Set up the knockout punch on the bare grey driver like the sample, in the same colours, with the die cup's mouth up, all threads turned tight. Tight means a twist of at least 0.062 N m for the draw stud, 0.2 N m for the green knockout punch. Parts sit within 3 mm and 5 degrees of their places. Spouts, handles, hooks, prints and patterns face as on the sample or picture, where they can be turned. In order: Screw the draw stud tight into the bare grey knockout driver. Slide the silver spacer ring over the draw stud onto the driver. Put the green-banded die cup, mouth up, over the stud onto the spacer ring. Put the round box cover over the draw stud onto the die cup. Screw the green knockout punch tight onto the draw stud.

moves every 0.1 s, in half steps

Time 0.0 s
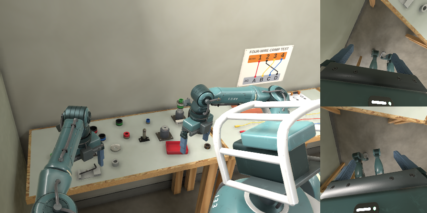C533 R543676453499600500576500565110e614635474 L450675412500600500576500564110e454631338

hold
B503499497
B511495489
B522490478
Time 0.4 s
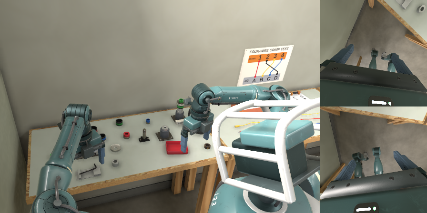C533 R544676456499600501578500563110e615635475 L450675417500600500578500563110e453631341

B533485467
B543481458
B551477451
B557474444
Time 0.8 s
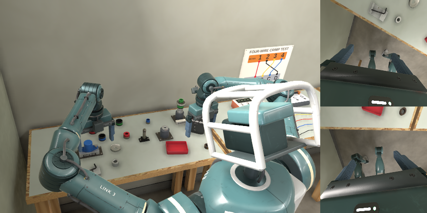C533 R552676480499600501585500553110e623635488 L454675452500600500585500553110e448631373

B560472440
B561470438
B560470439
B558472442
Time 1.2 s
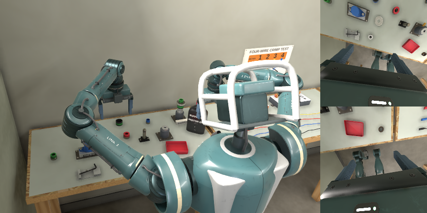C533 R566677506499600500592500539110e640635504 L465675494500600500592500539110e447631422

B554475446
B547479453
B538483462
B529487471
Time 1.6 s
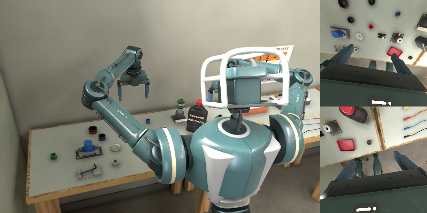C533 R583676529499600500597500525110e654635516 L481675532500600500597500525110e452631461

B518492482
hold
hold
hold
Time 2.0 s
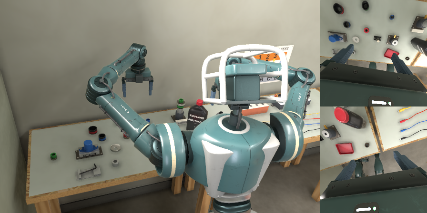C533 R585676532499600501597500523110e658635518 L484675537500600500597500523110e454631469

hold
hold
hold
L500502500500498500460
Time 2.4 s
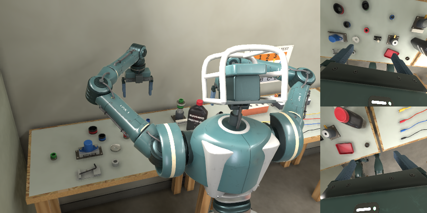C533 R585676532500600501597500523110e658635518 L484675537500600500597500523108e454631469

L504516499500492500460
L509532496500484500460
L514552493500476500460
L518566494500468500460
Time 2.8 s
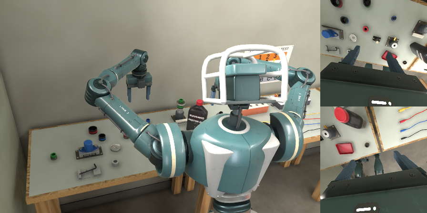C533 R585676532500600501597500523110e658635518 L486683536500600500593500536072e453633469

L520574495500464500460
L520574493500462500500e497516505
L518574492500462500500e499514506
L520574493500464498500
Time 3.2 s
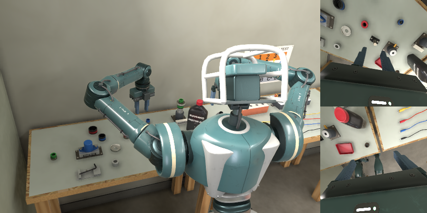C533 R585676532500600501597500523110e658635518 L490698535499600500580500559037e452637470

L520578493500464498500
L518576494500466500500
L511562497500474500500
L507550498500484500500
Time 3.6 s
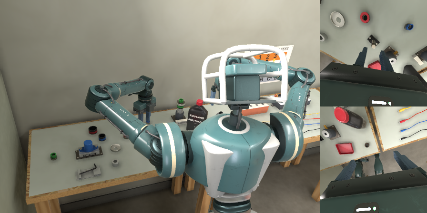C533 R585676532500600501597500523110e658635518 L493713534500600500566500575037e452642473

L500528498500492500500
hold
L500500500
hold
L500502500
L502520500e503502505
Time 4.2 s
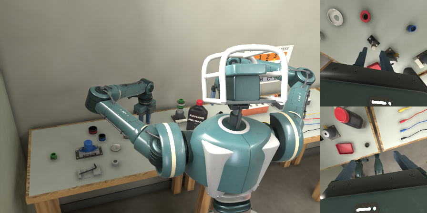C533 R585676532500600501597500523110e658635518 L494715534500600500564500577037e452644473

L502538499e502510507
L502548499e502518509
L500546500e502520509
L500542500e502514507
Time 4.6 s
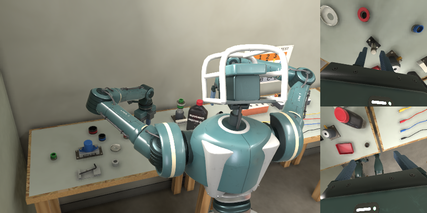C533 R585676532500600501597500523110e658635518 L494724534500600500564500576037e452647475

L500534500e502514507
L500522500
hold
hold
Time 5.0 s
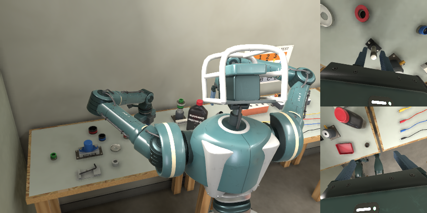C533 R585676532500600501597500523110e658635518 L494729534500600500564500576037e453649476

L500498500500500500476
hold
hold
hold
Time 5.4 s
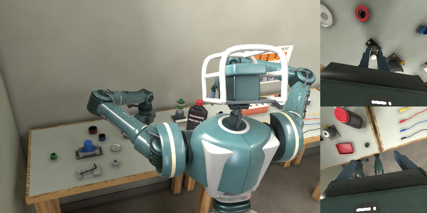C533 R585676532500600501597500523110e658635518 L494728534500600500564500576017e453649476

hold
hold
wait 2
L502480500500494500500
L510460502500488500500
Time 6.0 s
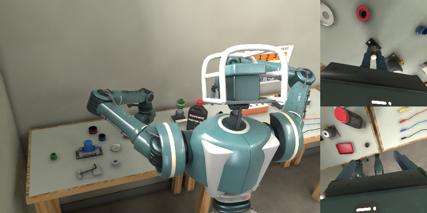C533 R585676532500600501597500523110e658635518 L494726534500600500562500578016e453648476

L532450512500480500500
L557452520500476500500
L580450528500474500500e550468541
L587450530500472500500
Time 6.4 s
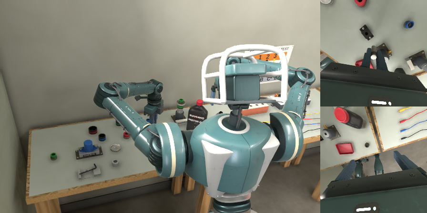C533 R585676532500600501597500523110e658635518 L507716538500600500548500588016e458643481

L584456529500472500500
L568470523500476500500
L546494515500484500500
L525514508500490500500
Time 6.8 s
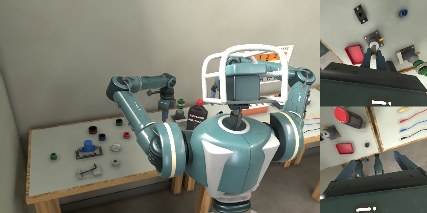C533 R585676532500600501597500523110e658635518 L519712543500600500534500594016e469640489

L508516502
L502506500
L500500500
hold
L500500500
L500504500
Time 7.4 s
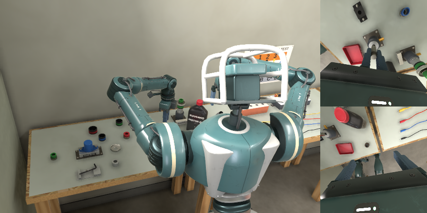C533 R585676532500600501597500523110e658635518 L520713543500600500533500594016e470641489

L500508502
L500510502
L500510500
L500510498
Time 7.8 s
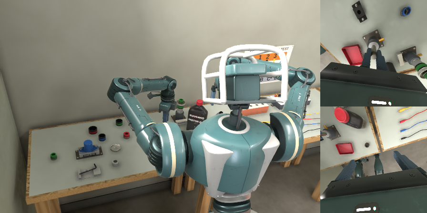C533 R585676532500600501597500523110e658635518 L520715543500600500533500594016e470642490

L500500500
hold
hold
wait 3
L500500500500504500500
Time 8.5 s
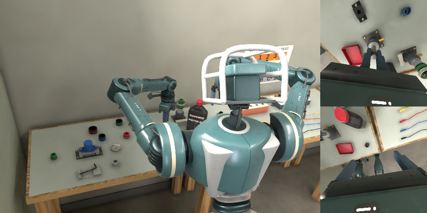C533 R585676532500600501597500523110e658635518 L520716543500600500533500594016e470642490

L500500500500534500500
L500500500500568498500
L500500500500596498500e494510499
L500500500500610500500
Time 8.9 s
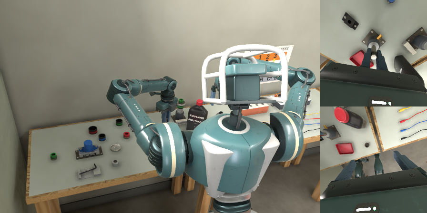C533 R585676532500600501597500523110e658635518 L520716543500600500575500566016e469644490

L500500500500616500500
L500500500500616498500e496512501
L500500500500618498500
L500500500500618498500
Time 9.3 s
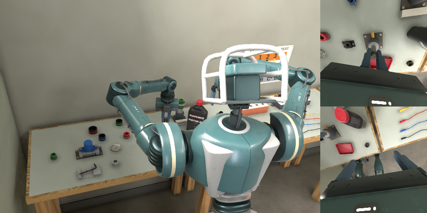C533 R585676532500600501597500523110e658634518 L520716543500600500599500488016e468646490

L500500500500616498500e496510499
L500500500500616498500
L500500500500616498500
L500500500500616498500e498512501
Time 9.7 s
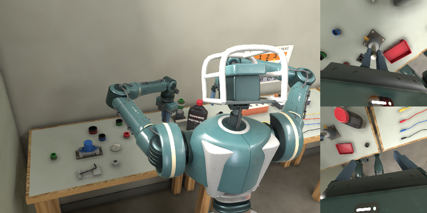C533 R585676532500600501597500523110e658635518 L520716543500600500558500419016e468649490

L500500500500618498500
L500500500500616498500e498504500
L500500500500618498500
L500500498500616498500
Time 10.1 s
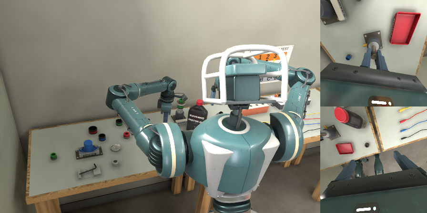C533 R585676532500600501597500523110e658635518 L520716543500600500479500402016e467650490

L500500498500616498500e500508502
L500500498500618500500
L500500498500618500500
L500500498499618498500e498506500
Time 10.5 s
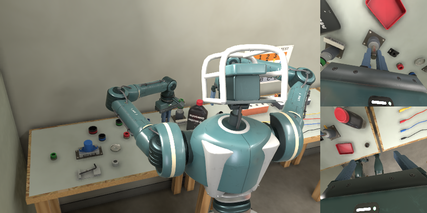C533 R585676532500600501597500523110e658635518 L520716543500600501419500441016e467652490

L500500498498616500500
L500502498500618500500
L500502498500618498500e498506500
L500502498500610500500
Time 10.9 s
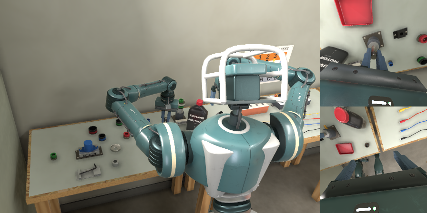C533 R585676532500600501597500523110e658635518 L520716543500600500405500530016e467654490

L500500498500570500500
hold
hold
hold
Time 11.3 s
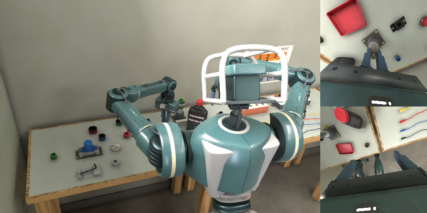C533 R585676532500600501597500523110e658635518 L520716543500600501413500550016e467654490

L500502498498474500509
L500502498498446500500
L500500500500416500500e500496500
L500500500500396500500
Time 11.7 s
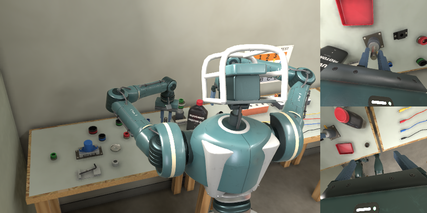C533 R585676532500600501597500523110e658635518 L520716543500600500400500508025e467654490

L500500500500384500500e502490500
L498500500500384502500
L500498502500382502500
L500500500500384500500e502492500
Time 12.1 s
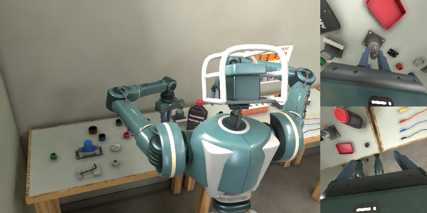C533 R585676532500600501597500523110e658635518 L520716543500600500427500432025e467653490

L500502500500382500500
L500500500500384500500e504486501
L500500500500384500500
L500498500500384500500
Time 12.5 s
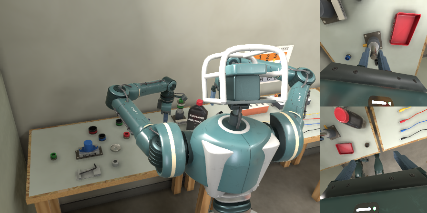C533 R585676532500600501597500523110e658635518 L520716543500600500501500400025e467650490

L500500500500384500500
L500500500498382500500e504490501
L500500500498384500500
L500500500500382502500
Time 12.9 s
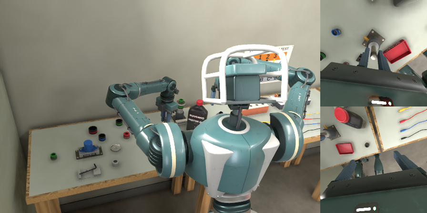C533 R585676532500600501597500523110e658635518 L520716543500600500567500426025e467649490

L500500500500382502500e506486501
L500500500500382500500
L500498500500382500500
L500500500500382500500e502488499
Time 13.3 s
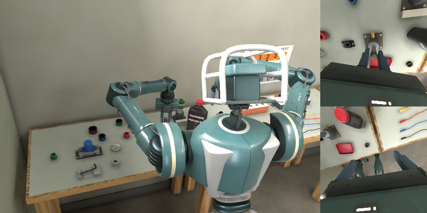C533 R585676532500600501597500523110e658635518 L520716543500600500599500511025e468647490

L500500500500384500500
L500500500500384500500
L500500500500384500500e504486499
L500500500500382500500
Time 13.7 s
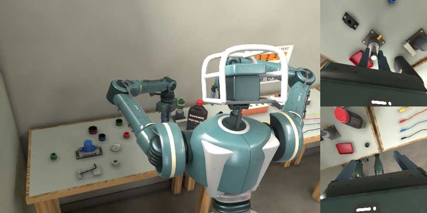C533 R585676532500600501597500523110e658635518 L520716543500600500559500581025e469644490

L500500500500382500500
L500500500498384500500e506484499
L500500500500384500500
L502498500500392500500
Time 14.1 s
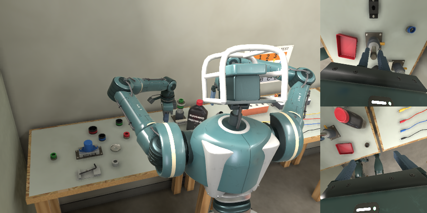C533 R585676532500600501597500523110e658635518 L520716543500600500490500600025e470641490

L500500500500428500500
hold
L500500500500496500500
hold
L500500500500504500488
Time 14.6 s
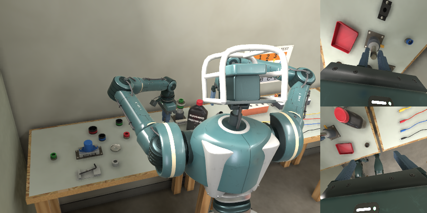C533 R585676532500600501597500523110e658635518 L520716543500600500460500591025e470641490

L500500500500526500500
L500500500500552500500e500500500
L500500500500582500500
L500500500500604500500
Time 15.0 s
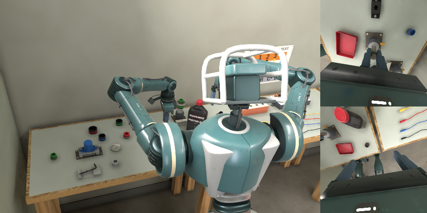C533 R585676532500600501597500523110e658635518 L520716543500600500493500600016e470641490

L500500500500614500500
L500500500500616500500e496512501
L500500500500616500500
L500500500500616500500
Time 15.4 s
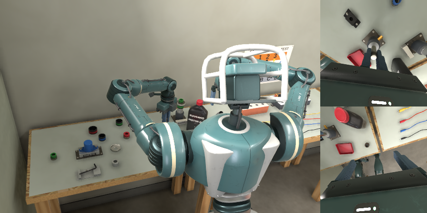C533 R585676532500600501597500523110e658634518 L520716543500600500568500573016e469645490

L500500500500616498500e496510499
L500500500500616498500
L500500500500618500500
L500500500500618500500e498512501
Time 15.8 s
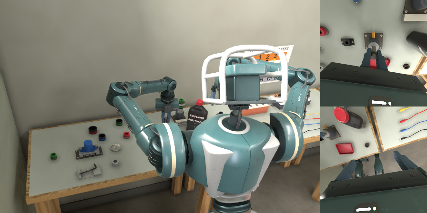C533 R585676532500600501597500523110e658635518 L520716543500600500600500509016e468647490

L500500500500616498500
L500500500500618498500e496508499
L500500500500616500500
L500500500500616500500
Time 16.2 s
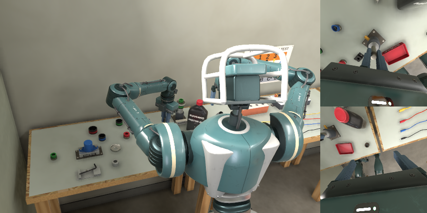C533 R585676532500600501597500523110e658635518 L520716543499600500567500425016e468649490

L500500500500618498500e496508499
L500500500500616498500
L500500500500618498500
L500500500500616498500e498506500
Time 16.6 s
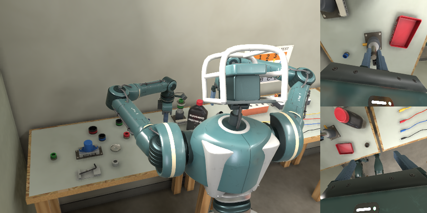C533 R585676532500600501597500523110e658635518 L520716543500600500490500401016e467651490

L500500500500618500500
L500502498500618500500
L500502498499616498500e498506500
L500502498498618500500
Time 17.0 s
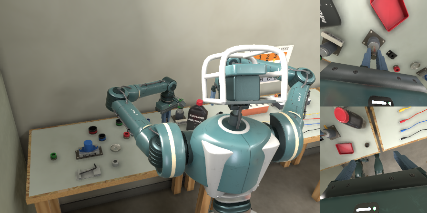C533 R585676532500600501597500523110e658635518 L520716543500600500420500441016e467653490

L500502498500618500500
L500502498500616498500e498506500
L500502498500618500500
L500502498500610500500
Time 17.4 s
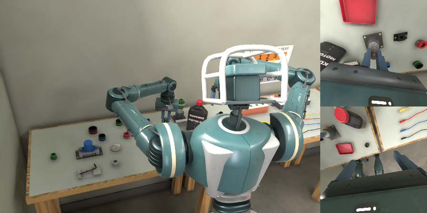C533 R585677532500600501597500523110e658635518 L520716543500600500402500520016e467654490

L500500498500570500500
L500500498500530500500
hold
hold
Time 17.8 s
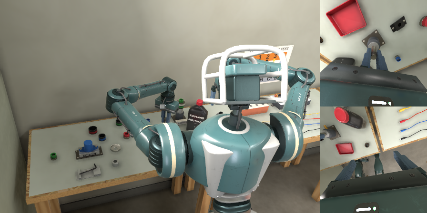C533 R585676532500600501597500523110e658635518 L520716543500600501413499550016e467655490

L500500498498474500509
L500500498498444500500e502492500
L500500500500414500500
L500500502502396500500
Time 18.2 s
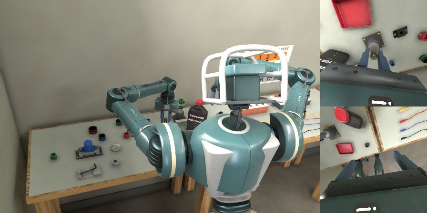C533 R585676532500600501597500523110e658635518 L520716543500600500402500518025e467654490

L500500500500386500500e500496500
L500500500500384500500
L500500500500382500500e502490500
L500500500500382500500
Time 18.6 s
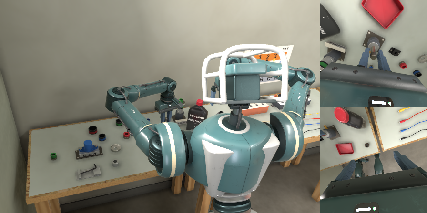C533 R585676532500600501597500523110e658634518 L520716543500600500414500449025e467653490

L500498500500384500500
L500500500498382501500e504492501
L500502500498382501500
L500500500500384500500e504488501
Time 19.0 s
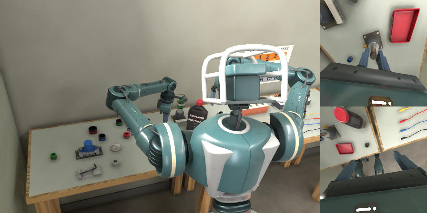C533 R585676532500600501597500523110e658635518 L520716543500600500491500400025e467651490

L500500500500384500500
L500500500500384500500
L500500500500382500500e504488501
L500500500500384500500
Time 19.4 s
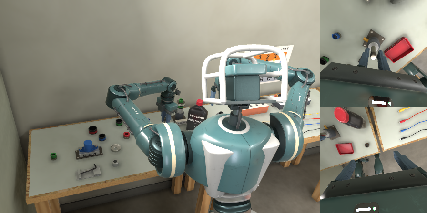C533 R585676532500600501597500523110e658635518 L520716543500600500567500426025e467649490

L500498500500382500500
L500500500498384500500e504490501
L500500500498384500500
L500500500500384500500
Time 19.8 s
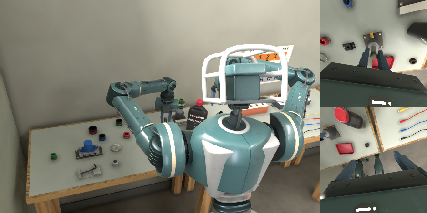C533 R585676532500600501597500523110e658634518 L520716543500600500600500501025e468647490

L500500500500384502500e504486499
L500500500500382502500
L500500500500382500500
L500500500500382500500e502488499
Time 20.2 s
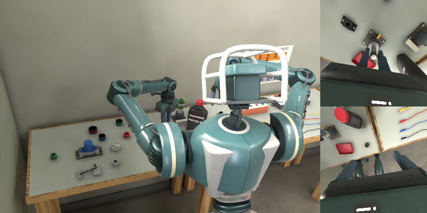C533 R585676532500600501597500523110e658635518 L520716543500600500567500574025e469645490

L500500500500382500500
L502498500500384500500e506482499
L500500500500384500500
L500500500500390500500
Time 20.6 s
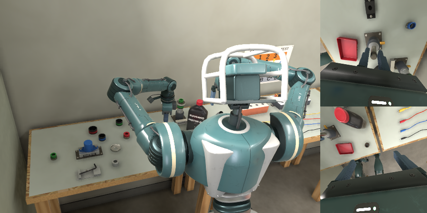C533 R585676532500600501597500523110e658634518 L520716543500600500490500599025e470642490

L500502500500430500500
L500500500500472500500
hold
L500500500500500500500
hold
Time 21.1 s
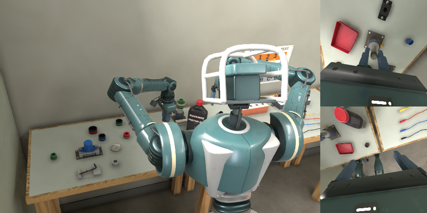C533 R585676532500600501597500523110e658634518 L520716543500600500459500591025e470641490

L500500500500504500488
L500500500500526500500e502498500
L498500500500552500500
L500500500500582500500
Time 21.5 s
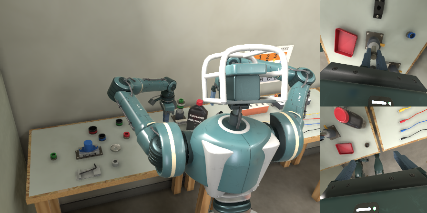C533 R585676532500600501597500523110e658635518 L520716543500600500483500599016e470641490

L500500500500604500500e496512501
L500500500500616500500
L500500500500616500500
L500500500500616500500e494512499
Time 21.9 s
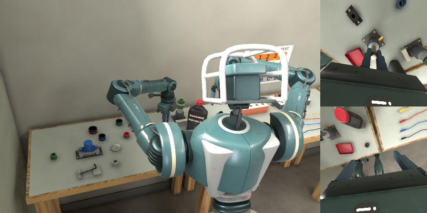C533 R585676532500600501597500523110e658634518 L520716543500600500559500580016e469645490

L500500500500618500500
L500500500500618500500
L500500500500616498500e496508499
L500500500500616498500
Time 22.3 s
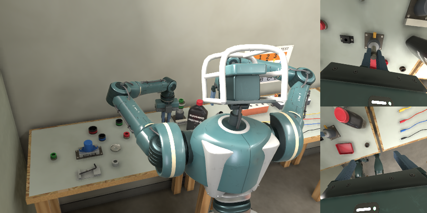C533 R585676532500600501597500523110e658635518 L520716543500600500598500520016e468647490

L500500500500618498500
L500500500500616498500e496508499
L500500500500618498500
L500500500500618498500
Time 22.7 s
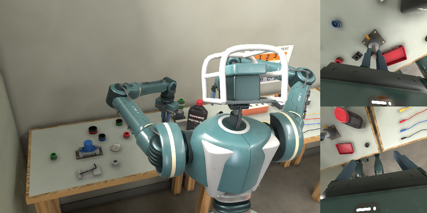C533 R585676532500600501597500523110e658635518 L520716543500600500574500432016e468649490

L500500500500616498500
L500500500500616498500e498504500
L500500500500618498500
L500500500500618498500
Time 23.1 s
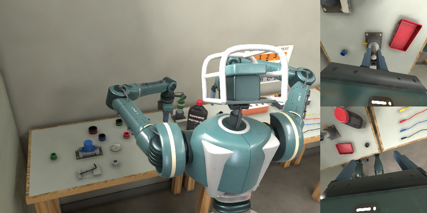C533 R585676532500600501597500523110e658635518 L520716543499600500499500400016e467650490

L500500498499618498500
L500500498498616500500e498508500
L500500498499618498500
L500500498498616500500e500502500
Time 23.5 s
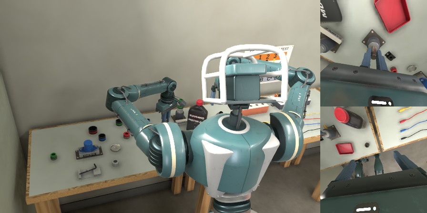C533 R585676532500600501597500523110e658635518 L520717543500600501425500434016e467653490

L500500498498616500500
L500500498498616500500
L500500498498618500500e500502500
L500500498498618500500
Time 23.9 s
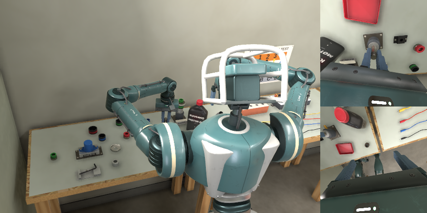C533 R585676532500600501597500523110e658635518 L520717543500600501401500511016e467654490

L500500498500610500500
L500500498498568500500
L500500498498528500500
hold
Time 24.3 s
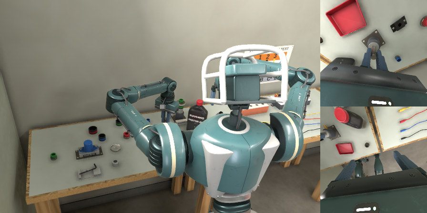C533 R585676532500600501597500523110e658635518 L520717543500600501414500550016e467655490

hold
L500500498498472500510
L500500498498444500509e502492500
L500500500500414500500
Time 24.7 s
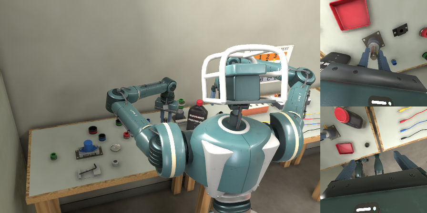C533 R585676532500600501597500523110e658635518 L520717543500600500404500526025e467655490

L500500500500396500500
L498500500500386500500e500496500
L498500500500384500500
L500500502500384502500e504490501
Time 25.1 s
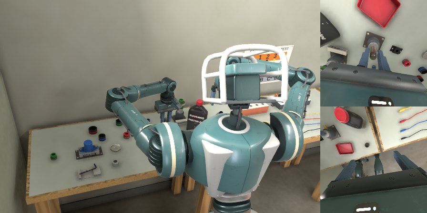C533 R585676532500600501597500523110e658634518 L520717543500600500414500449025e466653490

L501500502500382500500
L502498500500382500500e502492500
L500500498498382500500
L498500500498382500500e504486501
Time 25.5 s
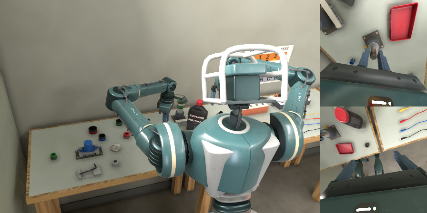C533 R585676532500600501597500523110e658634518 L520717543500600500481500402025e467652490

L500500500500384502500
L500498500500384502500
L502500499500382500500
L500500500500382500500e502494500
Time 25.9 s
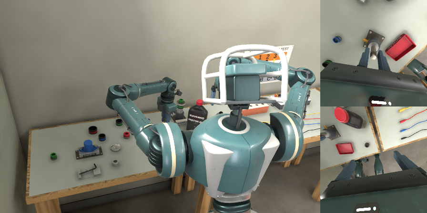C533 R585676532500600501597500523110e658635518 L520717543500600500560500420025e467650490

L500500500500384500500
L500500500500382500500e504488501
L498500500500382500500
L500500502500384500500e506486501
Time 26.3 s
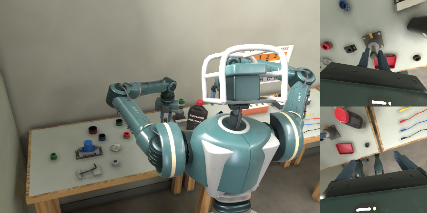C533 R585676532500600501597500523110e658635518 L520716543500600500600500490025e468648490

L500500500498382500500
L500500500500382500500
L500500500500384500500e502486499
L500500500500382500500
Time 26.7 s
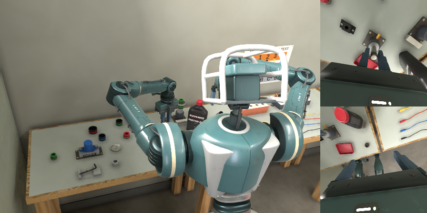C533 R585676532500600501597500523110e658635518 L520717543500600500581500559025e468646490

L500498500500382500500
L500500500500384500500e504486499
L500500500500382500500
L502500500500384500500
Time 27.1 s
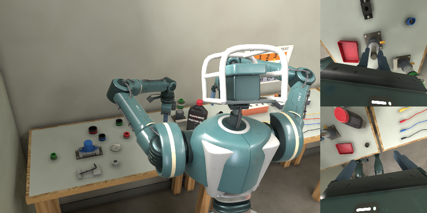C533 R585676532500600501597500523110e658635518 L520717543500600500499500600025e469643490

L500500500500392500500e508488502
L500500500500430500500
hold
L500500500500494500500
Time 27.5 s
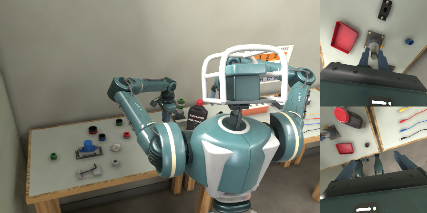C533 R585676532500600501597500523110e658635518 L520717543500600500459500591025e470641490

hold
hold
L500500500500528500488
L500500500500558500500
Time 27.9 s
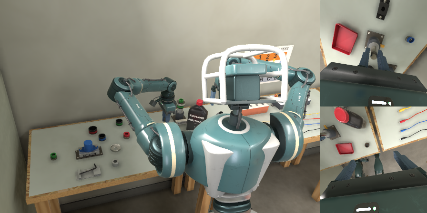C533 R585676532500600501597500523110e658635518 L520717543500600500471500596018e470642490

L500500500500586500500e498508501
L500500500500604500500
L500500500500616500500
L500500500500618500500e498512501
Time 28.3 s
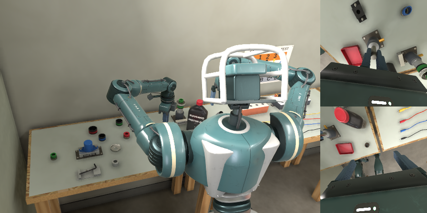C533 R585676532500600501597500523110e658634518 L520717543500600500543500590016e469645490

L500500500500616500500
L500500500500616500500
L500500500500618500500e498512501
L500500500500618500500
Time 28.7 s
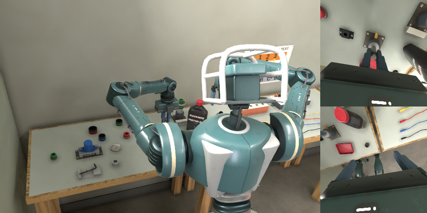C533 R585676532500600501597500523110e658635518 L520717543500600500596500529016e468647490

L500500500500618500500e496510499
L500500500500618498500
L500500500500616500500e496510499
L500500500500616500500
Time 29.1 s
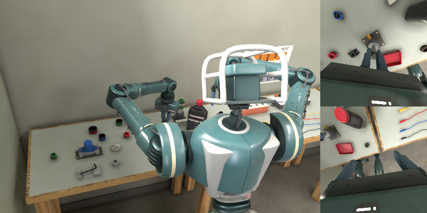C533 R585676532500600501597500523110e658635518 L520717543500600500586500448016e468649490

L500500500500616498500e498504500
L500500500500616498500
L500500500500618500500
L500500500500616498500e496510499
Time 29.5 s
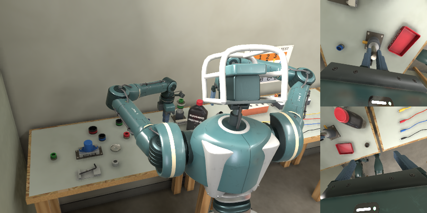C533 R585676532500600501597500523110e658635518 L520717543499600500520500402016e467651490

L500500500500618498500
L500500500500618500500e498506500
L500500500500616500500
L500500498498616500500e500502500
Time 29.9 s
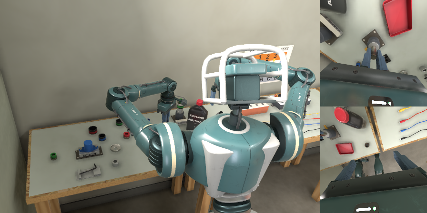C533 R585676532500600501597500523110e658635518 L520717543500600500441500419016e467653490

L500500498498618500500
L500502498498618500500
L500502498498618500500e498508500
L500502498498616500500
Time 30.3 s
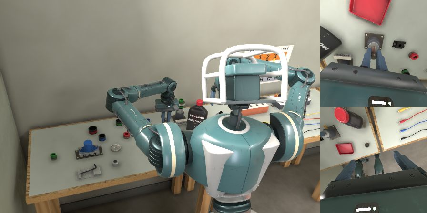C533 R585676532500600501597500523110e658635518 L520717543500600501400500490016e467654490

L500502498498616500500e500502500
L500502498498610500500
L500500498498572500500
L500500498498530500500
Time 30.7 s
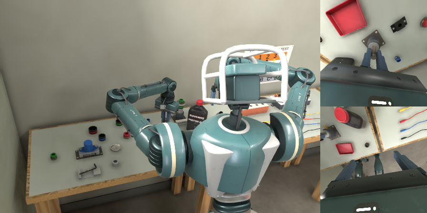C533 R585676532500600501597500523110e658635518 L520717543500600501413500549016e467655490

hold
hold
L500500498498474500510
L500500498498446500509
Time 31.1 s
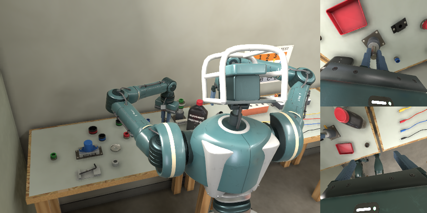C533 R585676532500600501597500523110e658635518 L520717543500600500409500541021e467655490

L500500498498416500500e502492500
L500500502500396500500
L500500502500386500500
L500500500500384500500e502492500
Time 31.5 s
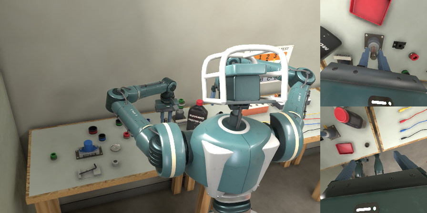C533 R585676532500600501597500523110e658635518 L520717543500600500405500470025e467654490

L500500500500384502500
L500498500500384502500
L500500500500384500500e500496500
L500500500500384500500
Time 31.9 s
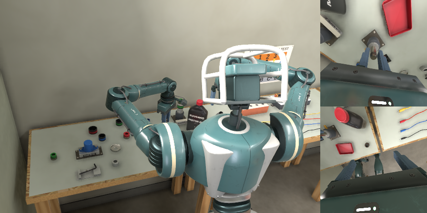C533 R585676532500600501597500523110e658635518 L520717543500600500457500409025e467653490

L500500500500384500500e502492500
L500500500498384500500
L500500500500386500500e500488498
L500500500500386500500
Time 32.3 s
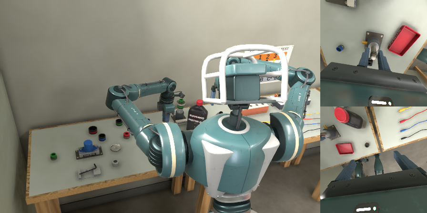C533 R585676532500600501597500523110e658635518 L520717543500600500538500407025e467651490

L500500500500384500500
L500500500498384500500e504490501
L500500500498384500500
L500500500500386502500
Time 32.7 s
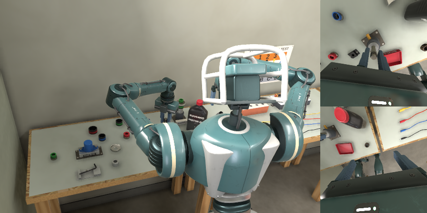C533 R585676532500600501597500523110e658635518 L520717543500600500594500465025e468649490

L500500500500384502500e504490501
L500500500500384500500
L500500500500386500500e502486499
L500500500500384500500
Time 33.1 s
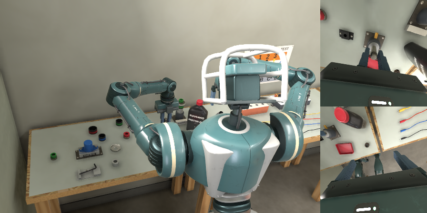C533 R585676532500600501597500523110e658635518 L520717543500600500589500545025e468647490

L500498500500384500500
L500500500500384500500e502488499
L500500500500386500500
L500500500500386500500
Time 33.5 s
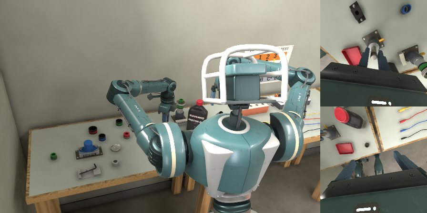C533 R585676532500600501597500523110e658635518 L520717543500600500528500596025e469645490

L500500500500384500500e506484499
L500500500500390500500
L502498500500430500500
L500500500
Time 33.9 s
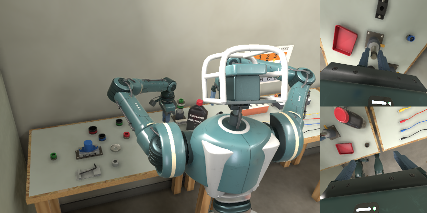C533 R585676532500600501597500523110e658635518 L520717543500600500469500595025e470642490

L500500500500496500500
hold
L500500500
L500500500500504500488
L500500500500526500500
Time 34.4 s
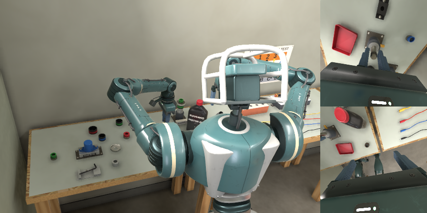C533 R585676532500600501597500523110e658635518 L520717543500600501468500595023e470642490

L500500500500552500500
L500502500500578500500e500506502
L500502500500598500500
L500502500500608500500
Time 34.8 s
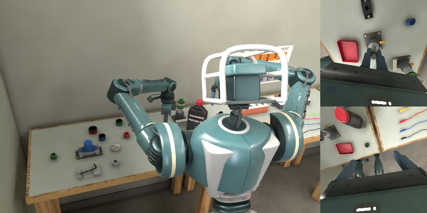C533 R585676532500600501597500523110e658635518 L520717543500600500508500600016e469644490

L500502500500610500500e498512501
L500502500500610500500
L500502500500608500500
L500502500500610500500e498512501
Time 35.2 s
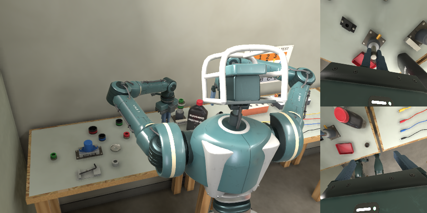C533 R585676532500600501597500523110e658635518 L520717543500600500582500557016e468647490

L500502500500608500500
L500502500500610500500
L500502500500610500500e496510499
L500502500500610498500
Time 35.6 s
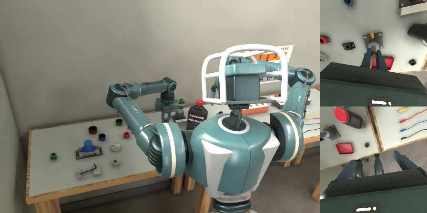C533 R585676532500600501597500523110e658635518 L520717543500600500599500483016e468649490

L500502500500610498500e498504500
L500502500500610500500
L500502500500610500500
L500502500500610498500
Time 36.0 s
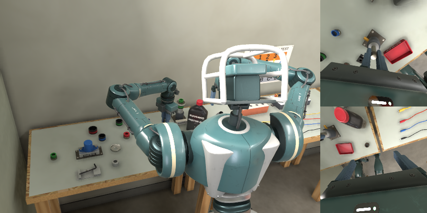C533 R585676532500600501597500523110e658635518 L520717543500600500558500418016e468650490

L500502500500610498500e498504500
L500502500500610500500
L500502500500608500500
L500502500500596498500
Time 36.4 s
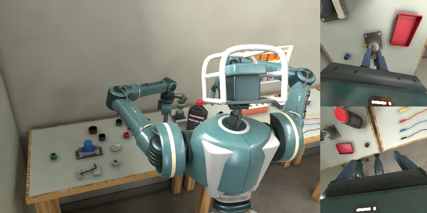C533 R585676532500600501597500523110e658635518 L520717543499600500485500401016e467652490

L500502498500586498500
L500502498498574500500e500500500
L500502498500566500500
L500502498500556500500
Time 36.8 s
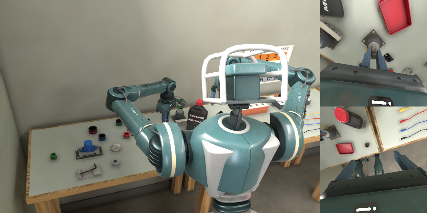C533 R585676532500600501597500523110e658634518 L520717543500600500436500423016e467653490

L500502498500546500500
L500502498500530500500
hold
hold
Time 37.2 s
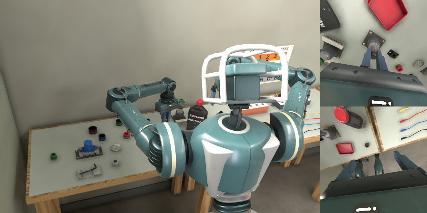C533 R585676532500600501597500523110e658634518 L520717543500600500421500438016e467653490

hold
L500502498500500500513
hold
hold
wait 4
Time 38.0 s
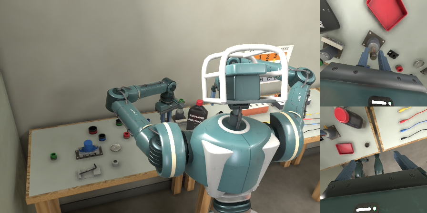C533 R585676532500600501597500523110e658635518 L520717543500600500421500438029e467654490

hold
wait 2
L500482502500492500523
L500462500500482500500
L497446497500472500500
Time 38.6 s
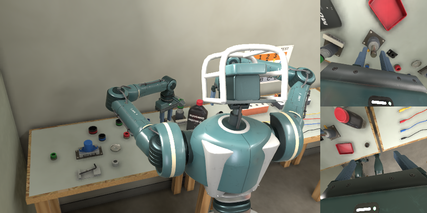C533 R585676532500600501597500523110e658634518 L520715543500600500424500436038e467652490

L492442492500464502500e493464488
L481450485500460502500
L473466475500460500500
L464486464500460500500
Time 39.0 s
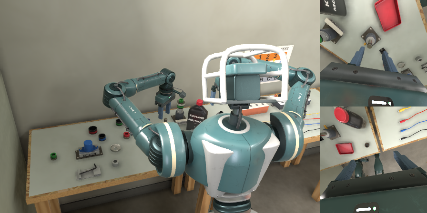C533 R585676532500600501597500523110e658634518 L517704540500600500445500416052e463646486

L455500456500460500500
L448514450498460500500
L445522447498460500500e449504446
L444524445500460500500
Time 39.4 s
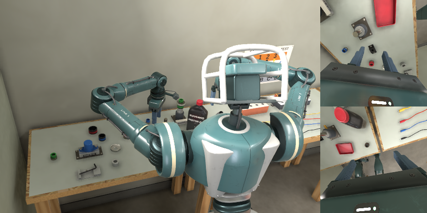C533 R585676532500600501597500523110e658635518 L506706530500600500472500404052e453647476

L444522445500460500500
L442524444498460500500
L443526447498460501500
L443524447500460502500
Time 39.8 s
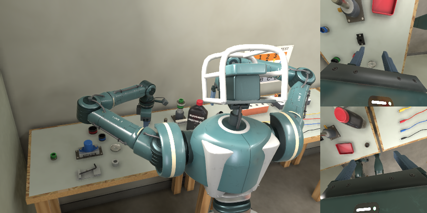C533 R585676532500600501597500523110e658635518 L494711518500600500501500400052e444650463

L446522445500460500500
L442524444500460500500
L442524444498460500500e474514423
L444524445498460501500e477516424
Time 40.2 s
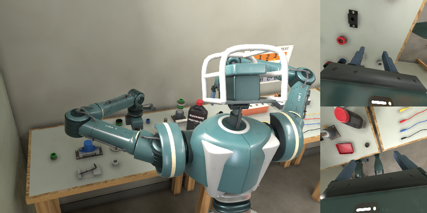C533 R585676532500600501597500523110e658635518 L483716507500600500529500404052e437653447

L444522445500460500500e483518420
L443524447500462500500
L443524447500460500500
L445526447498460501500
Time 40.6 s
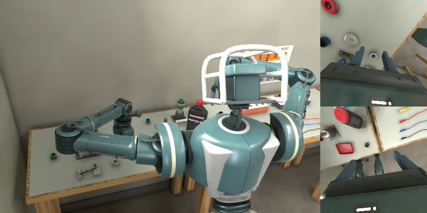C533 R585676532500600501597500523110e658635518 L471720496500600500556500417052e434658430

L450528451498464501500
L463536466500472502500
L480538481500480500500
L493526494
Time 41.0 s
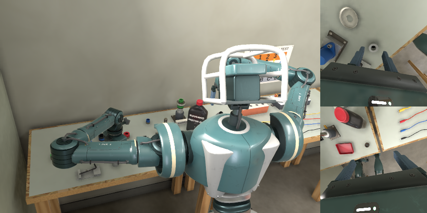C533 R585676532500600501597500523110e658635518 L463727488500600500572500430052e434661419

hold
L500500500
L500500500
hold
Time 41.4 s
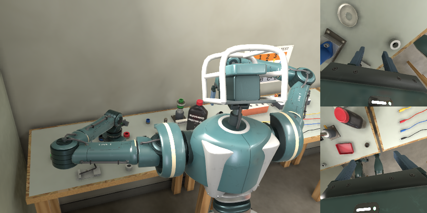C533 R585676532500600501597500523110e658635518 L463729488500600500573500431052e434661419

hold
L518500494
L539500485
L562500476
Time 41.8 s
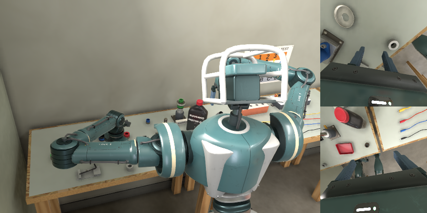C533 R585676532500600501597500523110e658635518 L467729487500600500572500431052e434661420

L571500472
L562502476
L543502484
L523502491
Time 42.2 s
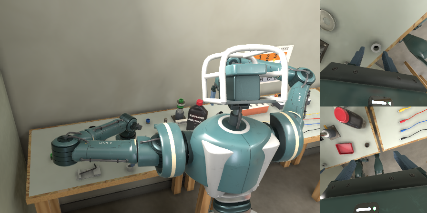C533 R585676532500600501597500523110e658635518 L478729482500600500572500431052e434661422

hold
hold
hold
L500518502
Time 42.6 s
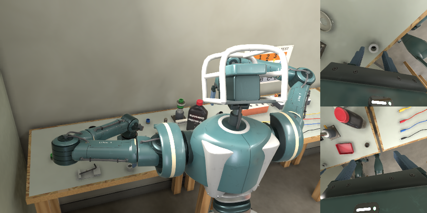C533 R585676532500600501597500523110e658635518 L480729481500600500572500431052e434661423

L500534502
L500542500
L500536500
L500522500
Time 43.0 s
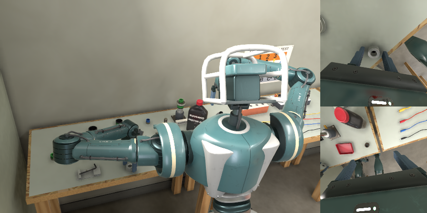C533 R585676532500600501597500523110e658635518 L480736482500600500572500431052e434662425

hold
hold
L500500500500500500477
hold
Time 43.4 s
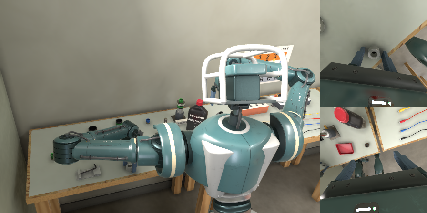C533 R585676532500600501597500523110e658635518 L480738482500600500572500431049e434662425

hold
hold
hold
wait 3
L505482505500492500500
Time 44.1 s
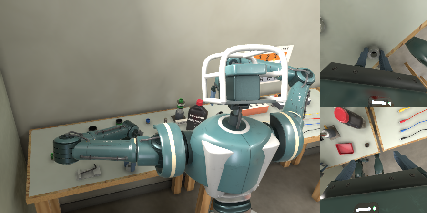C533 R585676532500600501597500523110e658635518 L480738482500600500572500431032e434662425

L511466515500486500500e500486518
Re502496499 L525458539500480500500e501478554
L540458561500476502500
L551458578500470502500
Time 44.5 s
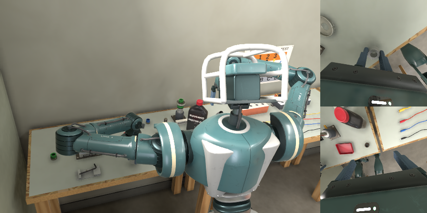C533 R585676532500600501597500523110e658634518 L483731487500600500580500440032e435659436

L556456584500468500500
L557456586500468498500
L556456584502468499500
L556456584502468500500e545470592
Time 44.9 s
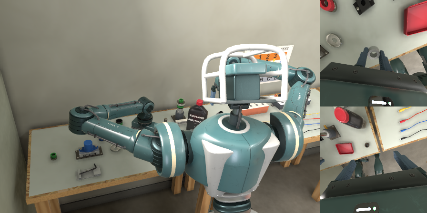C533 R585676532500600501597500523110e658634518 L496721506500600500592500462032e440654457

L556456584500468500500e551468587
L557456586500470500500e556472582
L556454588502468500500e559476576
L555456586502468500500e561478569
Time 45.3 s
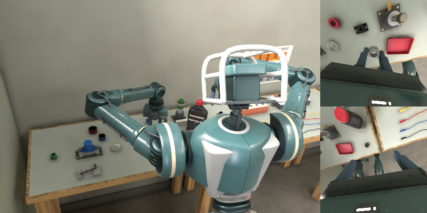C533 R585676532500600501597500523110e658634518 L508712524500600499599500484032e452648475

L554458581502468500500e565480563
L551464577500472500500e566484558
L544474564500476500500e557488545
L527496542502482499500
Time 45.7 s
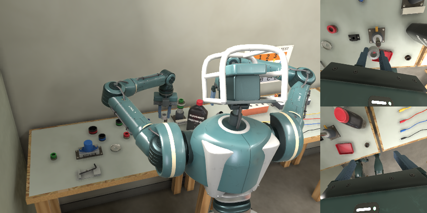C533 R585676532500600501597500523110e658634518 L518705540500600499600500505032e465645487

L513516522502488499500
L502518507
hold
hold
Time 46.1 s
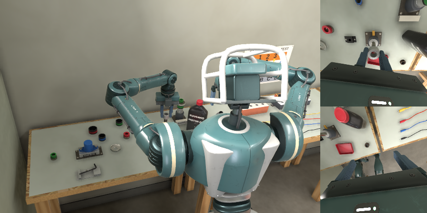C533 R585676532500600501597500523110e658634518 L520707543500600500600500510032e467646489

hold
L500506500
L500512502
L500520502
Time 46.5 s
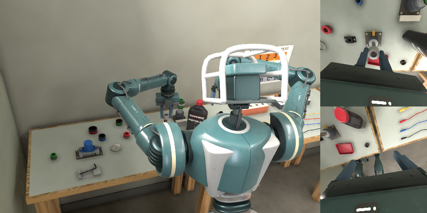C533 R585676532500600501597500523110e658634518 L520708543500600500600500510032e467647489

L500524500
L500536498
L500548500
L498550500500500502500
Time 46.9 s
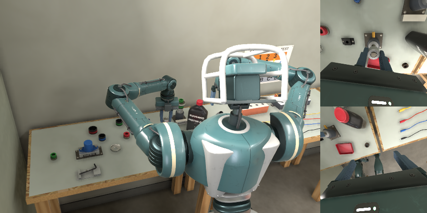C533 R585676532500600501597500523110e658634518 L520716543500600500600500510032e467650490

L500544500
L500530500500500500500
L500518500e500504500
Le502494500
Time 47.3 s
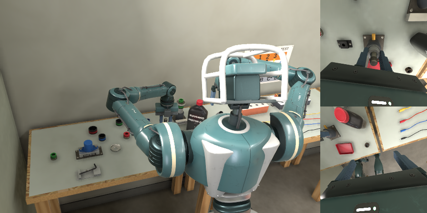C533 R585676532500600501597500523110e658634518 L520723543500600500600500510032e467654491

hold
hold
L500502500500500500512
hold
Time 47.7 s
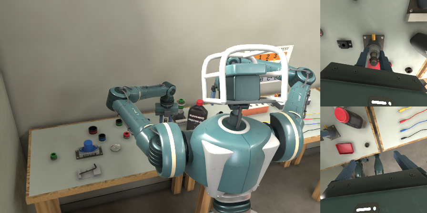C533 R585676532500600501597500523110e658634518 L520723543500600500600500510035e468653491

hold
hold
hold
hold
L500476500500498500513
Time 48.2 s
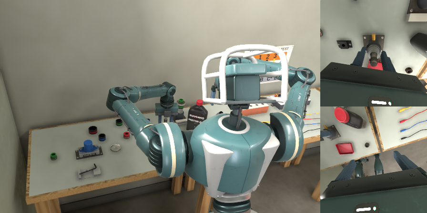C533 R585676532500600501597500523110e658634518 L520723543500600500600500510044e468653491

L498450500
L494422501500496500500
L486410505500496500500
L466430514504496501500
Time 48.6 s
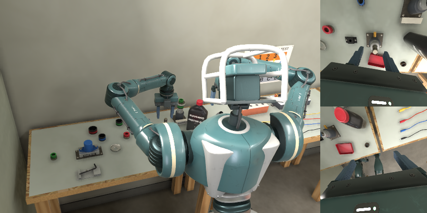C533 R585676532500600501597500523110e658634518 L518707544500600501599500512057e467647489

L440462524506494501500
L416500533508494502500e467502473
L403524536510494502500e465510473
L396536538512496503500e465516473
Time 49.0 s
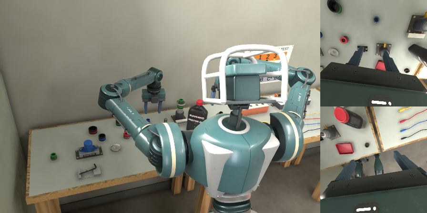C533 R585676532500600501597500523110e658634518 L503706549499600506599500516057e461647484

L398538537512496503500
L396538538512496503500
L398538539512494503500
L398536539512494503500
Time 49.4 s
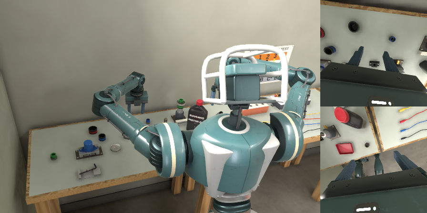C533 R585676532500600501597500523110e658634518 L479715558497599515598500520057e455652480

L400536537512496503500
L403538536512496503500e493520494
L414540530512496503500
L443540521508496502500
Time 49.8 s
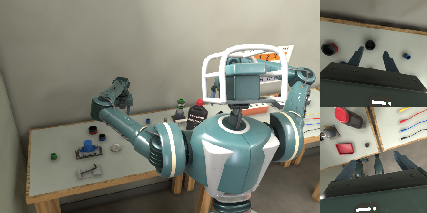C533 R585676532500600501597500523110e658634518 L460723565495597522597500523057e454657479

L472540512
L492526506502500500500
L500510502502500500500
hold
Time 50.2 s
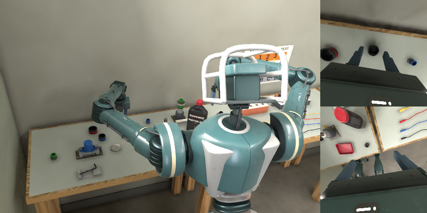C533 R585676532500600501597500523110e658634518 L458727566495597523597500523057e454660479

hold
L500518500
L502536499
L502546499
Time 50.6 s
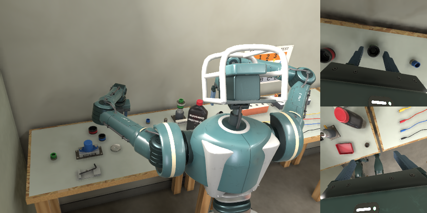C533 R585676532500600501597500523110e658634518 L458732566495597523597500523057e454662480

L502538500
L500524500
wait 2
L500498500500500500477
hold
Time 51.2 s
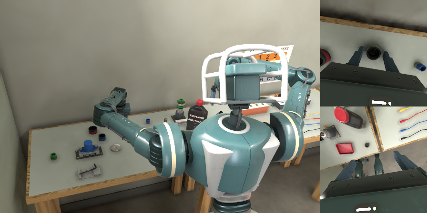C533 R585676532500600501597500523110e658634518 L458736566495597523597500523057e455665480

hold
hold
hold
hold
hold
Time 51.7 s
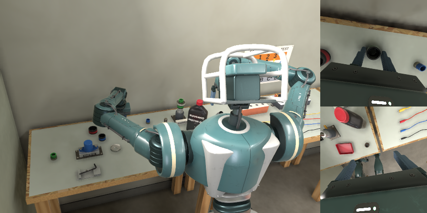C533 R585676532500600501597500523110e658634518 L458736566495597523597500523041e455665480

hold
hold
hold
L507482498
L518464494
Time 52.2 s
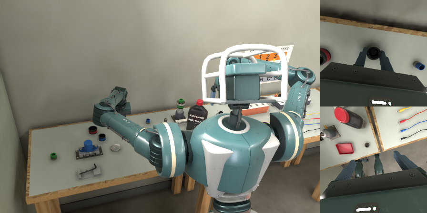C533 R585676532500600501597500523110e658634518 L459734565495597523597500523036e455664480

L545452484
L575454471e489464487
L593450465e492458490
L597450464e499462496
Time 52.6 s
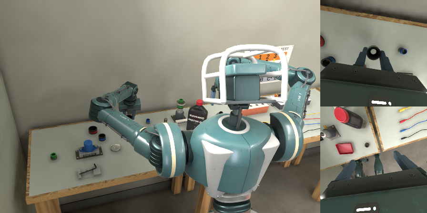C533 R585676532500600501597500523110e658634518 L474724560494597523597500523036e453657477

L600450463e504466501
L599450465e511468507
L601448465
L599450465
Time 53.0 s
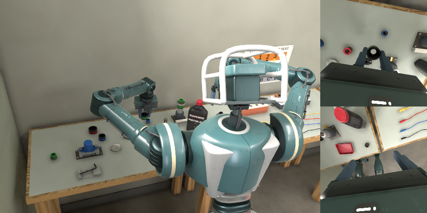C533 R585676532500600501597500523110e658634518 L495714552494597523597500524036e454651478

L599450465
L597450464
L589456466e532468522
L578466470e532470520
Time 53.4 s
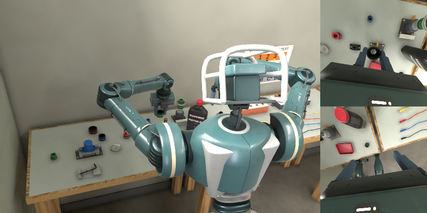C533 R585676532500600501597500523110e658634518 L514704545494597523597500524036e460645483

L552492482
L527516490
L509518496
hold
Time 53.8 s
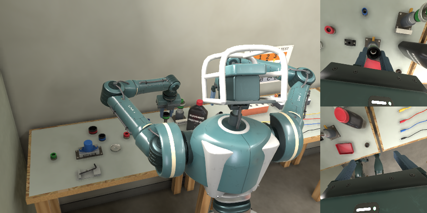C533 R585676532500600501597500523110e658634518 L520706543494597523597500524036e463644485

hold
L500506502
L500514502
L500522500
L502526499
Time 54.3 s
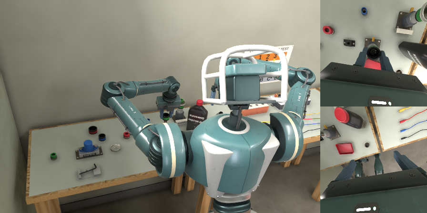C533 R585676532500600501597500523110e658634518 L520708543495597523597500523036e463645486

L500538500
L500540502
L500530500
L500516502
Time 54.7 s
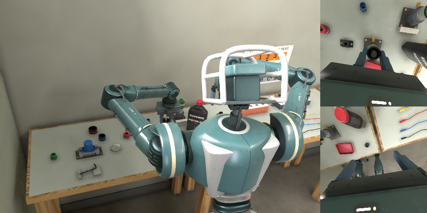C533 R585676532500600501597500523110e658634518 L520716543494597523597500523036e463649487

L500506500
hold
hold
L500500500
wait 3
L500500500500500500513
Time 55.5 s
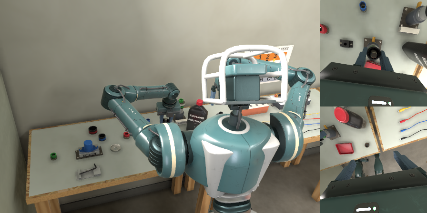C533 R585676532500600501597500523110e658634518 L520716543494597523597500523036e463649487

hold
hold
hold
hold
hold
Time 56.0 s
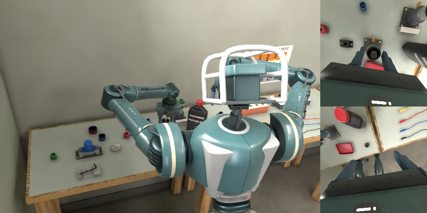C533 R585676532500600501597500523110e658634518 L520716543494597523597500523049e463649487

L500480500500500500520
L498460500
L487446495
L470450486496500499500
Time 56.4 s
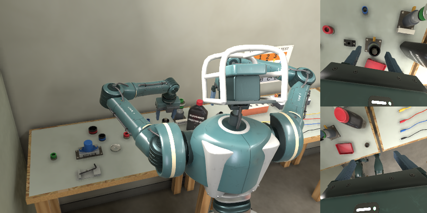C533 R585676532500600501597500523110e658634518 L518708542494597523597500523069e462646485

L446476476494500499500
L426506465492500498500
L410528457490500498500e443514440
L408534457488500497500
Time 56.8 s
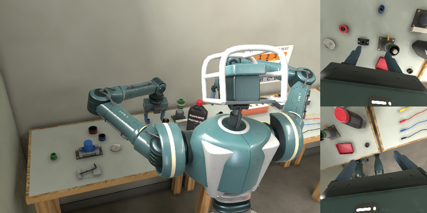C533 R585676532500600501597500523110e658634518 L502710535496598517597500523069e452647475

L408536457488500497500
L408538455488500499500
L408536457490500500500
L406536454490500498500e465520434
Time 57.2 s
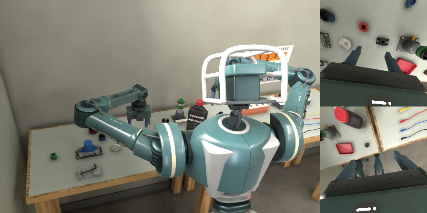C533 R585676532500600501597500523110e658634518 L483717526498599510597500523069e443652461

L404538454490500498500e469516433
L406538456490500498500
L413538460490500500500
L424538465490500500500
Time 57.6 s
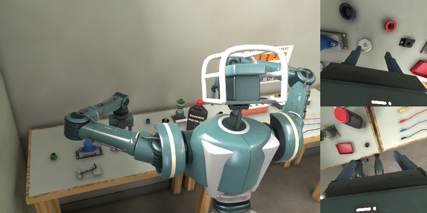C533 R585676532500600501597500523110e658634518 L465725517499600503597500523069e437656448

L450540475
L476538488496500499500
L493526496
hold
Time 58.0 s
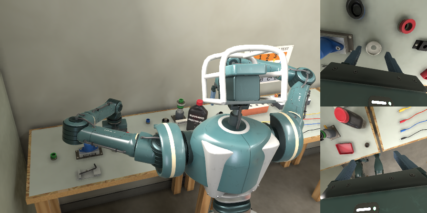C533 R585676532500600501597500523110e658634518 L460731515500600500597500523069e436659445

L500500500
hold
L500502500
L500514500
L502526499
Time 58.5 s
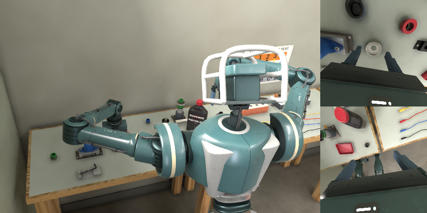C533 R585676532500600501597500523110e658634518 L460733514500600500597500523069e436659445

L502530500
L500528500
hold
L500506500
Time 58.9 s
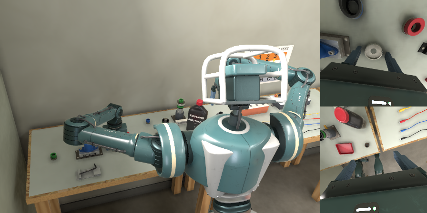C533 R585676532500600501597500523110e658634518 L460738515500600500597500523069e436661446

L500500500
L500500500500500500476
hold
hold
hold
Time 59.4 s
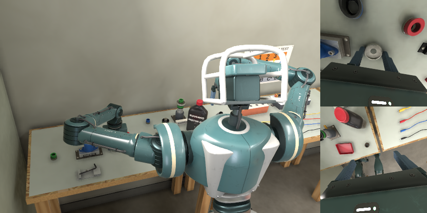C533 R585676532500600501597500523110e658634518 L460738515500600500597500523049e436661446

hold
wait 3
L506482501
L518464509e502484507
L546452524e509476529
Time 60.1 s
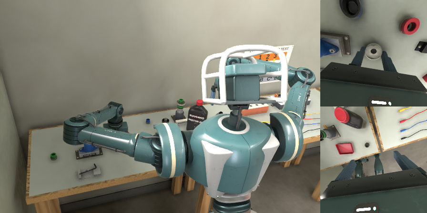C533 R585676532500600501597500523110e658634518 L461734515500600500597500523048e437659447

L574454535
L590452543
L594452544
L598450547
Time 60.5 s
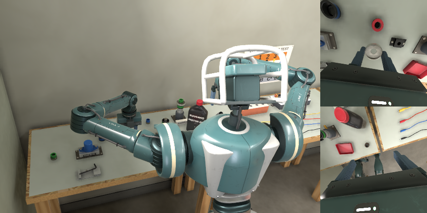C533 R585676532500600501597500523110e658634518 L478724523500600500597500523048e441655459

L598452547e545470575
L598450547
L596450546500498500500
L596450544
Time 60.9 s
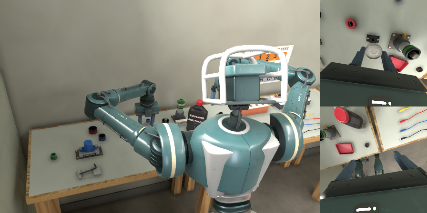C533 R585676532500600501597500523110e658635518 L498714533500600500597500523048e451649475

L596450544
L587458540e565474555
L576468535
L550492525
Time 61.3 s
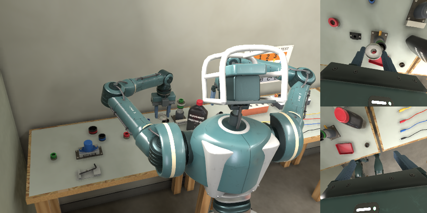C533 R585676532500600501597500523110e658634518 L517705541500600500597501524048e465645487

L526514513
L509518506
hold
hold
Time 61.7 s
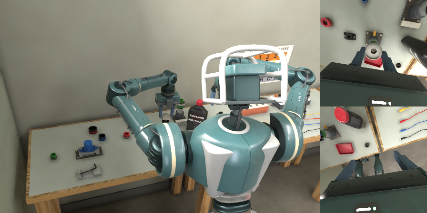C533 R585676532500600501597500523110e658634518 L520708543500600500597500524048e468646489

hold
L498508500
L499514498
L499518498
L498514500
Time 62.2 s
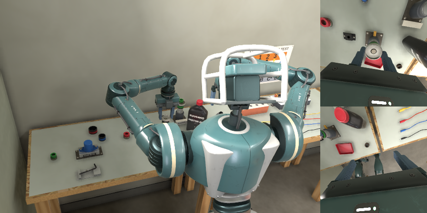C533 R585676532500600501597500523110e658634518 L520710543500600500597500524048e467647489

L500514500
L500512500
L500508500
hold
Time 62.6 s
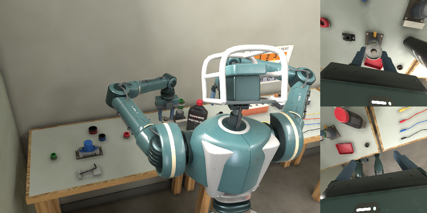C533 R585676532500600501597500523110e658634518 L520712543500600500597500524048e467648490

hold
L500500500
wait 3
L500500500500500500513
hold
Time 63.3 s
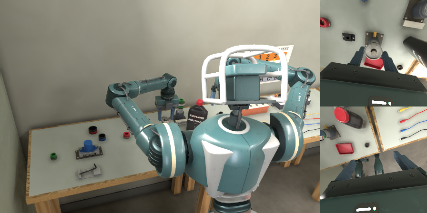C533 R585676532500600501597500523110e658634518 L520712543500600500597500524057e467648490

hold
hold
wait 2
L496484499500502500485
L489468495
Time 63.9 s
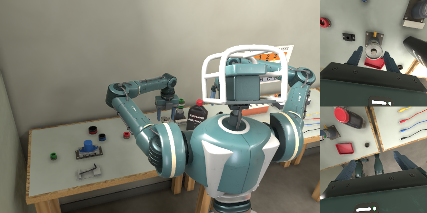C533 R585676532500600501597500523110e658634518 L520711543500600500597500523060e467648489

L465470485500504500500
L436486476500504500500
L409500467500504500500
L398506462500504500500e432506434
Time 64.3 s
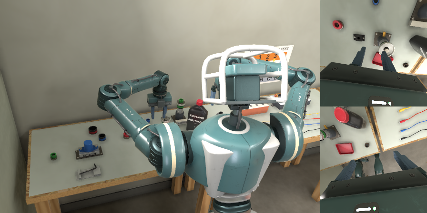C533 R585676532500600501597500523110e658634518 L508707538500600500598500521046e458647482

L395510460500504500500e435506428
L392510461500504500500e440510425
L392510461500506500500e447510423
L391508459
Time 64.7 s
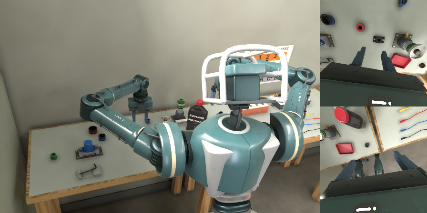C533 R585676532500600501597500523110e658634518 L485709530500600501599500517046e445649466

L395508460500504502500
L393510459498504501500
L393510459498506500500
L391508459500506500500
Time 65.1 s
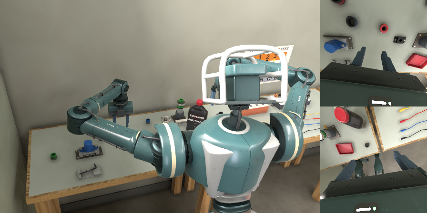C533 R585676532500600501597500523110e658634518 L463711521500600500599500514046e438653450

L393508459e482510438
L392508461500504502500e487506443
L392508461500504500500
L393510459500506500500
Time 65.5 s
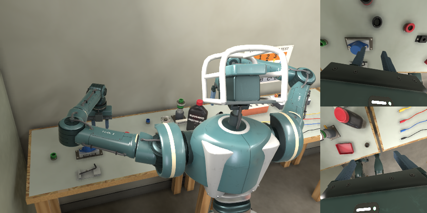C533 R585676532500600501597500523110e658635518 L441713513500600500599500511046e435655438

L395510460
L393510459500504502500
L391510459500504502500
L392508461500506502500
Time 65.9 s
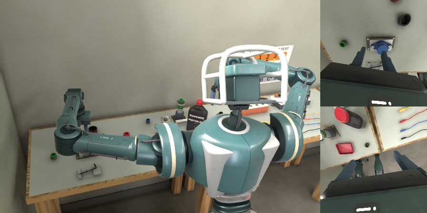C533 R585676532500600501597500523110e658634518 L418715504500600500600500507046e434658431

L392508461500506502500
L396512462500506500500e501500502
L408532465e502500509
L428550474500504502500
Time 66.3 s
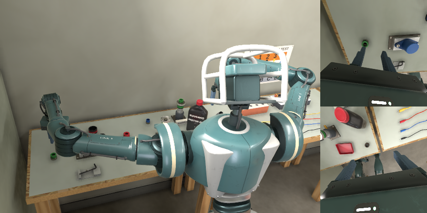C533 R585676532500600501597500523110e658634518 L397718496501600500600499504046e434658431

L456556485
L481550493
L496530499
L500510500
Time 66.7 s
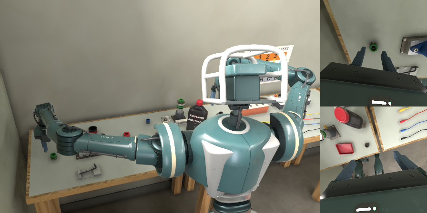C533 R585676532500600501597500523110e658634518 L391728494500600500600500502046e434660434

L500500500
hold
L500502500
L500516500
L500532500
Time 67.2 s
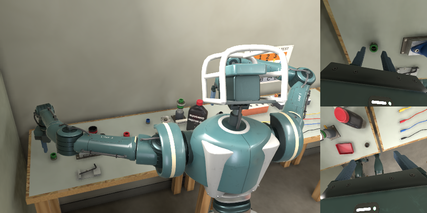C533 R585676532500600501597500523110e658634518 L391728494500600500600500502046e434661434

L500536502
L500532500
L500518500502500500500
hold
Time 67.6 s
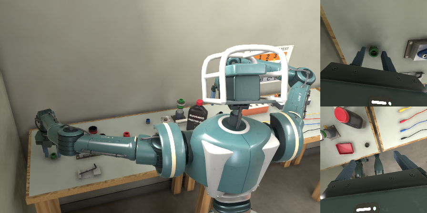C533 R585676532500600501597500523110e658634518 L391735494500600500600500502046e434662435

hold
L500500500500500500477
hold
hold
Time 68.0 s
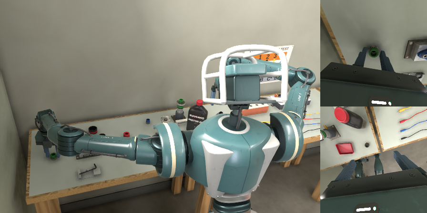C533 R585676532500600501597500523110e658634518 L391736494500600500600500502033e434662435

hold
hold
hold
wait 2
L500476500500494500500
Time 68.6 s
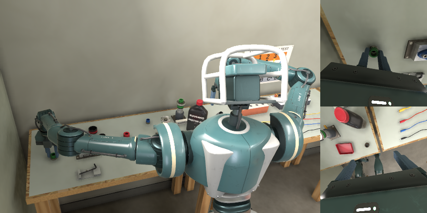C533 R585676532500600501597500523110e658634518 L391735494500600500600500502026e434662435

L502450500500486500500
L505420503500476500500
L517406506500470500500
L543414517500466500500
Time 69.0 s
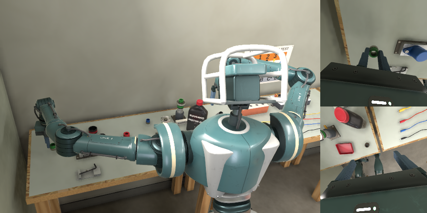C533 R585676532500600501597500523110e658634518 L394719495499600501598500520026e434659432

L568436525500464498500e501480486
L588462534499464498500
L600478539500466500500
L605490540500468500500
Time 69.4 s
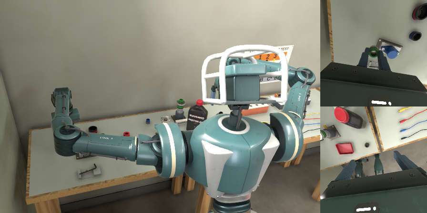C533 R585676532500600501597500523110e658634518 L412711502499600500590501544026e434657430

L606490539500468498500
L606490539499468498500
L605490540500468500500
L605490540500468500500e505486538
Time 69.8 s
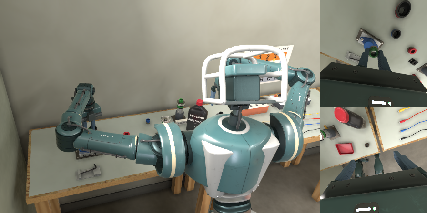C533 R585676532500600501597500523110e658634518 L434709510499600500578501563026e435656434

L603488540500468498500e507482545
L603488540500468498500e510478550
L604490538500468498500e513482555
L606488539500468500500
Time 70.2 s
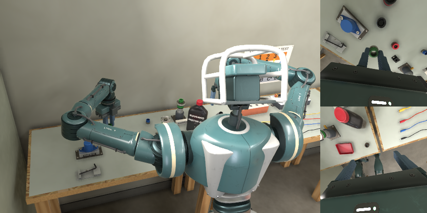C533 R585676532500600501597500523110e658634518 L456707518500600500561500579026e436652444

L605488540500466500500
L603488540500468500500
L605490540500468498500
L606490539500468498500e538480573
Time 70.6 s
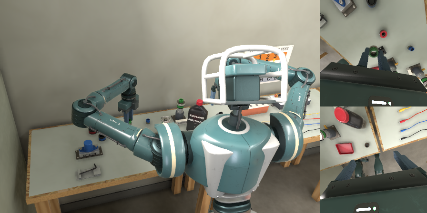C533 R585676532500600501597500523110e658634518 L475705526499600500545500590026e442649458

L604490538500468500500e544476573
L603488540500468500500e552476575
L603488540500468500500
L603488540500468500500
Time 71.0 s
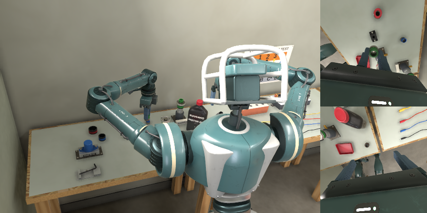C533 R585676532500600501597500523110e658634518 L499703535499600500520501598026e452644474

L602490538500468498500
L596492536502470499500
L581498530502474500500
L555512520500482500500e543496533
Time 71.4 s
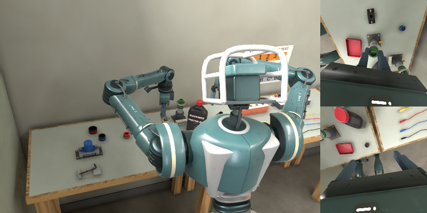C533 R585676532500600501597500523110e658634518 L518702542499600500500500600026e465643486

L528524511500488500500
L507520504
hold
hold
hold
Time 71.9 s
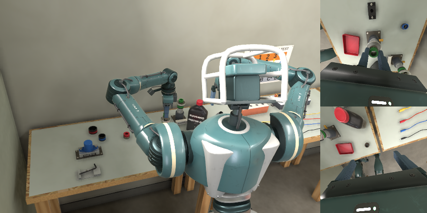C533 R585676532500600501597500523110e658634518 L520705543500600500497500600026e468643489

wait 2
L500504500
L500508500
L500510500
L502510500
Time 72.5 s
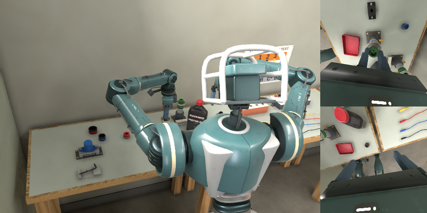C533 R585676532500600501597500523110e658634518 L520707543500600500497500600026e468644489

L502512500
L500510500
L500500500
hold
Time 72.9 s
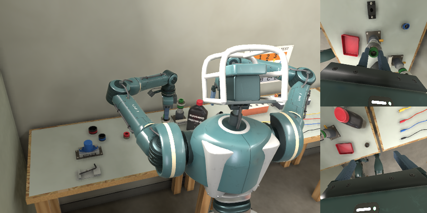C533 R585676532500600501597500523110e658634518 L520707543499600500497500600026e468644489

hold
hold
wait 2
L498500500500530500500
L498500500500564498500
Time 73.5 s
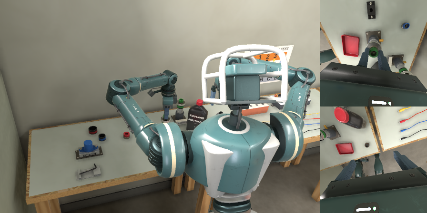C533 R585676532500600501597500523110e658634518 L520707543500600500504500600026e468645489

L498500500500592498500
L500500500500608500500e500508502
L500500500500614500500
L500500500500616500500
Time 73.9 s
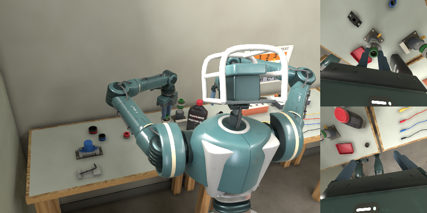C533 R585676532500600501597500523110e658634518 L520707543500600500569500572026e467647489

L498500500500616500500e498506500
L500500500500616500500
L500500500500616500500
L500500502500616498500e496510499
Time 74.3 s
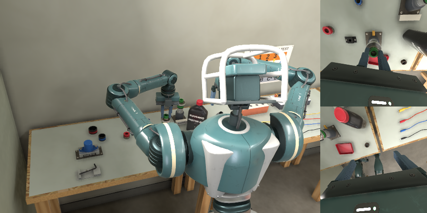C533 R585676532500600501597500523110e658634518 L520707543500600500600500498026e467649490

L500500500500618498500
L500500500500616498500
L500500500500618498500e498506500
L500500500500616498500
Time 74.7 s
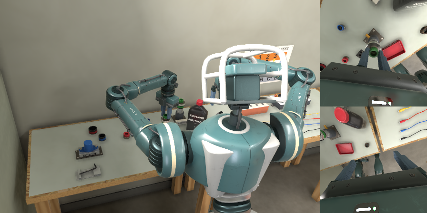C533 R585676532500600501597500523110e658634518 L520707543500600500566500425026e467651490

L500500500500618500500
L500502500500618498500e498508500
L500502500500618498500
L500502500500616498500
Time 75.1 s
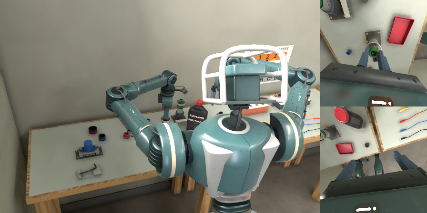C533 R585676532500600501597500523110e658634518 L520708543500600500489500401026e466652490

L500502500500618500500e500502500
L500502500500616500500
L500502500500618500500
L500502500500618498500
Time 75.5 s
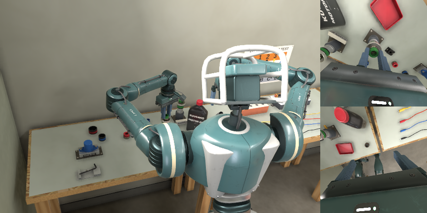C533 R585676532500600501597500523110e658634518 L520708543500600500419500442026e467654490

L500502500500618498500e498506500
L500502500500618498500
L500502500500618500500
L500502500500610498500e500500500
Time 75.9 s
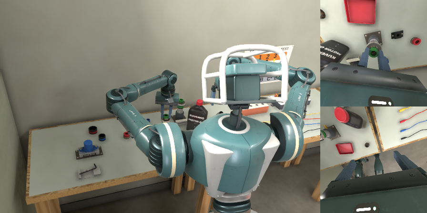C533 R585676532500600501597500523110e658634518 L520708543500600500402500521026e467655490

L498502500500572498500
L498500500500530498500
L498500500500506500500
hold
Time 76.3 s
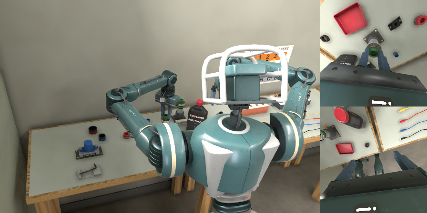C533 R585676532500600501597500523110e658634518 L520708543500600500414500551026e466654490

L500502500500494500509
L498502500500470500500
L500500500500442500500
L500498500500414500500
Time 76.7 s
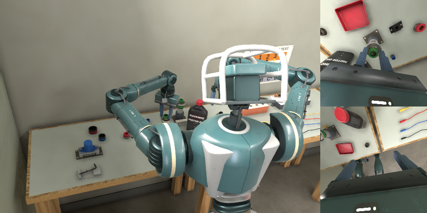C533 R585676532500600501597500523110e658634518 L520708543500600500406500533035e466655490

L500500500500394500500
L500500500500386500500e502490500
L500500500500384502500
L502498500500382502500
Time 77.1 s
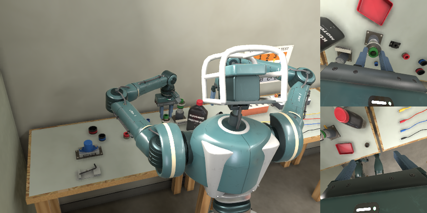C533 R585676532500600501597500523110e658635518 L520708543500600500410500457035e466654490

L500500500500382500500
L500500500500384500500e500494500
L500500500500386500500
L502500500500384500500e502490500
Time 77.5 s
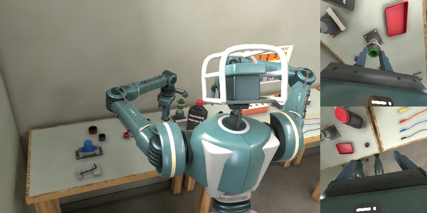C533 R585676532500600501597500523110e658634518 L520708543500600500471500404035e466653490

L500502500500382500500
L500500500500382500500
L500500500500384500500e500488498
L500500500498382500500
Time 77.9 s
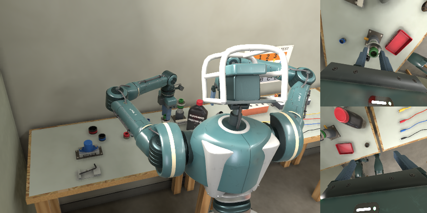C533 R585676532500600501597500523110e658634518 L520708543500600501552500414035e466651489

L500498500498384500500
L500500500500382500500
L500500500500382502500e500490498
L500500500500382502500
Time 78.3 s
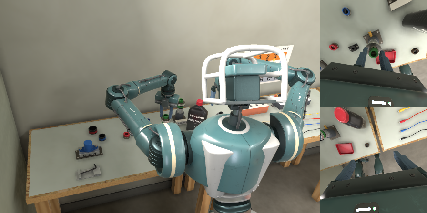C533 R585676532500600501597500523110e658634518 L520708543500600500598500481035e467650489

L500500500500384500500
L500500500500384500500e500488498
L500500500500384500500
L500498500500384500500
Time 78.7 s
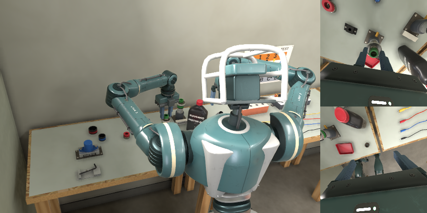C533 R585676532500600501597500523110e658634518 L520708543500600500580500559035e467648489

L500500500500382500500e502490499
L500500500500384500500
L500500500500382500500
L500500500500384500500e502486499
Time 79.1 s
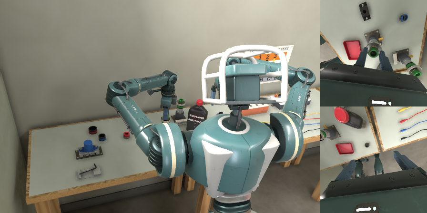C533 R585676532500600501597500523110e658634518 L520708543500600500520500598035e467646489

L500500500500392500500
L502500500500428500500
hold
hold
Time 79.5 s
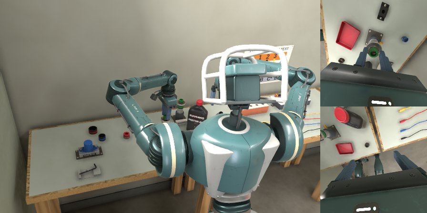C533 R585676532500600501597500523110e658634518 L520708543500600500459500591035e468644489

L498500500500500500500
hold
L500500500500504500485
L500500500500528500500
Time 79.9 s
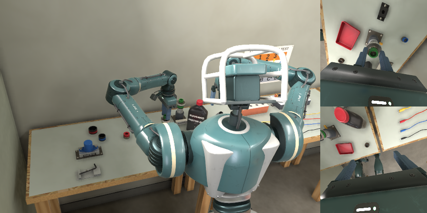C533 R585676532500600501597500523110e658634518 L520708543500600500459500591033e468644489

L500500500500556500500
L500500500500586500500e498504500
L500500500500604500500
L500500500500616500494
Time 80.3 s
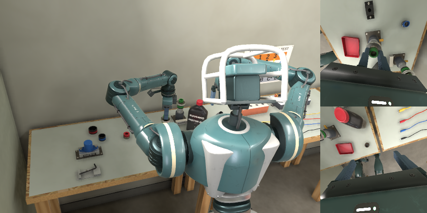C533 R585676532500600501597500523110e658634518 L520708543500600500513500599025e468646489

L500500500500616500500e496510499
L500500500500616500500
L500500500500616500500
L500500500500618498500e496508499
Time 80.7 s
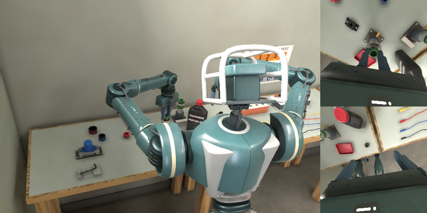C533 R585676532500600501597500523110e658634518 L520708543500600500582500557025e467648489

L500500500500618498500
L500500500500616500500
L500500500500616498500e496510499
L500500500500616498500
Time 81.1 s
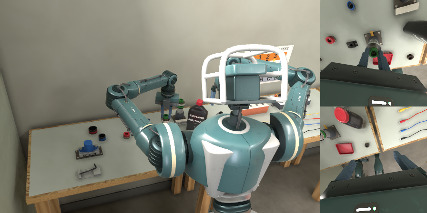C533 R585676532500600501597500523110e658634518 L520708543500600500599500488025e467650489

L500500500500618500500
L500500500500616498500e498506500
L500500500500618498500
L500500500500618500500
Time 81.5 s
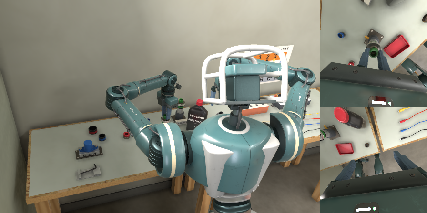C533 R585676532500600501597500523110e658634518 L520708543500600501549501413025e466651490

L500500500498618500500e500504500
L500500500498616500500
L500500500500616498500
L500500500500618498500e498504500
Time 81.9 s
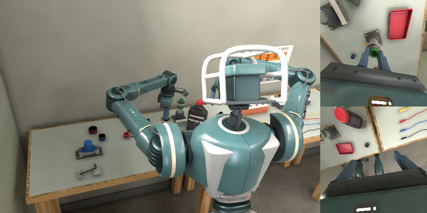C533 R585676532500600501597500523110e658634518 L520708543500600500478500403025e466653490

L500500500498616500500
L500500500500616500500
L500500500500618500500
L500500500498616500500e500504500
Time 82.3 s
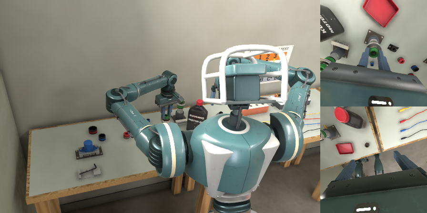C533 R585676532500600501597500523110e658634518 L520708543500600500408500460025e466654490

L500500500500618500500
L500500500500618500500
L498500500500608500500e500500500
L498500500500570500500
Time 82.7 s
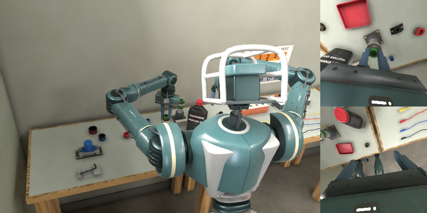C533 R585676532500600501597500523110e658634518 L520708543500600500408500540025e466655490

L500500500500528500500
hold
hold
L500500500500472500510
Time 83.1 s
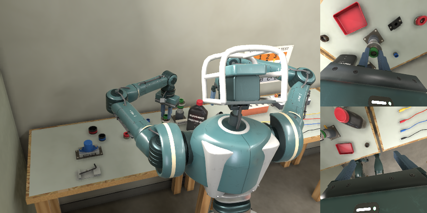C533 R585676532500600501597500523110e658634518 L520708543500600500414500551025e466655490

L498500500498444500500
L498500500498414500500
L500500500500396500500e500494500
L502500500500386502500
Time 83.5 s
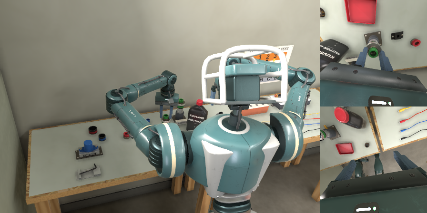C533 R585676532500600501597500523110e658634518 L520708543500600500400500498035e466655490

L500500500500382502500
L500502500500382500500e502492500
L500500500500384500500
L500498500500384500500
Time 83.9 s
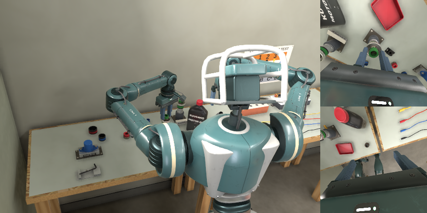C533 R585677532500600501597500523110e658635518 L520708543500600500434500425035e466653490

L500500500500384500500
L500500500500382500500e500494500
L500500500500382502500
L500500500500382502500e504486501
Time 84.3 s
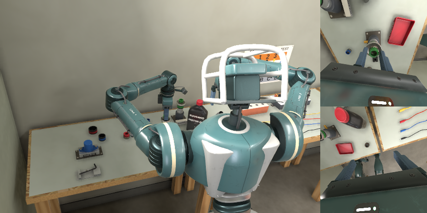C533 R585676532500600501597500523110e658634518 L520708543500600500512500401035e466652490

L500500500500384500500
L500498500500384500500
L500500500498384500500e502494500
L500500500500384500500
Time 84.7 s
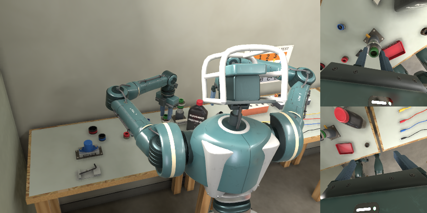C533 R585676532500600501597500523110e658634518 L520708543500600500575500433035e467651490

L500500500500382500500
L500500500500384500500e500490498
L500500500500382500500
L500500500500384500500
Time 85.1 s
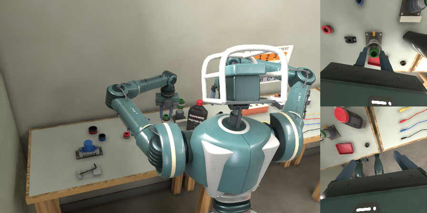C533 R585676532500600501597500523110e658634518 L520708543500600500598500521035e467649489

L500500500500382500500e504488501
L500500500500382500500
L502498500500384500500
L500500498498386500500e502488499
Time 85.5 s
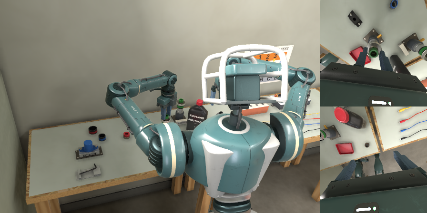C533 R585676532500600501597500523110e658634518 L520708543500600500550500587035e467647489

L500500500500384500500
L500500500500384500500
L500502500500390500500
L500500500500428500500
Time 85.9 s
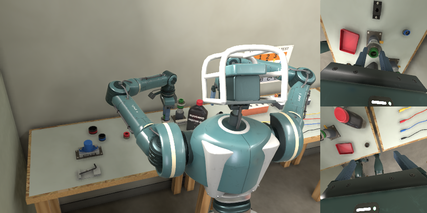C533 R585676532500600501597500523110e658634518 L520708543500600500471500596035e468645489

hold
L500500500500496500500
hold
L500500500500504500484
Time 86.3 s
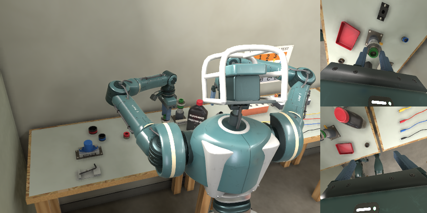C533 R585676532500600501597500523110e658634518 L520708543500600500459500591035e468645489

L500500500500528500500e502496500
L500500500500556500500
L500500500500584500500
L500500500500606500500
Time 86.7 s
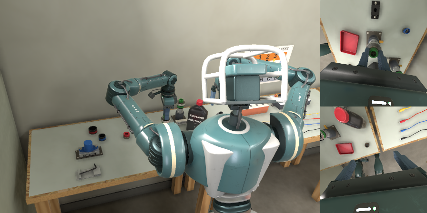C533 R585676532500600501597500523110e658634518 L520708543500600500493500600025e468646489

L500500500500616500500e500508502
L500500500500618500500
L500500500500618500500
L500500500500616500500e496510499
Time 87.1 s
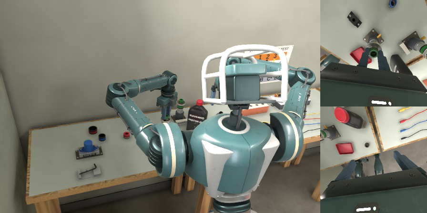C533 R585676532500600501597500523110e658634518 L520708543500600500569500572025e467648489

L500500500500618500500
L500500500500616500500e498506500
L500500500500618498500
L500500500500616498500
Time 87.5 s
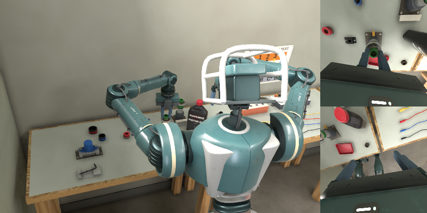C533 R585676532500600501597500523110e658634518 L520708543500600500600500498025e467650489

L500500500500618500500e498506500
L500500500500616498500
L498500500500616498500
L498500500500618500500e498506500
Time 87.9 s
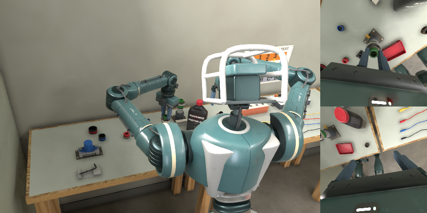C533 R585676532500600501597500523110e658634518 L520708543500600501565500424025e466652490

L498500500500618500500
L498500500498618500500
L498500500498616500500e500504500
L498500500500616500500
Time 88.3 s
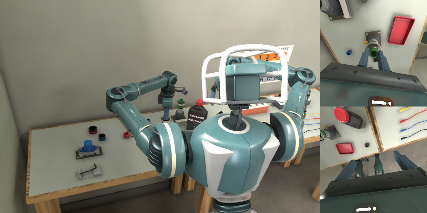C533 R585676532500600501597500523110e658634518 L520708543500600500488500401025e466653490

L498500500500618500500
L498500500498616500500e500502500
L498500500498618500500
L498500500500618500500
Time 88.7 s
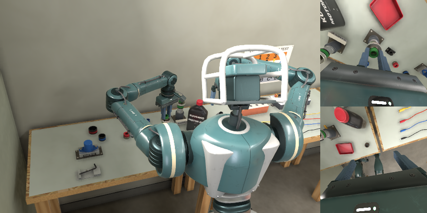C533 R585676532500600501597500523110e658634518 L520708543500600500418500443025e466654490

L498500500500616500500
L500500500500618500500e500500500
L500500500500618500500
L500500500500610500500
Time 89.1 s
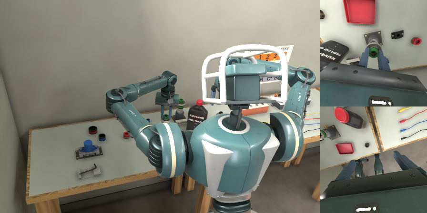C533 R585676532500600501597500523110e658634518 L520708543500600500402500522025e466655490

L500500500500572500500
hold
L500500500500506500500
hold
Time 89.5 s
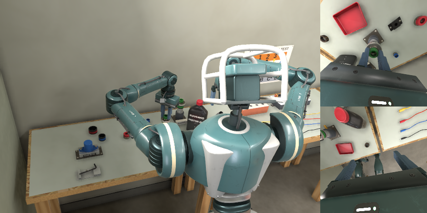C533 R585676532500600501597500523110e658634518 L520708543500600500414500551025e466656490

hold
L500500500500472500510
L500500500500442500509e500496500
L500500500500412500500
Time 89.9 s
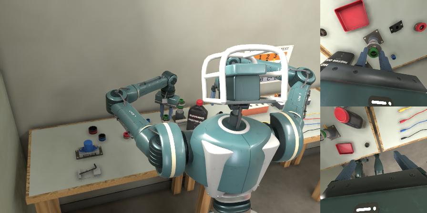C533 R585676532500600501597500523110e658634518 L520708543500600500406500534034e466656490

L500500500500394500500e502490500
L500500500498384500500
L500500502500382500500
L500500500500384500500e500496500
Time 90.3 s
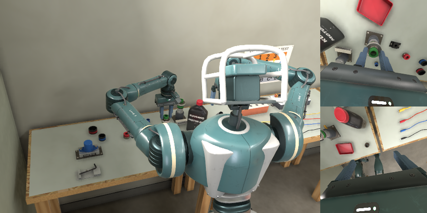C533 R585676532500600501597500523110e658634518 L520708543500600500409500458034e466654490

L500500500500382500500
L500498500500384500500e502490500
L500500500498384500500
L500500500498384501500
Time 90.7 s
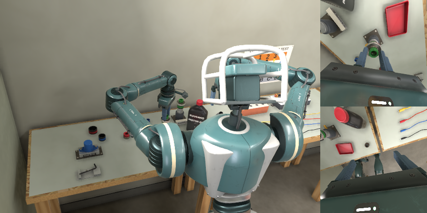C533 R585676532500600501597500523110e658634518 L520708543500600500471500404034e466653490

L500500500500384502500e502492500
L500500500500384502500
L500500500500384500500
L500502500500382500500e502492500
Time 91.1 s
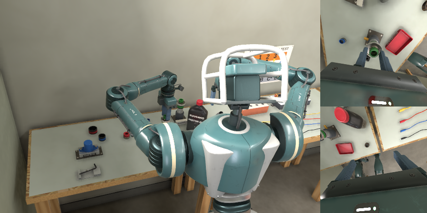C533 R585676532500600501597500523110e658634518 L520708543500600500542500409034e467652490

L500500500500384500500
L500498500500384500500
L500500500500384500500e500488498
L500500500500384500500
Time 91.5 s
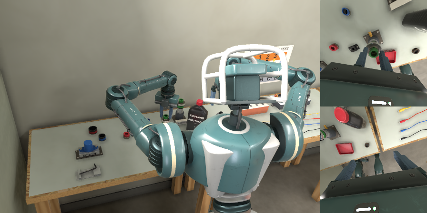C533 R585676532500600501597500523110e658634518 L520709543500600500598500480034e467650489

L500500500500384500500
L500500500498384500500
L500500500498384500500e504490501
L500500500500384502500
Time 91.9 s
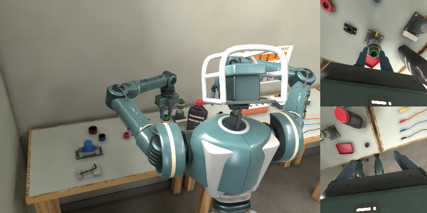C533 R585676532500600501597500523110e658634518 L520709543500600500581500559034e467649489

L500500500500384502500
L500500500500382500500e500490498
L500500500500382500500
L500498500500382500500
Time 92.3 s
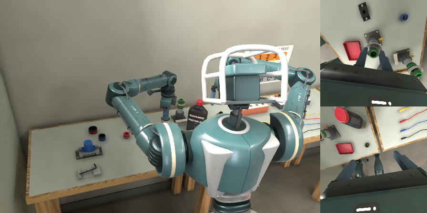C533 R585676532500600501597500523110e658634518 L520709543500600500521500598034e467647489

L500500500500390500500e502488499
L500500500500428500500
hold
hold
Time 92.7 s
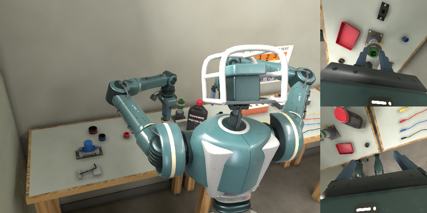C533 R585676532500600501597500523110e658634518 L520708543500600500460500591034e468645489

hold
L500500500500526500485
L500500500500556500500
L500500500500586500500
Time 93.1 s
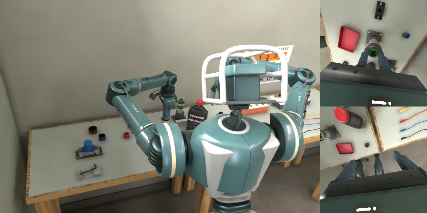C533 R585676532500600501597500523110e658634518 L520708543500600500477500597026e468646489

L500500500500606500500e498504500
L500500500500616500500
L500500500500616500500
L500500500500618498500
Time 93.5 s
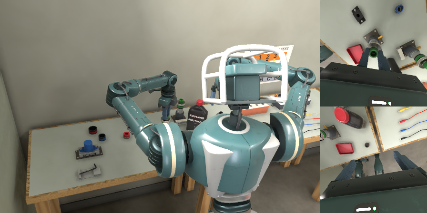C533 R585676532500600501597500523110e658634518 L520708543499600500553500585025e467648489

L500500500500616498500e496508499
L500500500500618498500
L500500500500618498500
L500500500500616498500e498506500
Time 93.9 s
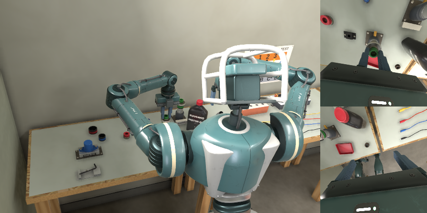C533 R585676532500600501597500523110e658634518 L520708543499600500598501518025e467650490

L500500500500616498500
L500500500500616498500
L500500500500618498500e496510499
L500500500499618498500
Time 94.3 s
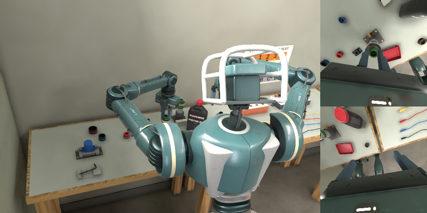C533 R585676532500600501597500523110e658634518 L520708543499600501580501440025e467651490

L500500500499618498500
L500500500499616498500e498506500
L500500500499618498500
L500500500499618498500
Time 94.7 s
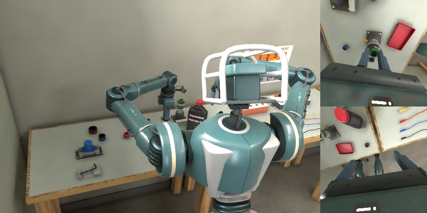C533 R585676532500600501597500523110e658634518 L520709543500600501509501400025e466653490

L500500500498618500500e500504500
L498500500498616500500
L498502500498618500500
L498502500498618500500e500502500
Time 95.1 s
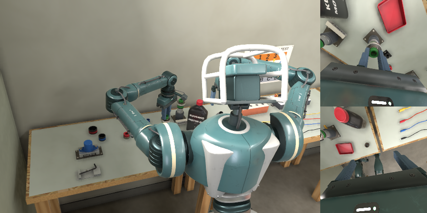C533 R585676532500600501597500523110e658634518 L520709543500600501440501420025e466654490

L500502500498618500500
L500500500500618500500
L500500500500616500500
L500500500500616500500e500502500
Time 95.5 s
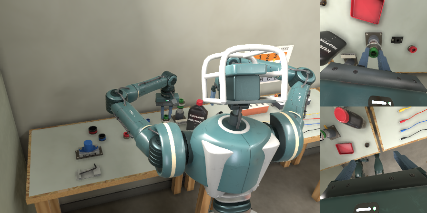C533 R585676532500600501597500523110e658634518 L520709543500600500400500501025e466655490

L500500500500610500500
L500500500500570500500
L500500500500528500500
hold
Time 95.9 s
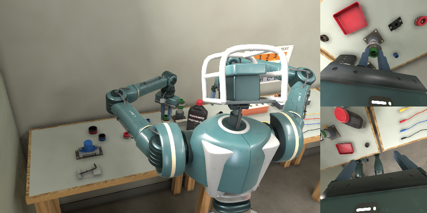C533 R585676532500600501597500523110e658634518 L520709543500600500414500551025e466656490

hold
L500500500500474500510
L500500500500444500509
L500500500500414500500e502490500
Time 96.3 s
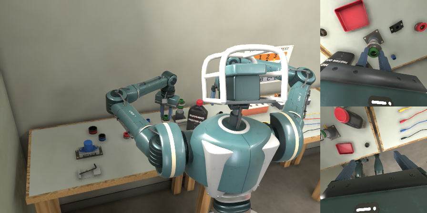C533 R585676532500600501597500523110e658634518 L520709543500600500406500535034e466656490

L500500500500394500500
L500500500500386502500
L500500500498382500500
L500500500500384500500e500494500
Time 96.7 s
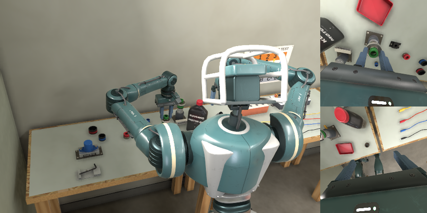C533 R585676532500600501597500523110e658635518 L520709543500600500405500468034e466655490

L500500500500384500500
L500500500500382500500
L500502500498382500500e502494500
L500500500498382501500
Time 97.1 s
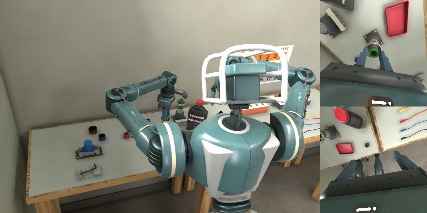C533 R585677532500600501597500523110e658634518 L520709543501600500470500405034e466654490

L500500500500384502500
L500500500500384500500e500494500
L500500500500384500500
L500498500500384500500
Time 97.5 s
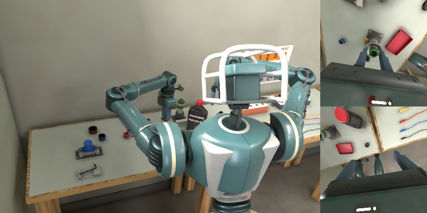C533 R585676532500600501597500523110e658634518 L520709543500600500550500414034e466652490

L500500500500382502500e500490498
L500500500500382500500
L500500500500384500500
L500500500500384500500e504488501
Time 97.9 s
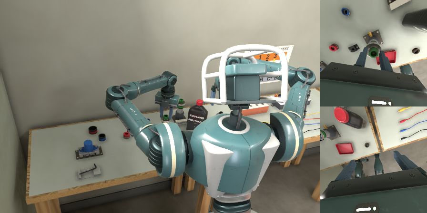C533 R585676532500600501597500523110e658634518 L520709543500600500595500470034e466651489

L500500500498382500500
L500498500500382500500
L500500500500382500500
L500500500500384500500e504488501
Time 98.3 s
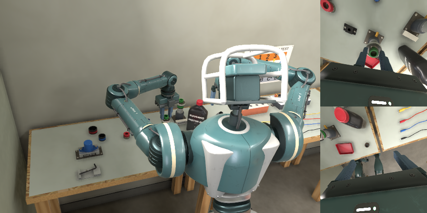C533 R585676532500600501597500523110e658634518 L520709543500600501581500559034e467649489

L500500500498384500500
L500500500500384500500
L500502500500382500500e504490501
L500500500500382500500
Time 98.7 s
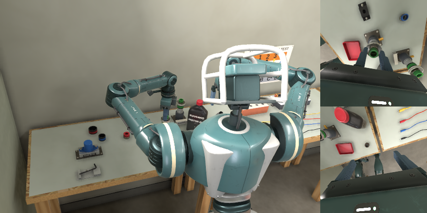C533 R585676532500600501597500523110e658634518 L520709543500600500511500599034e467647489

L500498500500392500500
L500500500500430500500
L500500500500472500500
hold
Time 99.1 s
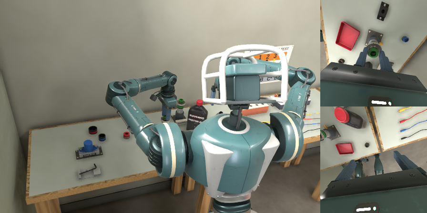C533 R585676532500600501597500523110e658634518 L520709543500600500460500591034e467646489

hold
L500500500500528500485e502496500
L500500500500560500500
L500500500500588500500
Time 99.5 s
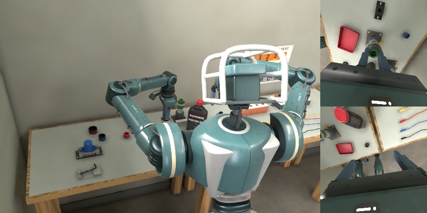C533 R585676532500600501597500523110e658634518 L520709543500600500478500598026e468646489

L500500500500606500500
L500500500500614500500e500508502
L500500500500618500500
L500500500500616500500
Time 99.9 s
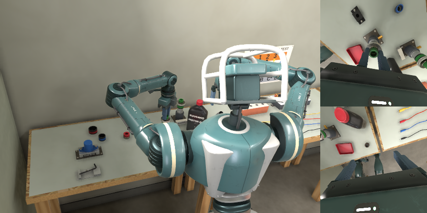C533 R585676532500600501597500523110e658634518 L520709543500600500554500584025e467648489

L500500500500616500500e498508500
L500500500500618500500
L500500500500618500500
L500500500500616498500e498504500
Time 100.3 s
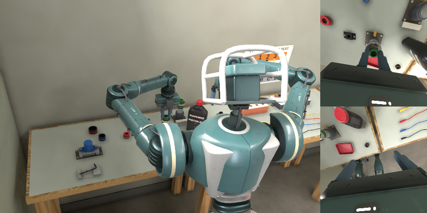C533 R585676532500600501597500523110e658634518 L520709543500600500596500527025e467650490

L500500500500616498500
L500500500500616498500
L500500500500616498500
L500500500500616498500e498504500
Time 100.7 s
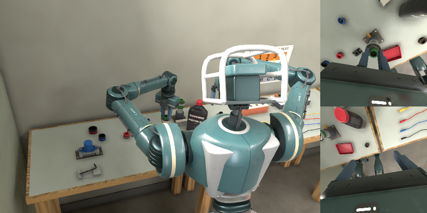C533 R585676532500600501597500523110e658634518 L520709543500600500579501439025e467652490

L498500500500618498500
L498500500500616498500
L498500500498618500500
L498500500498616500500e500502500
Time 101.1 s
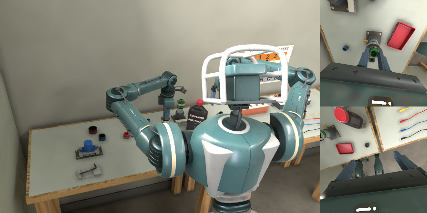C533 R585676532500600501597500523110e658634518 L520709543500600500507500400025e466653490

L498500500500616500500
L498500500500616500500
L498500500498618500500e500504500
L498500500500616500500
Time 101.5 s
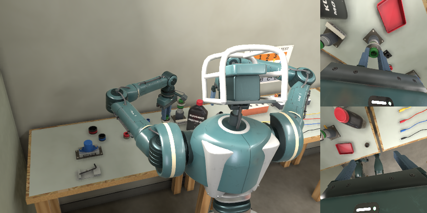C533 R585676532500600501597500523110e658634518 L520709543500600500431500428025e466654490

L498500500500616500500
L498500500500618500500e501504502
L500500500500616500500
L500500500500616500500
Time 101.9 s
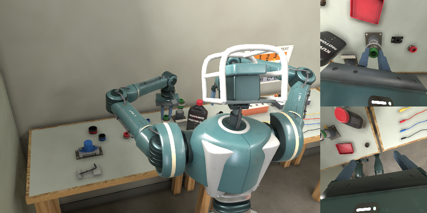C533 R585676532500600501597500523110e658634518 L520709543500600500400500502025e466655490

L500500500500610500500e500502500
L500500500500570500500
L500500500500528500500
hold
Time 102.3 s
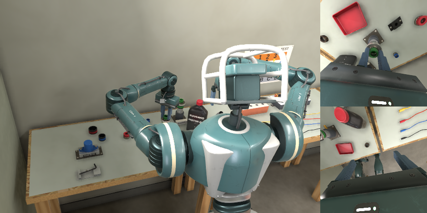C533 R585676532500600501597500523110e658634518 L520709543500600500414500552025e466655490

hold
L500500500500472500510
L500500500498442500509
L500500500498412500500
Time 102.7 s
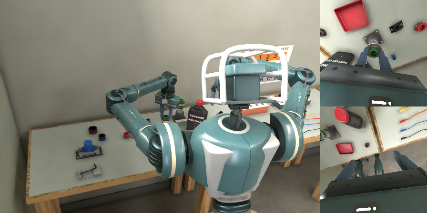C533 R585676532500600501597500523110e658634518 L520709543500600500406500534035e466656490

L500500500500394500500e502490500
L500500500500386502500
L500500500500384502500
L500500500500384500500
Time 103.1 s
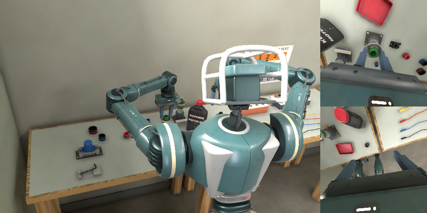C533 R585676532500600501597500523110e658635518 L520709543500600500409500459034e467655490

L500500500500382500500e497496497
L500500500500382500500
L500500500500382500500e502488500
L500502500500384502500
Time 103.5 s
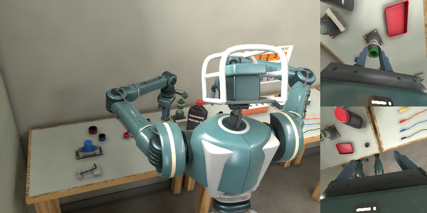C533 R585676532500600501597500523110e658634518 L520709543500600500470500405034e466654490

L500500500500382502500
L500498500500384500500
L500500500500384500500e499492498
L500500500500384500500
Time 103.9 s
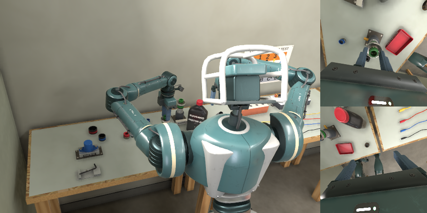C533 R585676532500600501597500523110e658634518 L520709543500600500541500409034e466653490

L500500500500382500500
L500500500498384500500e502492500
L500500500498384500500
L500500500500382500500
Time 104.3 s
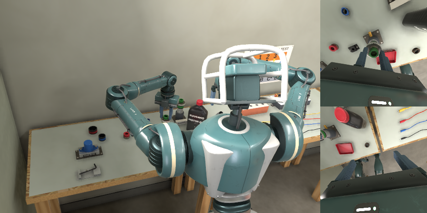C533 R585676532500600501597500523110e658634518 L520709543500600500598500479034e467651490

L500500500500384502500e500490498
L500500500500382502500
L502498500500384500500
L500500500500384500500e500490498
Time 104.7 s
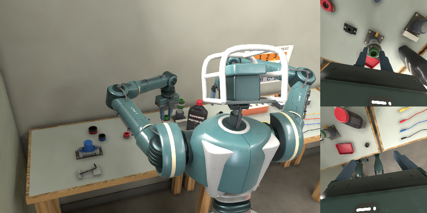C533 R585676532500600501597500523110e658634518 L520709543500600500581500559034e467650490

L498500500500384500500
L500500500500384500500
L500500500500384500500e500490498
L500500500500382500500
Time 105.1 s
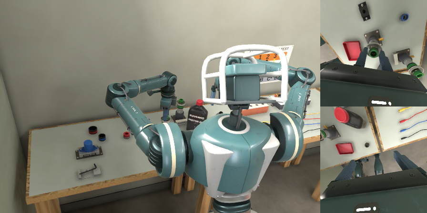C533 R585676532500600501597500523110e658634518 L520709543500600500521500598034e467647489

L500500500500392500500
L500500500500428500500
hold
hold
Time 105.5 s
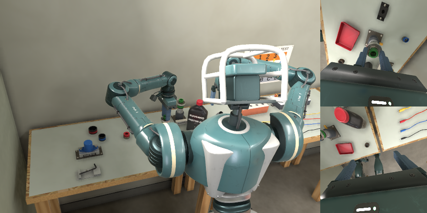C533 R585676532500600501597500523110e658634518 L520709543500600500460500592034e467647489

L500500500500500500500
hold
L500500500500504500485e504492501
L500500500500528500500
L502500500500554500500
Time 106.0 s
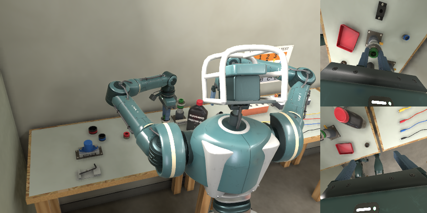C533 R585676532500600501597500523110e658634518 L520709543500600500467500594026e468646489

L500500500500584500500
L500500500500606500500
L500500500500616500500e500508502
L500500500500616500500
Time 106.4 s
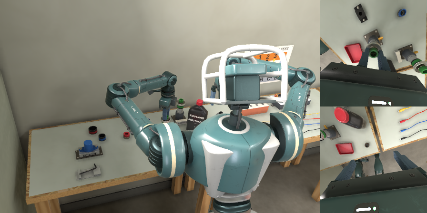C533 R585676532500600501597500523110e658634518 L520709543500600500544500590025e467648489

L500500500500618500500
L500500500500616500500e498506500
L500500500500616498500
L500500498500616500500
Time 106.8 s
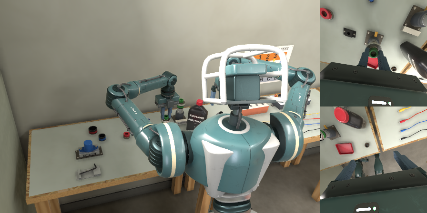C533 R585676532500600501597500523110e658634518 L520709543500600500596500529025e467650490

L500500498500618500500e498508500
L500500498500618498500
L500500498500618498500
L499500498499616498500e498504500
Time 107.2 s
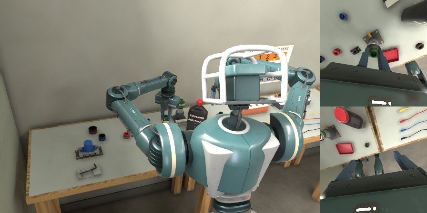C533 R585676532500600501597500523110e658634518 L520709543500600501586501449025e467652490

L499500498499618498500
L499500498500618498500
L498500500498616500500e498508500
L498500500498618500500
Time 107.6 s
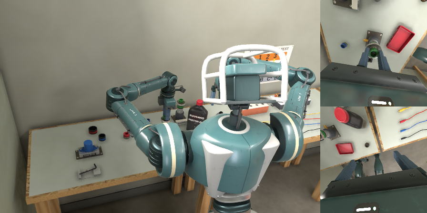C533 R585676532500600501597500523110e658634518 L520709543500600501519501402025e467653490

L498500500498616500500e500502500
L498500500498616500500
L498500500498616500500
L498500500498616500500e500502500
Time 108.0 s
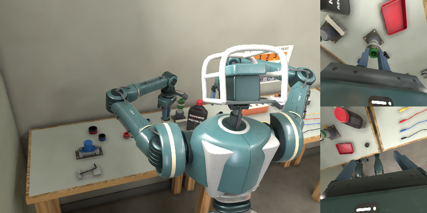C533 R585676532500600501597500523110e658634518 L520709543500600500441500419025e466654490

L498500500498602500500
L498500501500588500500
L498500501500574500500
L498500501500566500500
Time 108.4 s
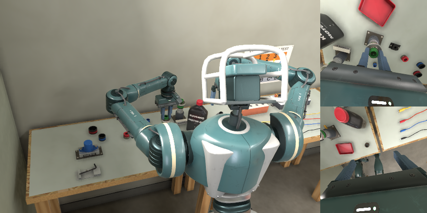C533 R585676532500600501597500523110e658634518 L520709543500600500408500461025e466655490

L498500501500556500500
L500500502500546500500
L500500500500528500500
hold
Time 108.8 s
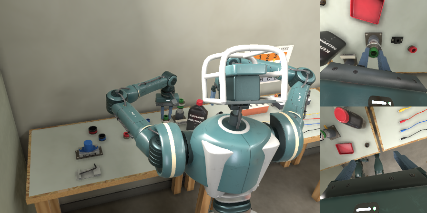C533 R585676532500600501597500523110e658634518 L520709543500600500400500491025e467656490

L500500500500506500500
hold
hold
L498500500500502500513
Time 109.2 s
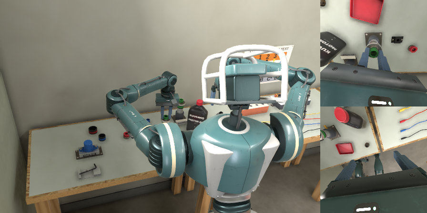C533 R585676532500600501597500523110e658634518 L520709543500600500400500492025e467656490

hold
hold
hold
hold
hold
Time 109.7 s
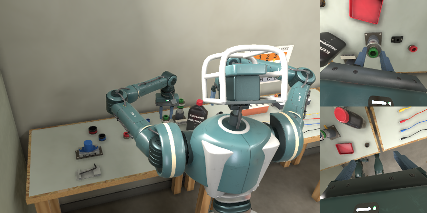C533 R585676532500600501597500523110e658634518 L520709543500600500400500493038e466656490

L500482500e500482498
L500460498
L502432492
L500418484
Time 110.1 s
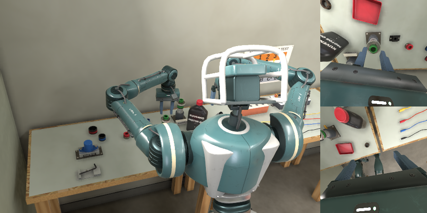C533 R585676532500600501597500523110e658635518 L520699542500600500400500493038e466651489

L497416464
L495420447500500500500
L495426439e476462471
L496430441e477462470
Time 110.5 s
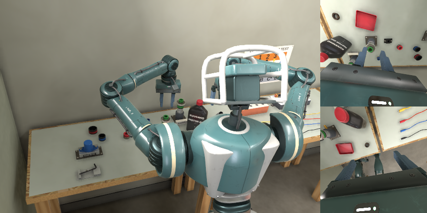C533 R585676532500600501597500523110e658634518 L519683531500600500400500493038e463644485

L497448452
L497466468
L498484485
hold
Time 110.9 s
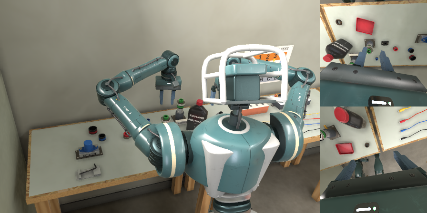C533 R585676532500600501597500523110e658634518 L518677525500600500400500493038e460640481

hold
hold
hold
hold
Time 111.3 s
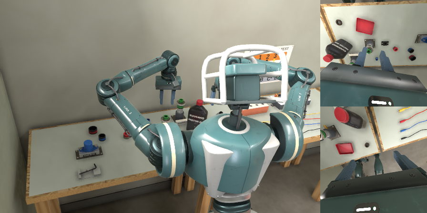C533 R585676532500600501597500523110e658634518 L518677525500600500400500493038e460640481

hold
hold
hold
hold
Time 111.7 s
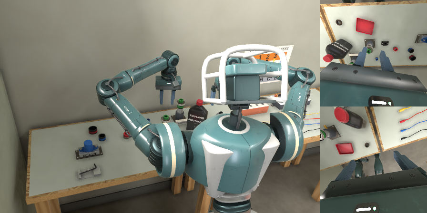C533 R585676532500600501597500523110e658634518 L518677525500600500400500493038e460640481

done
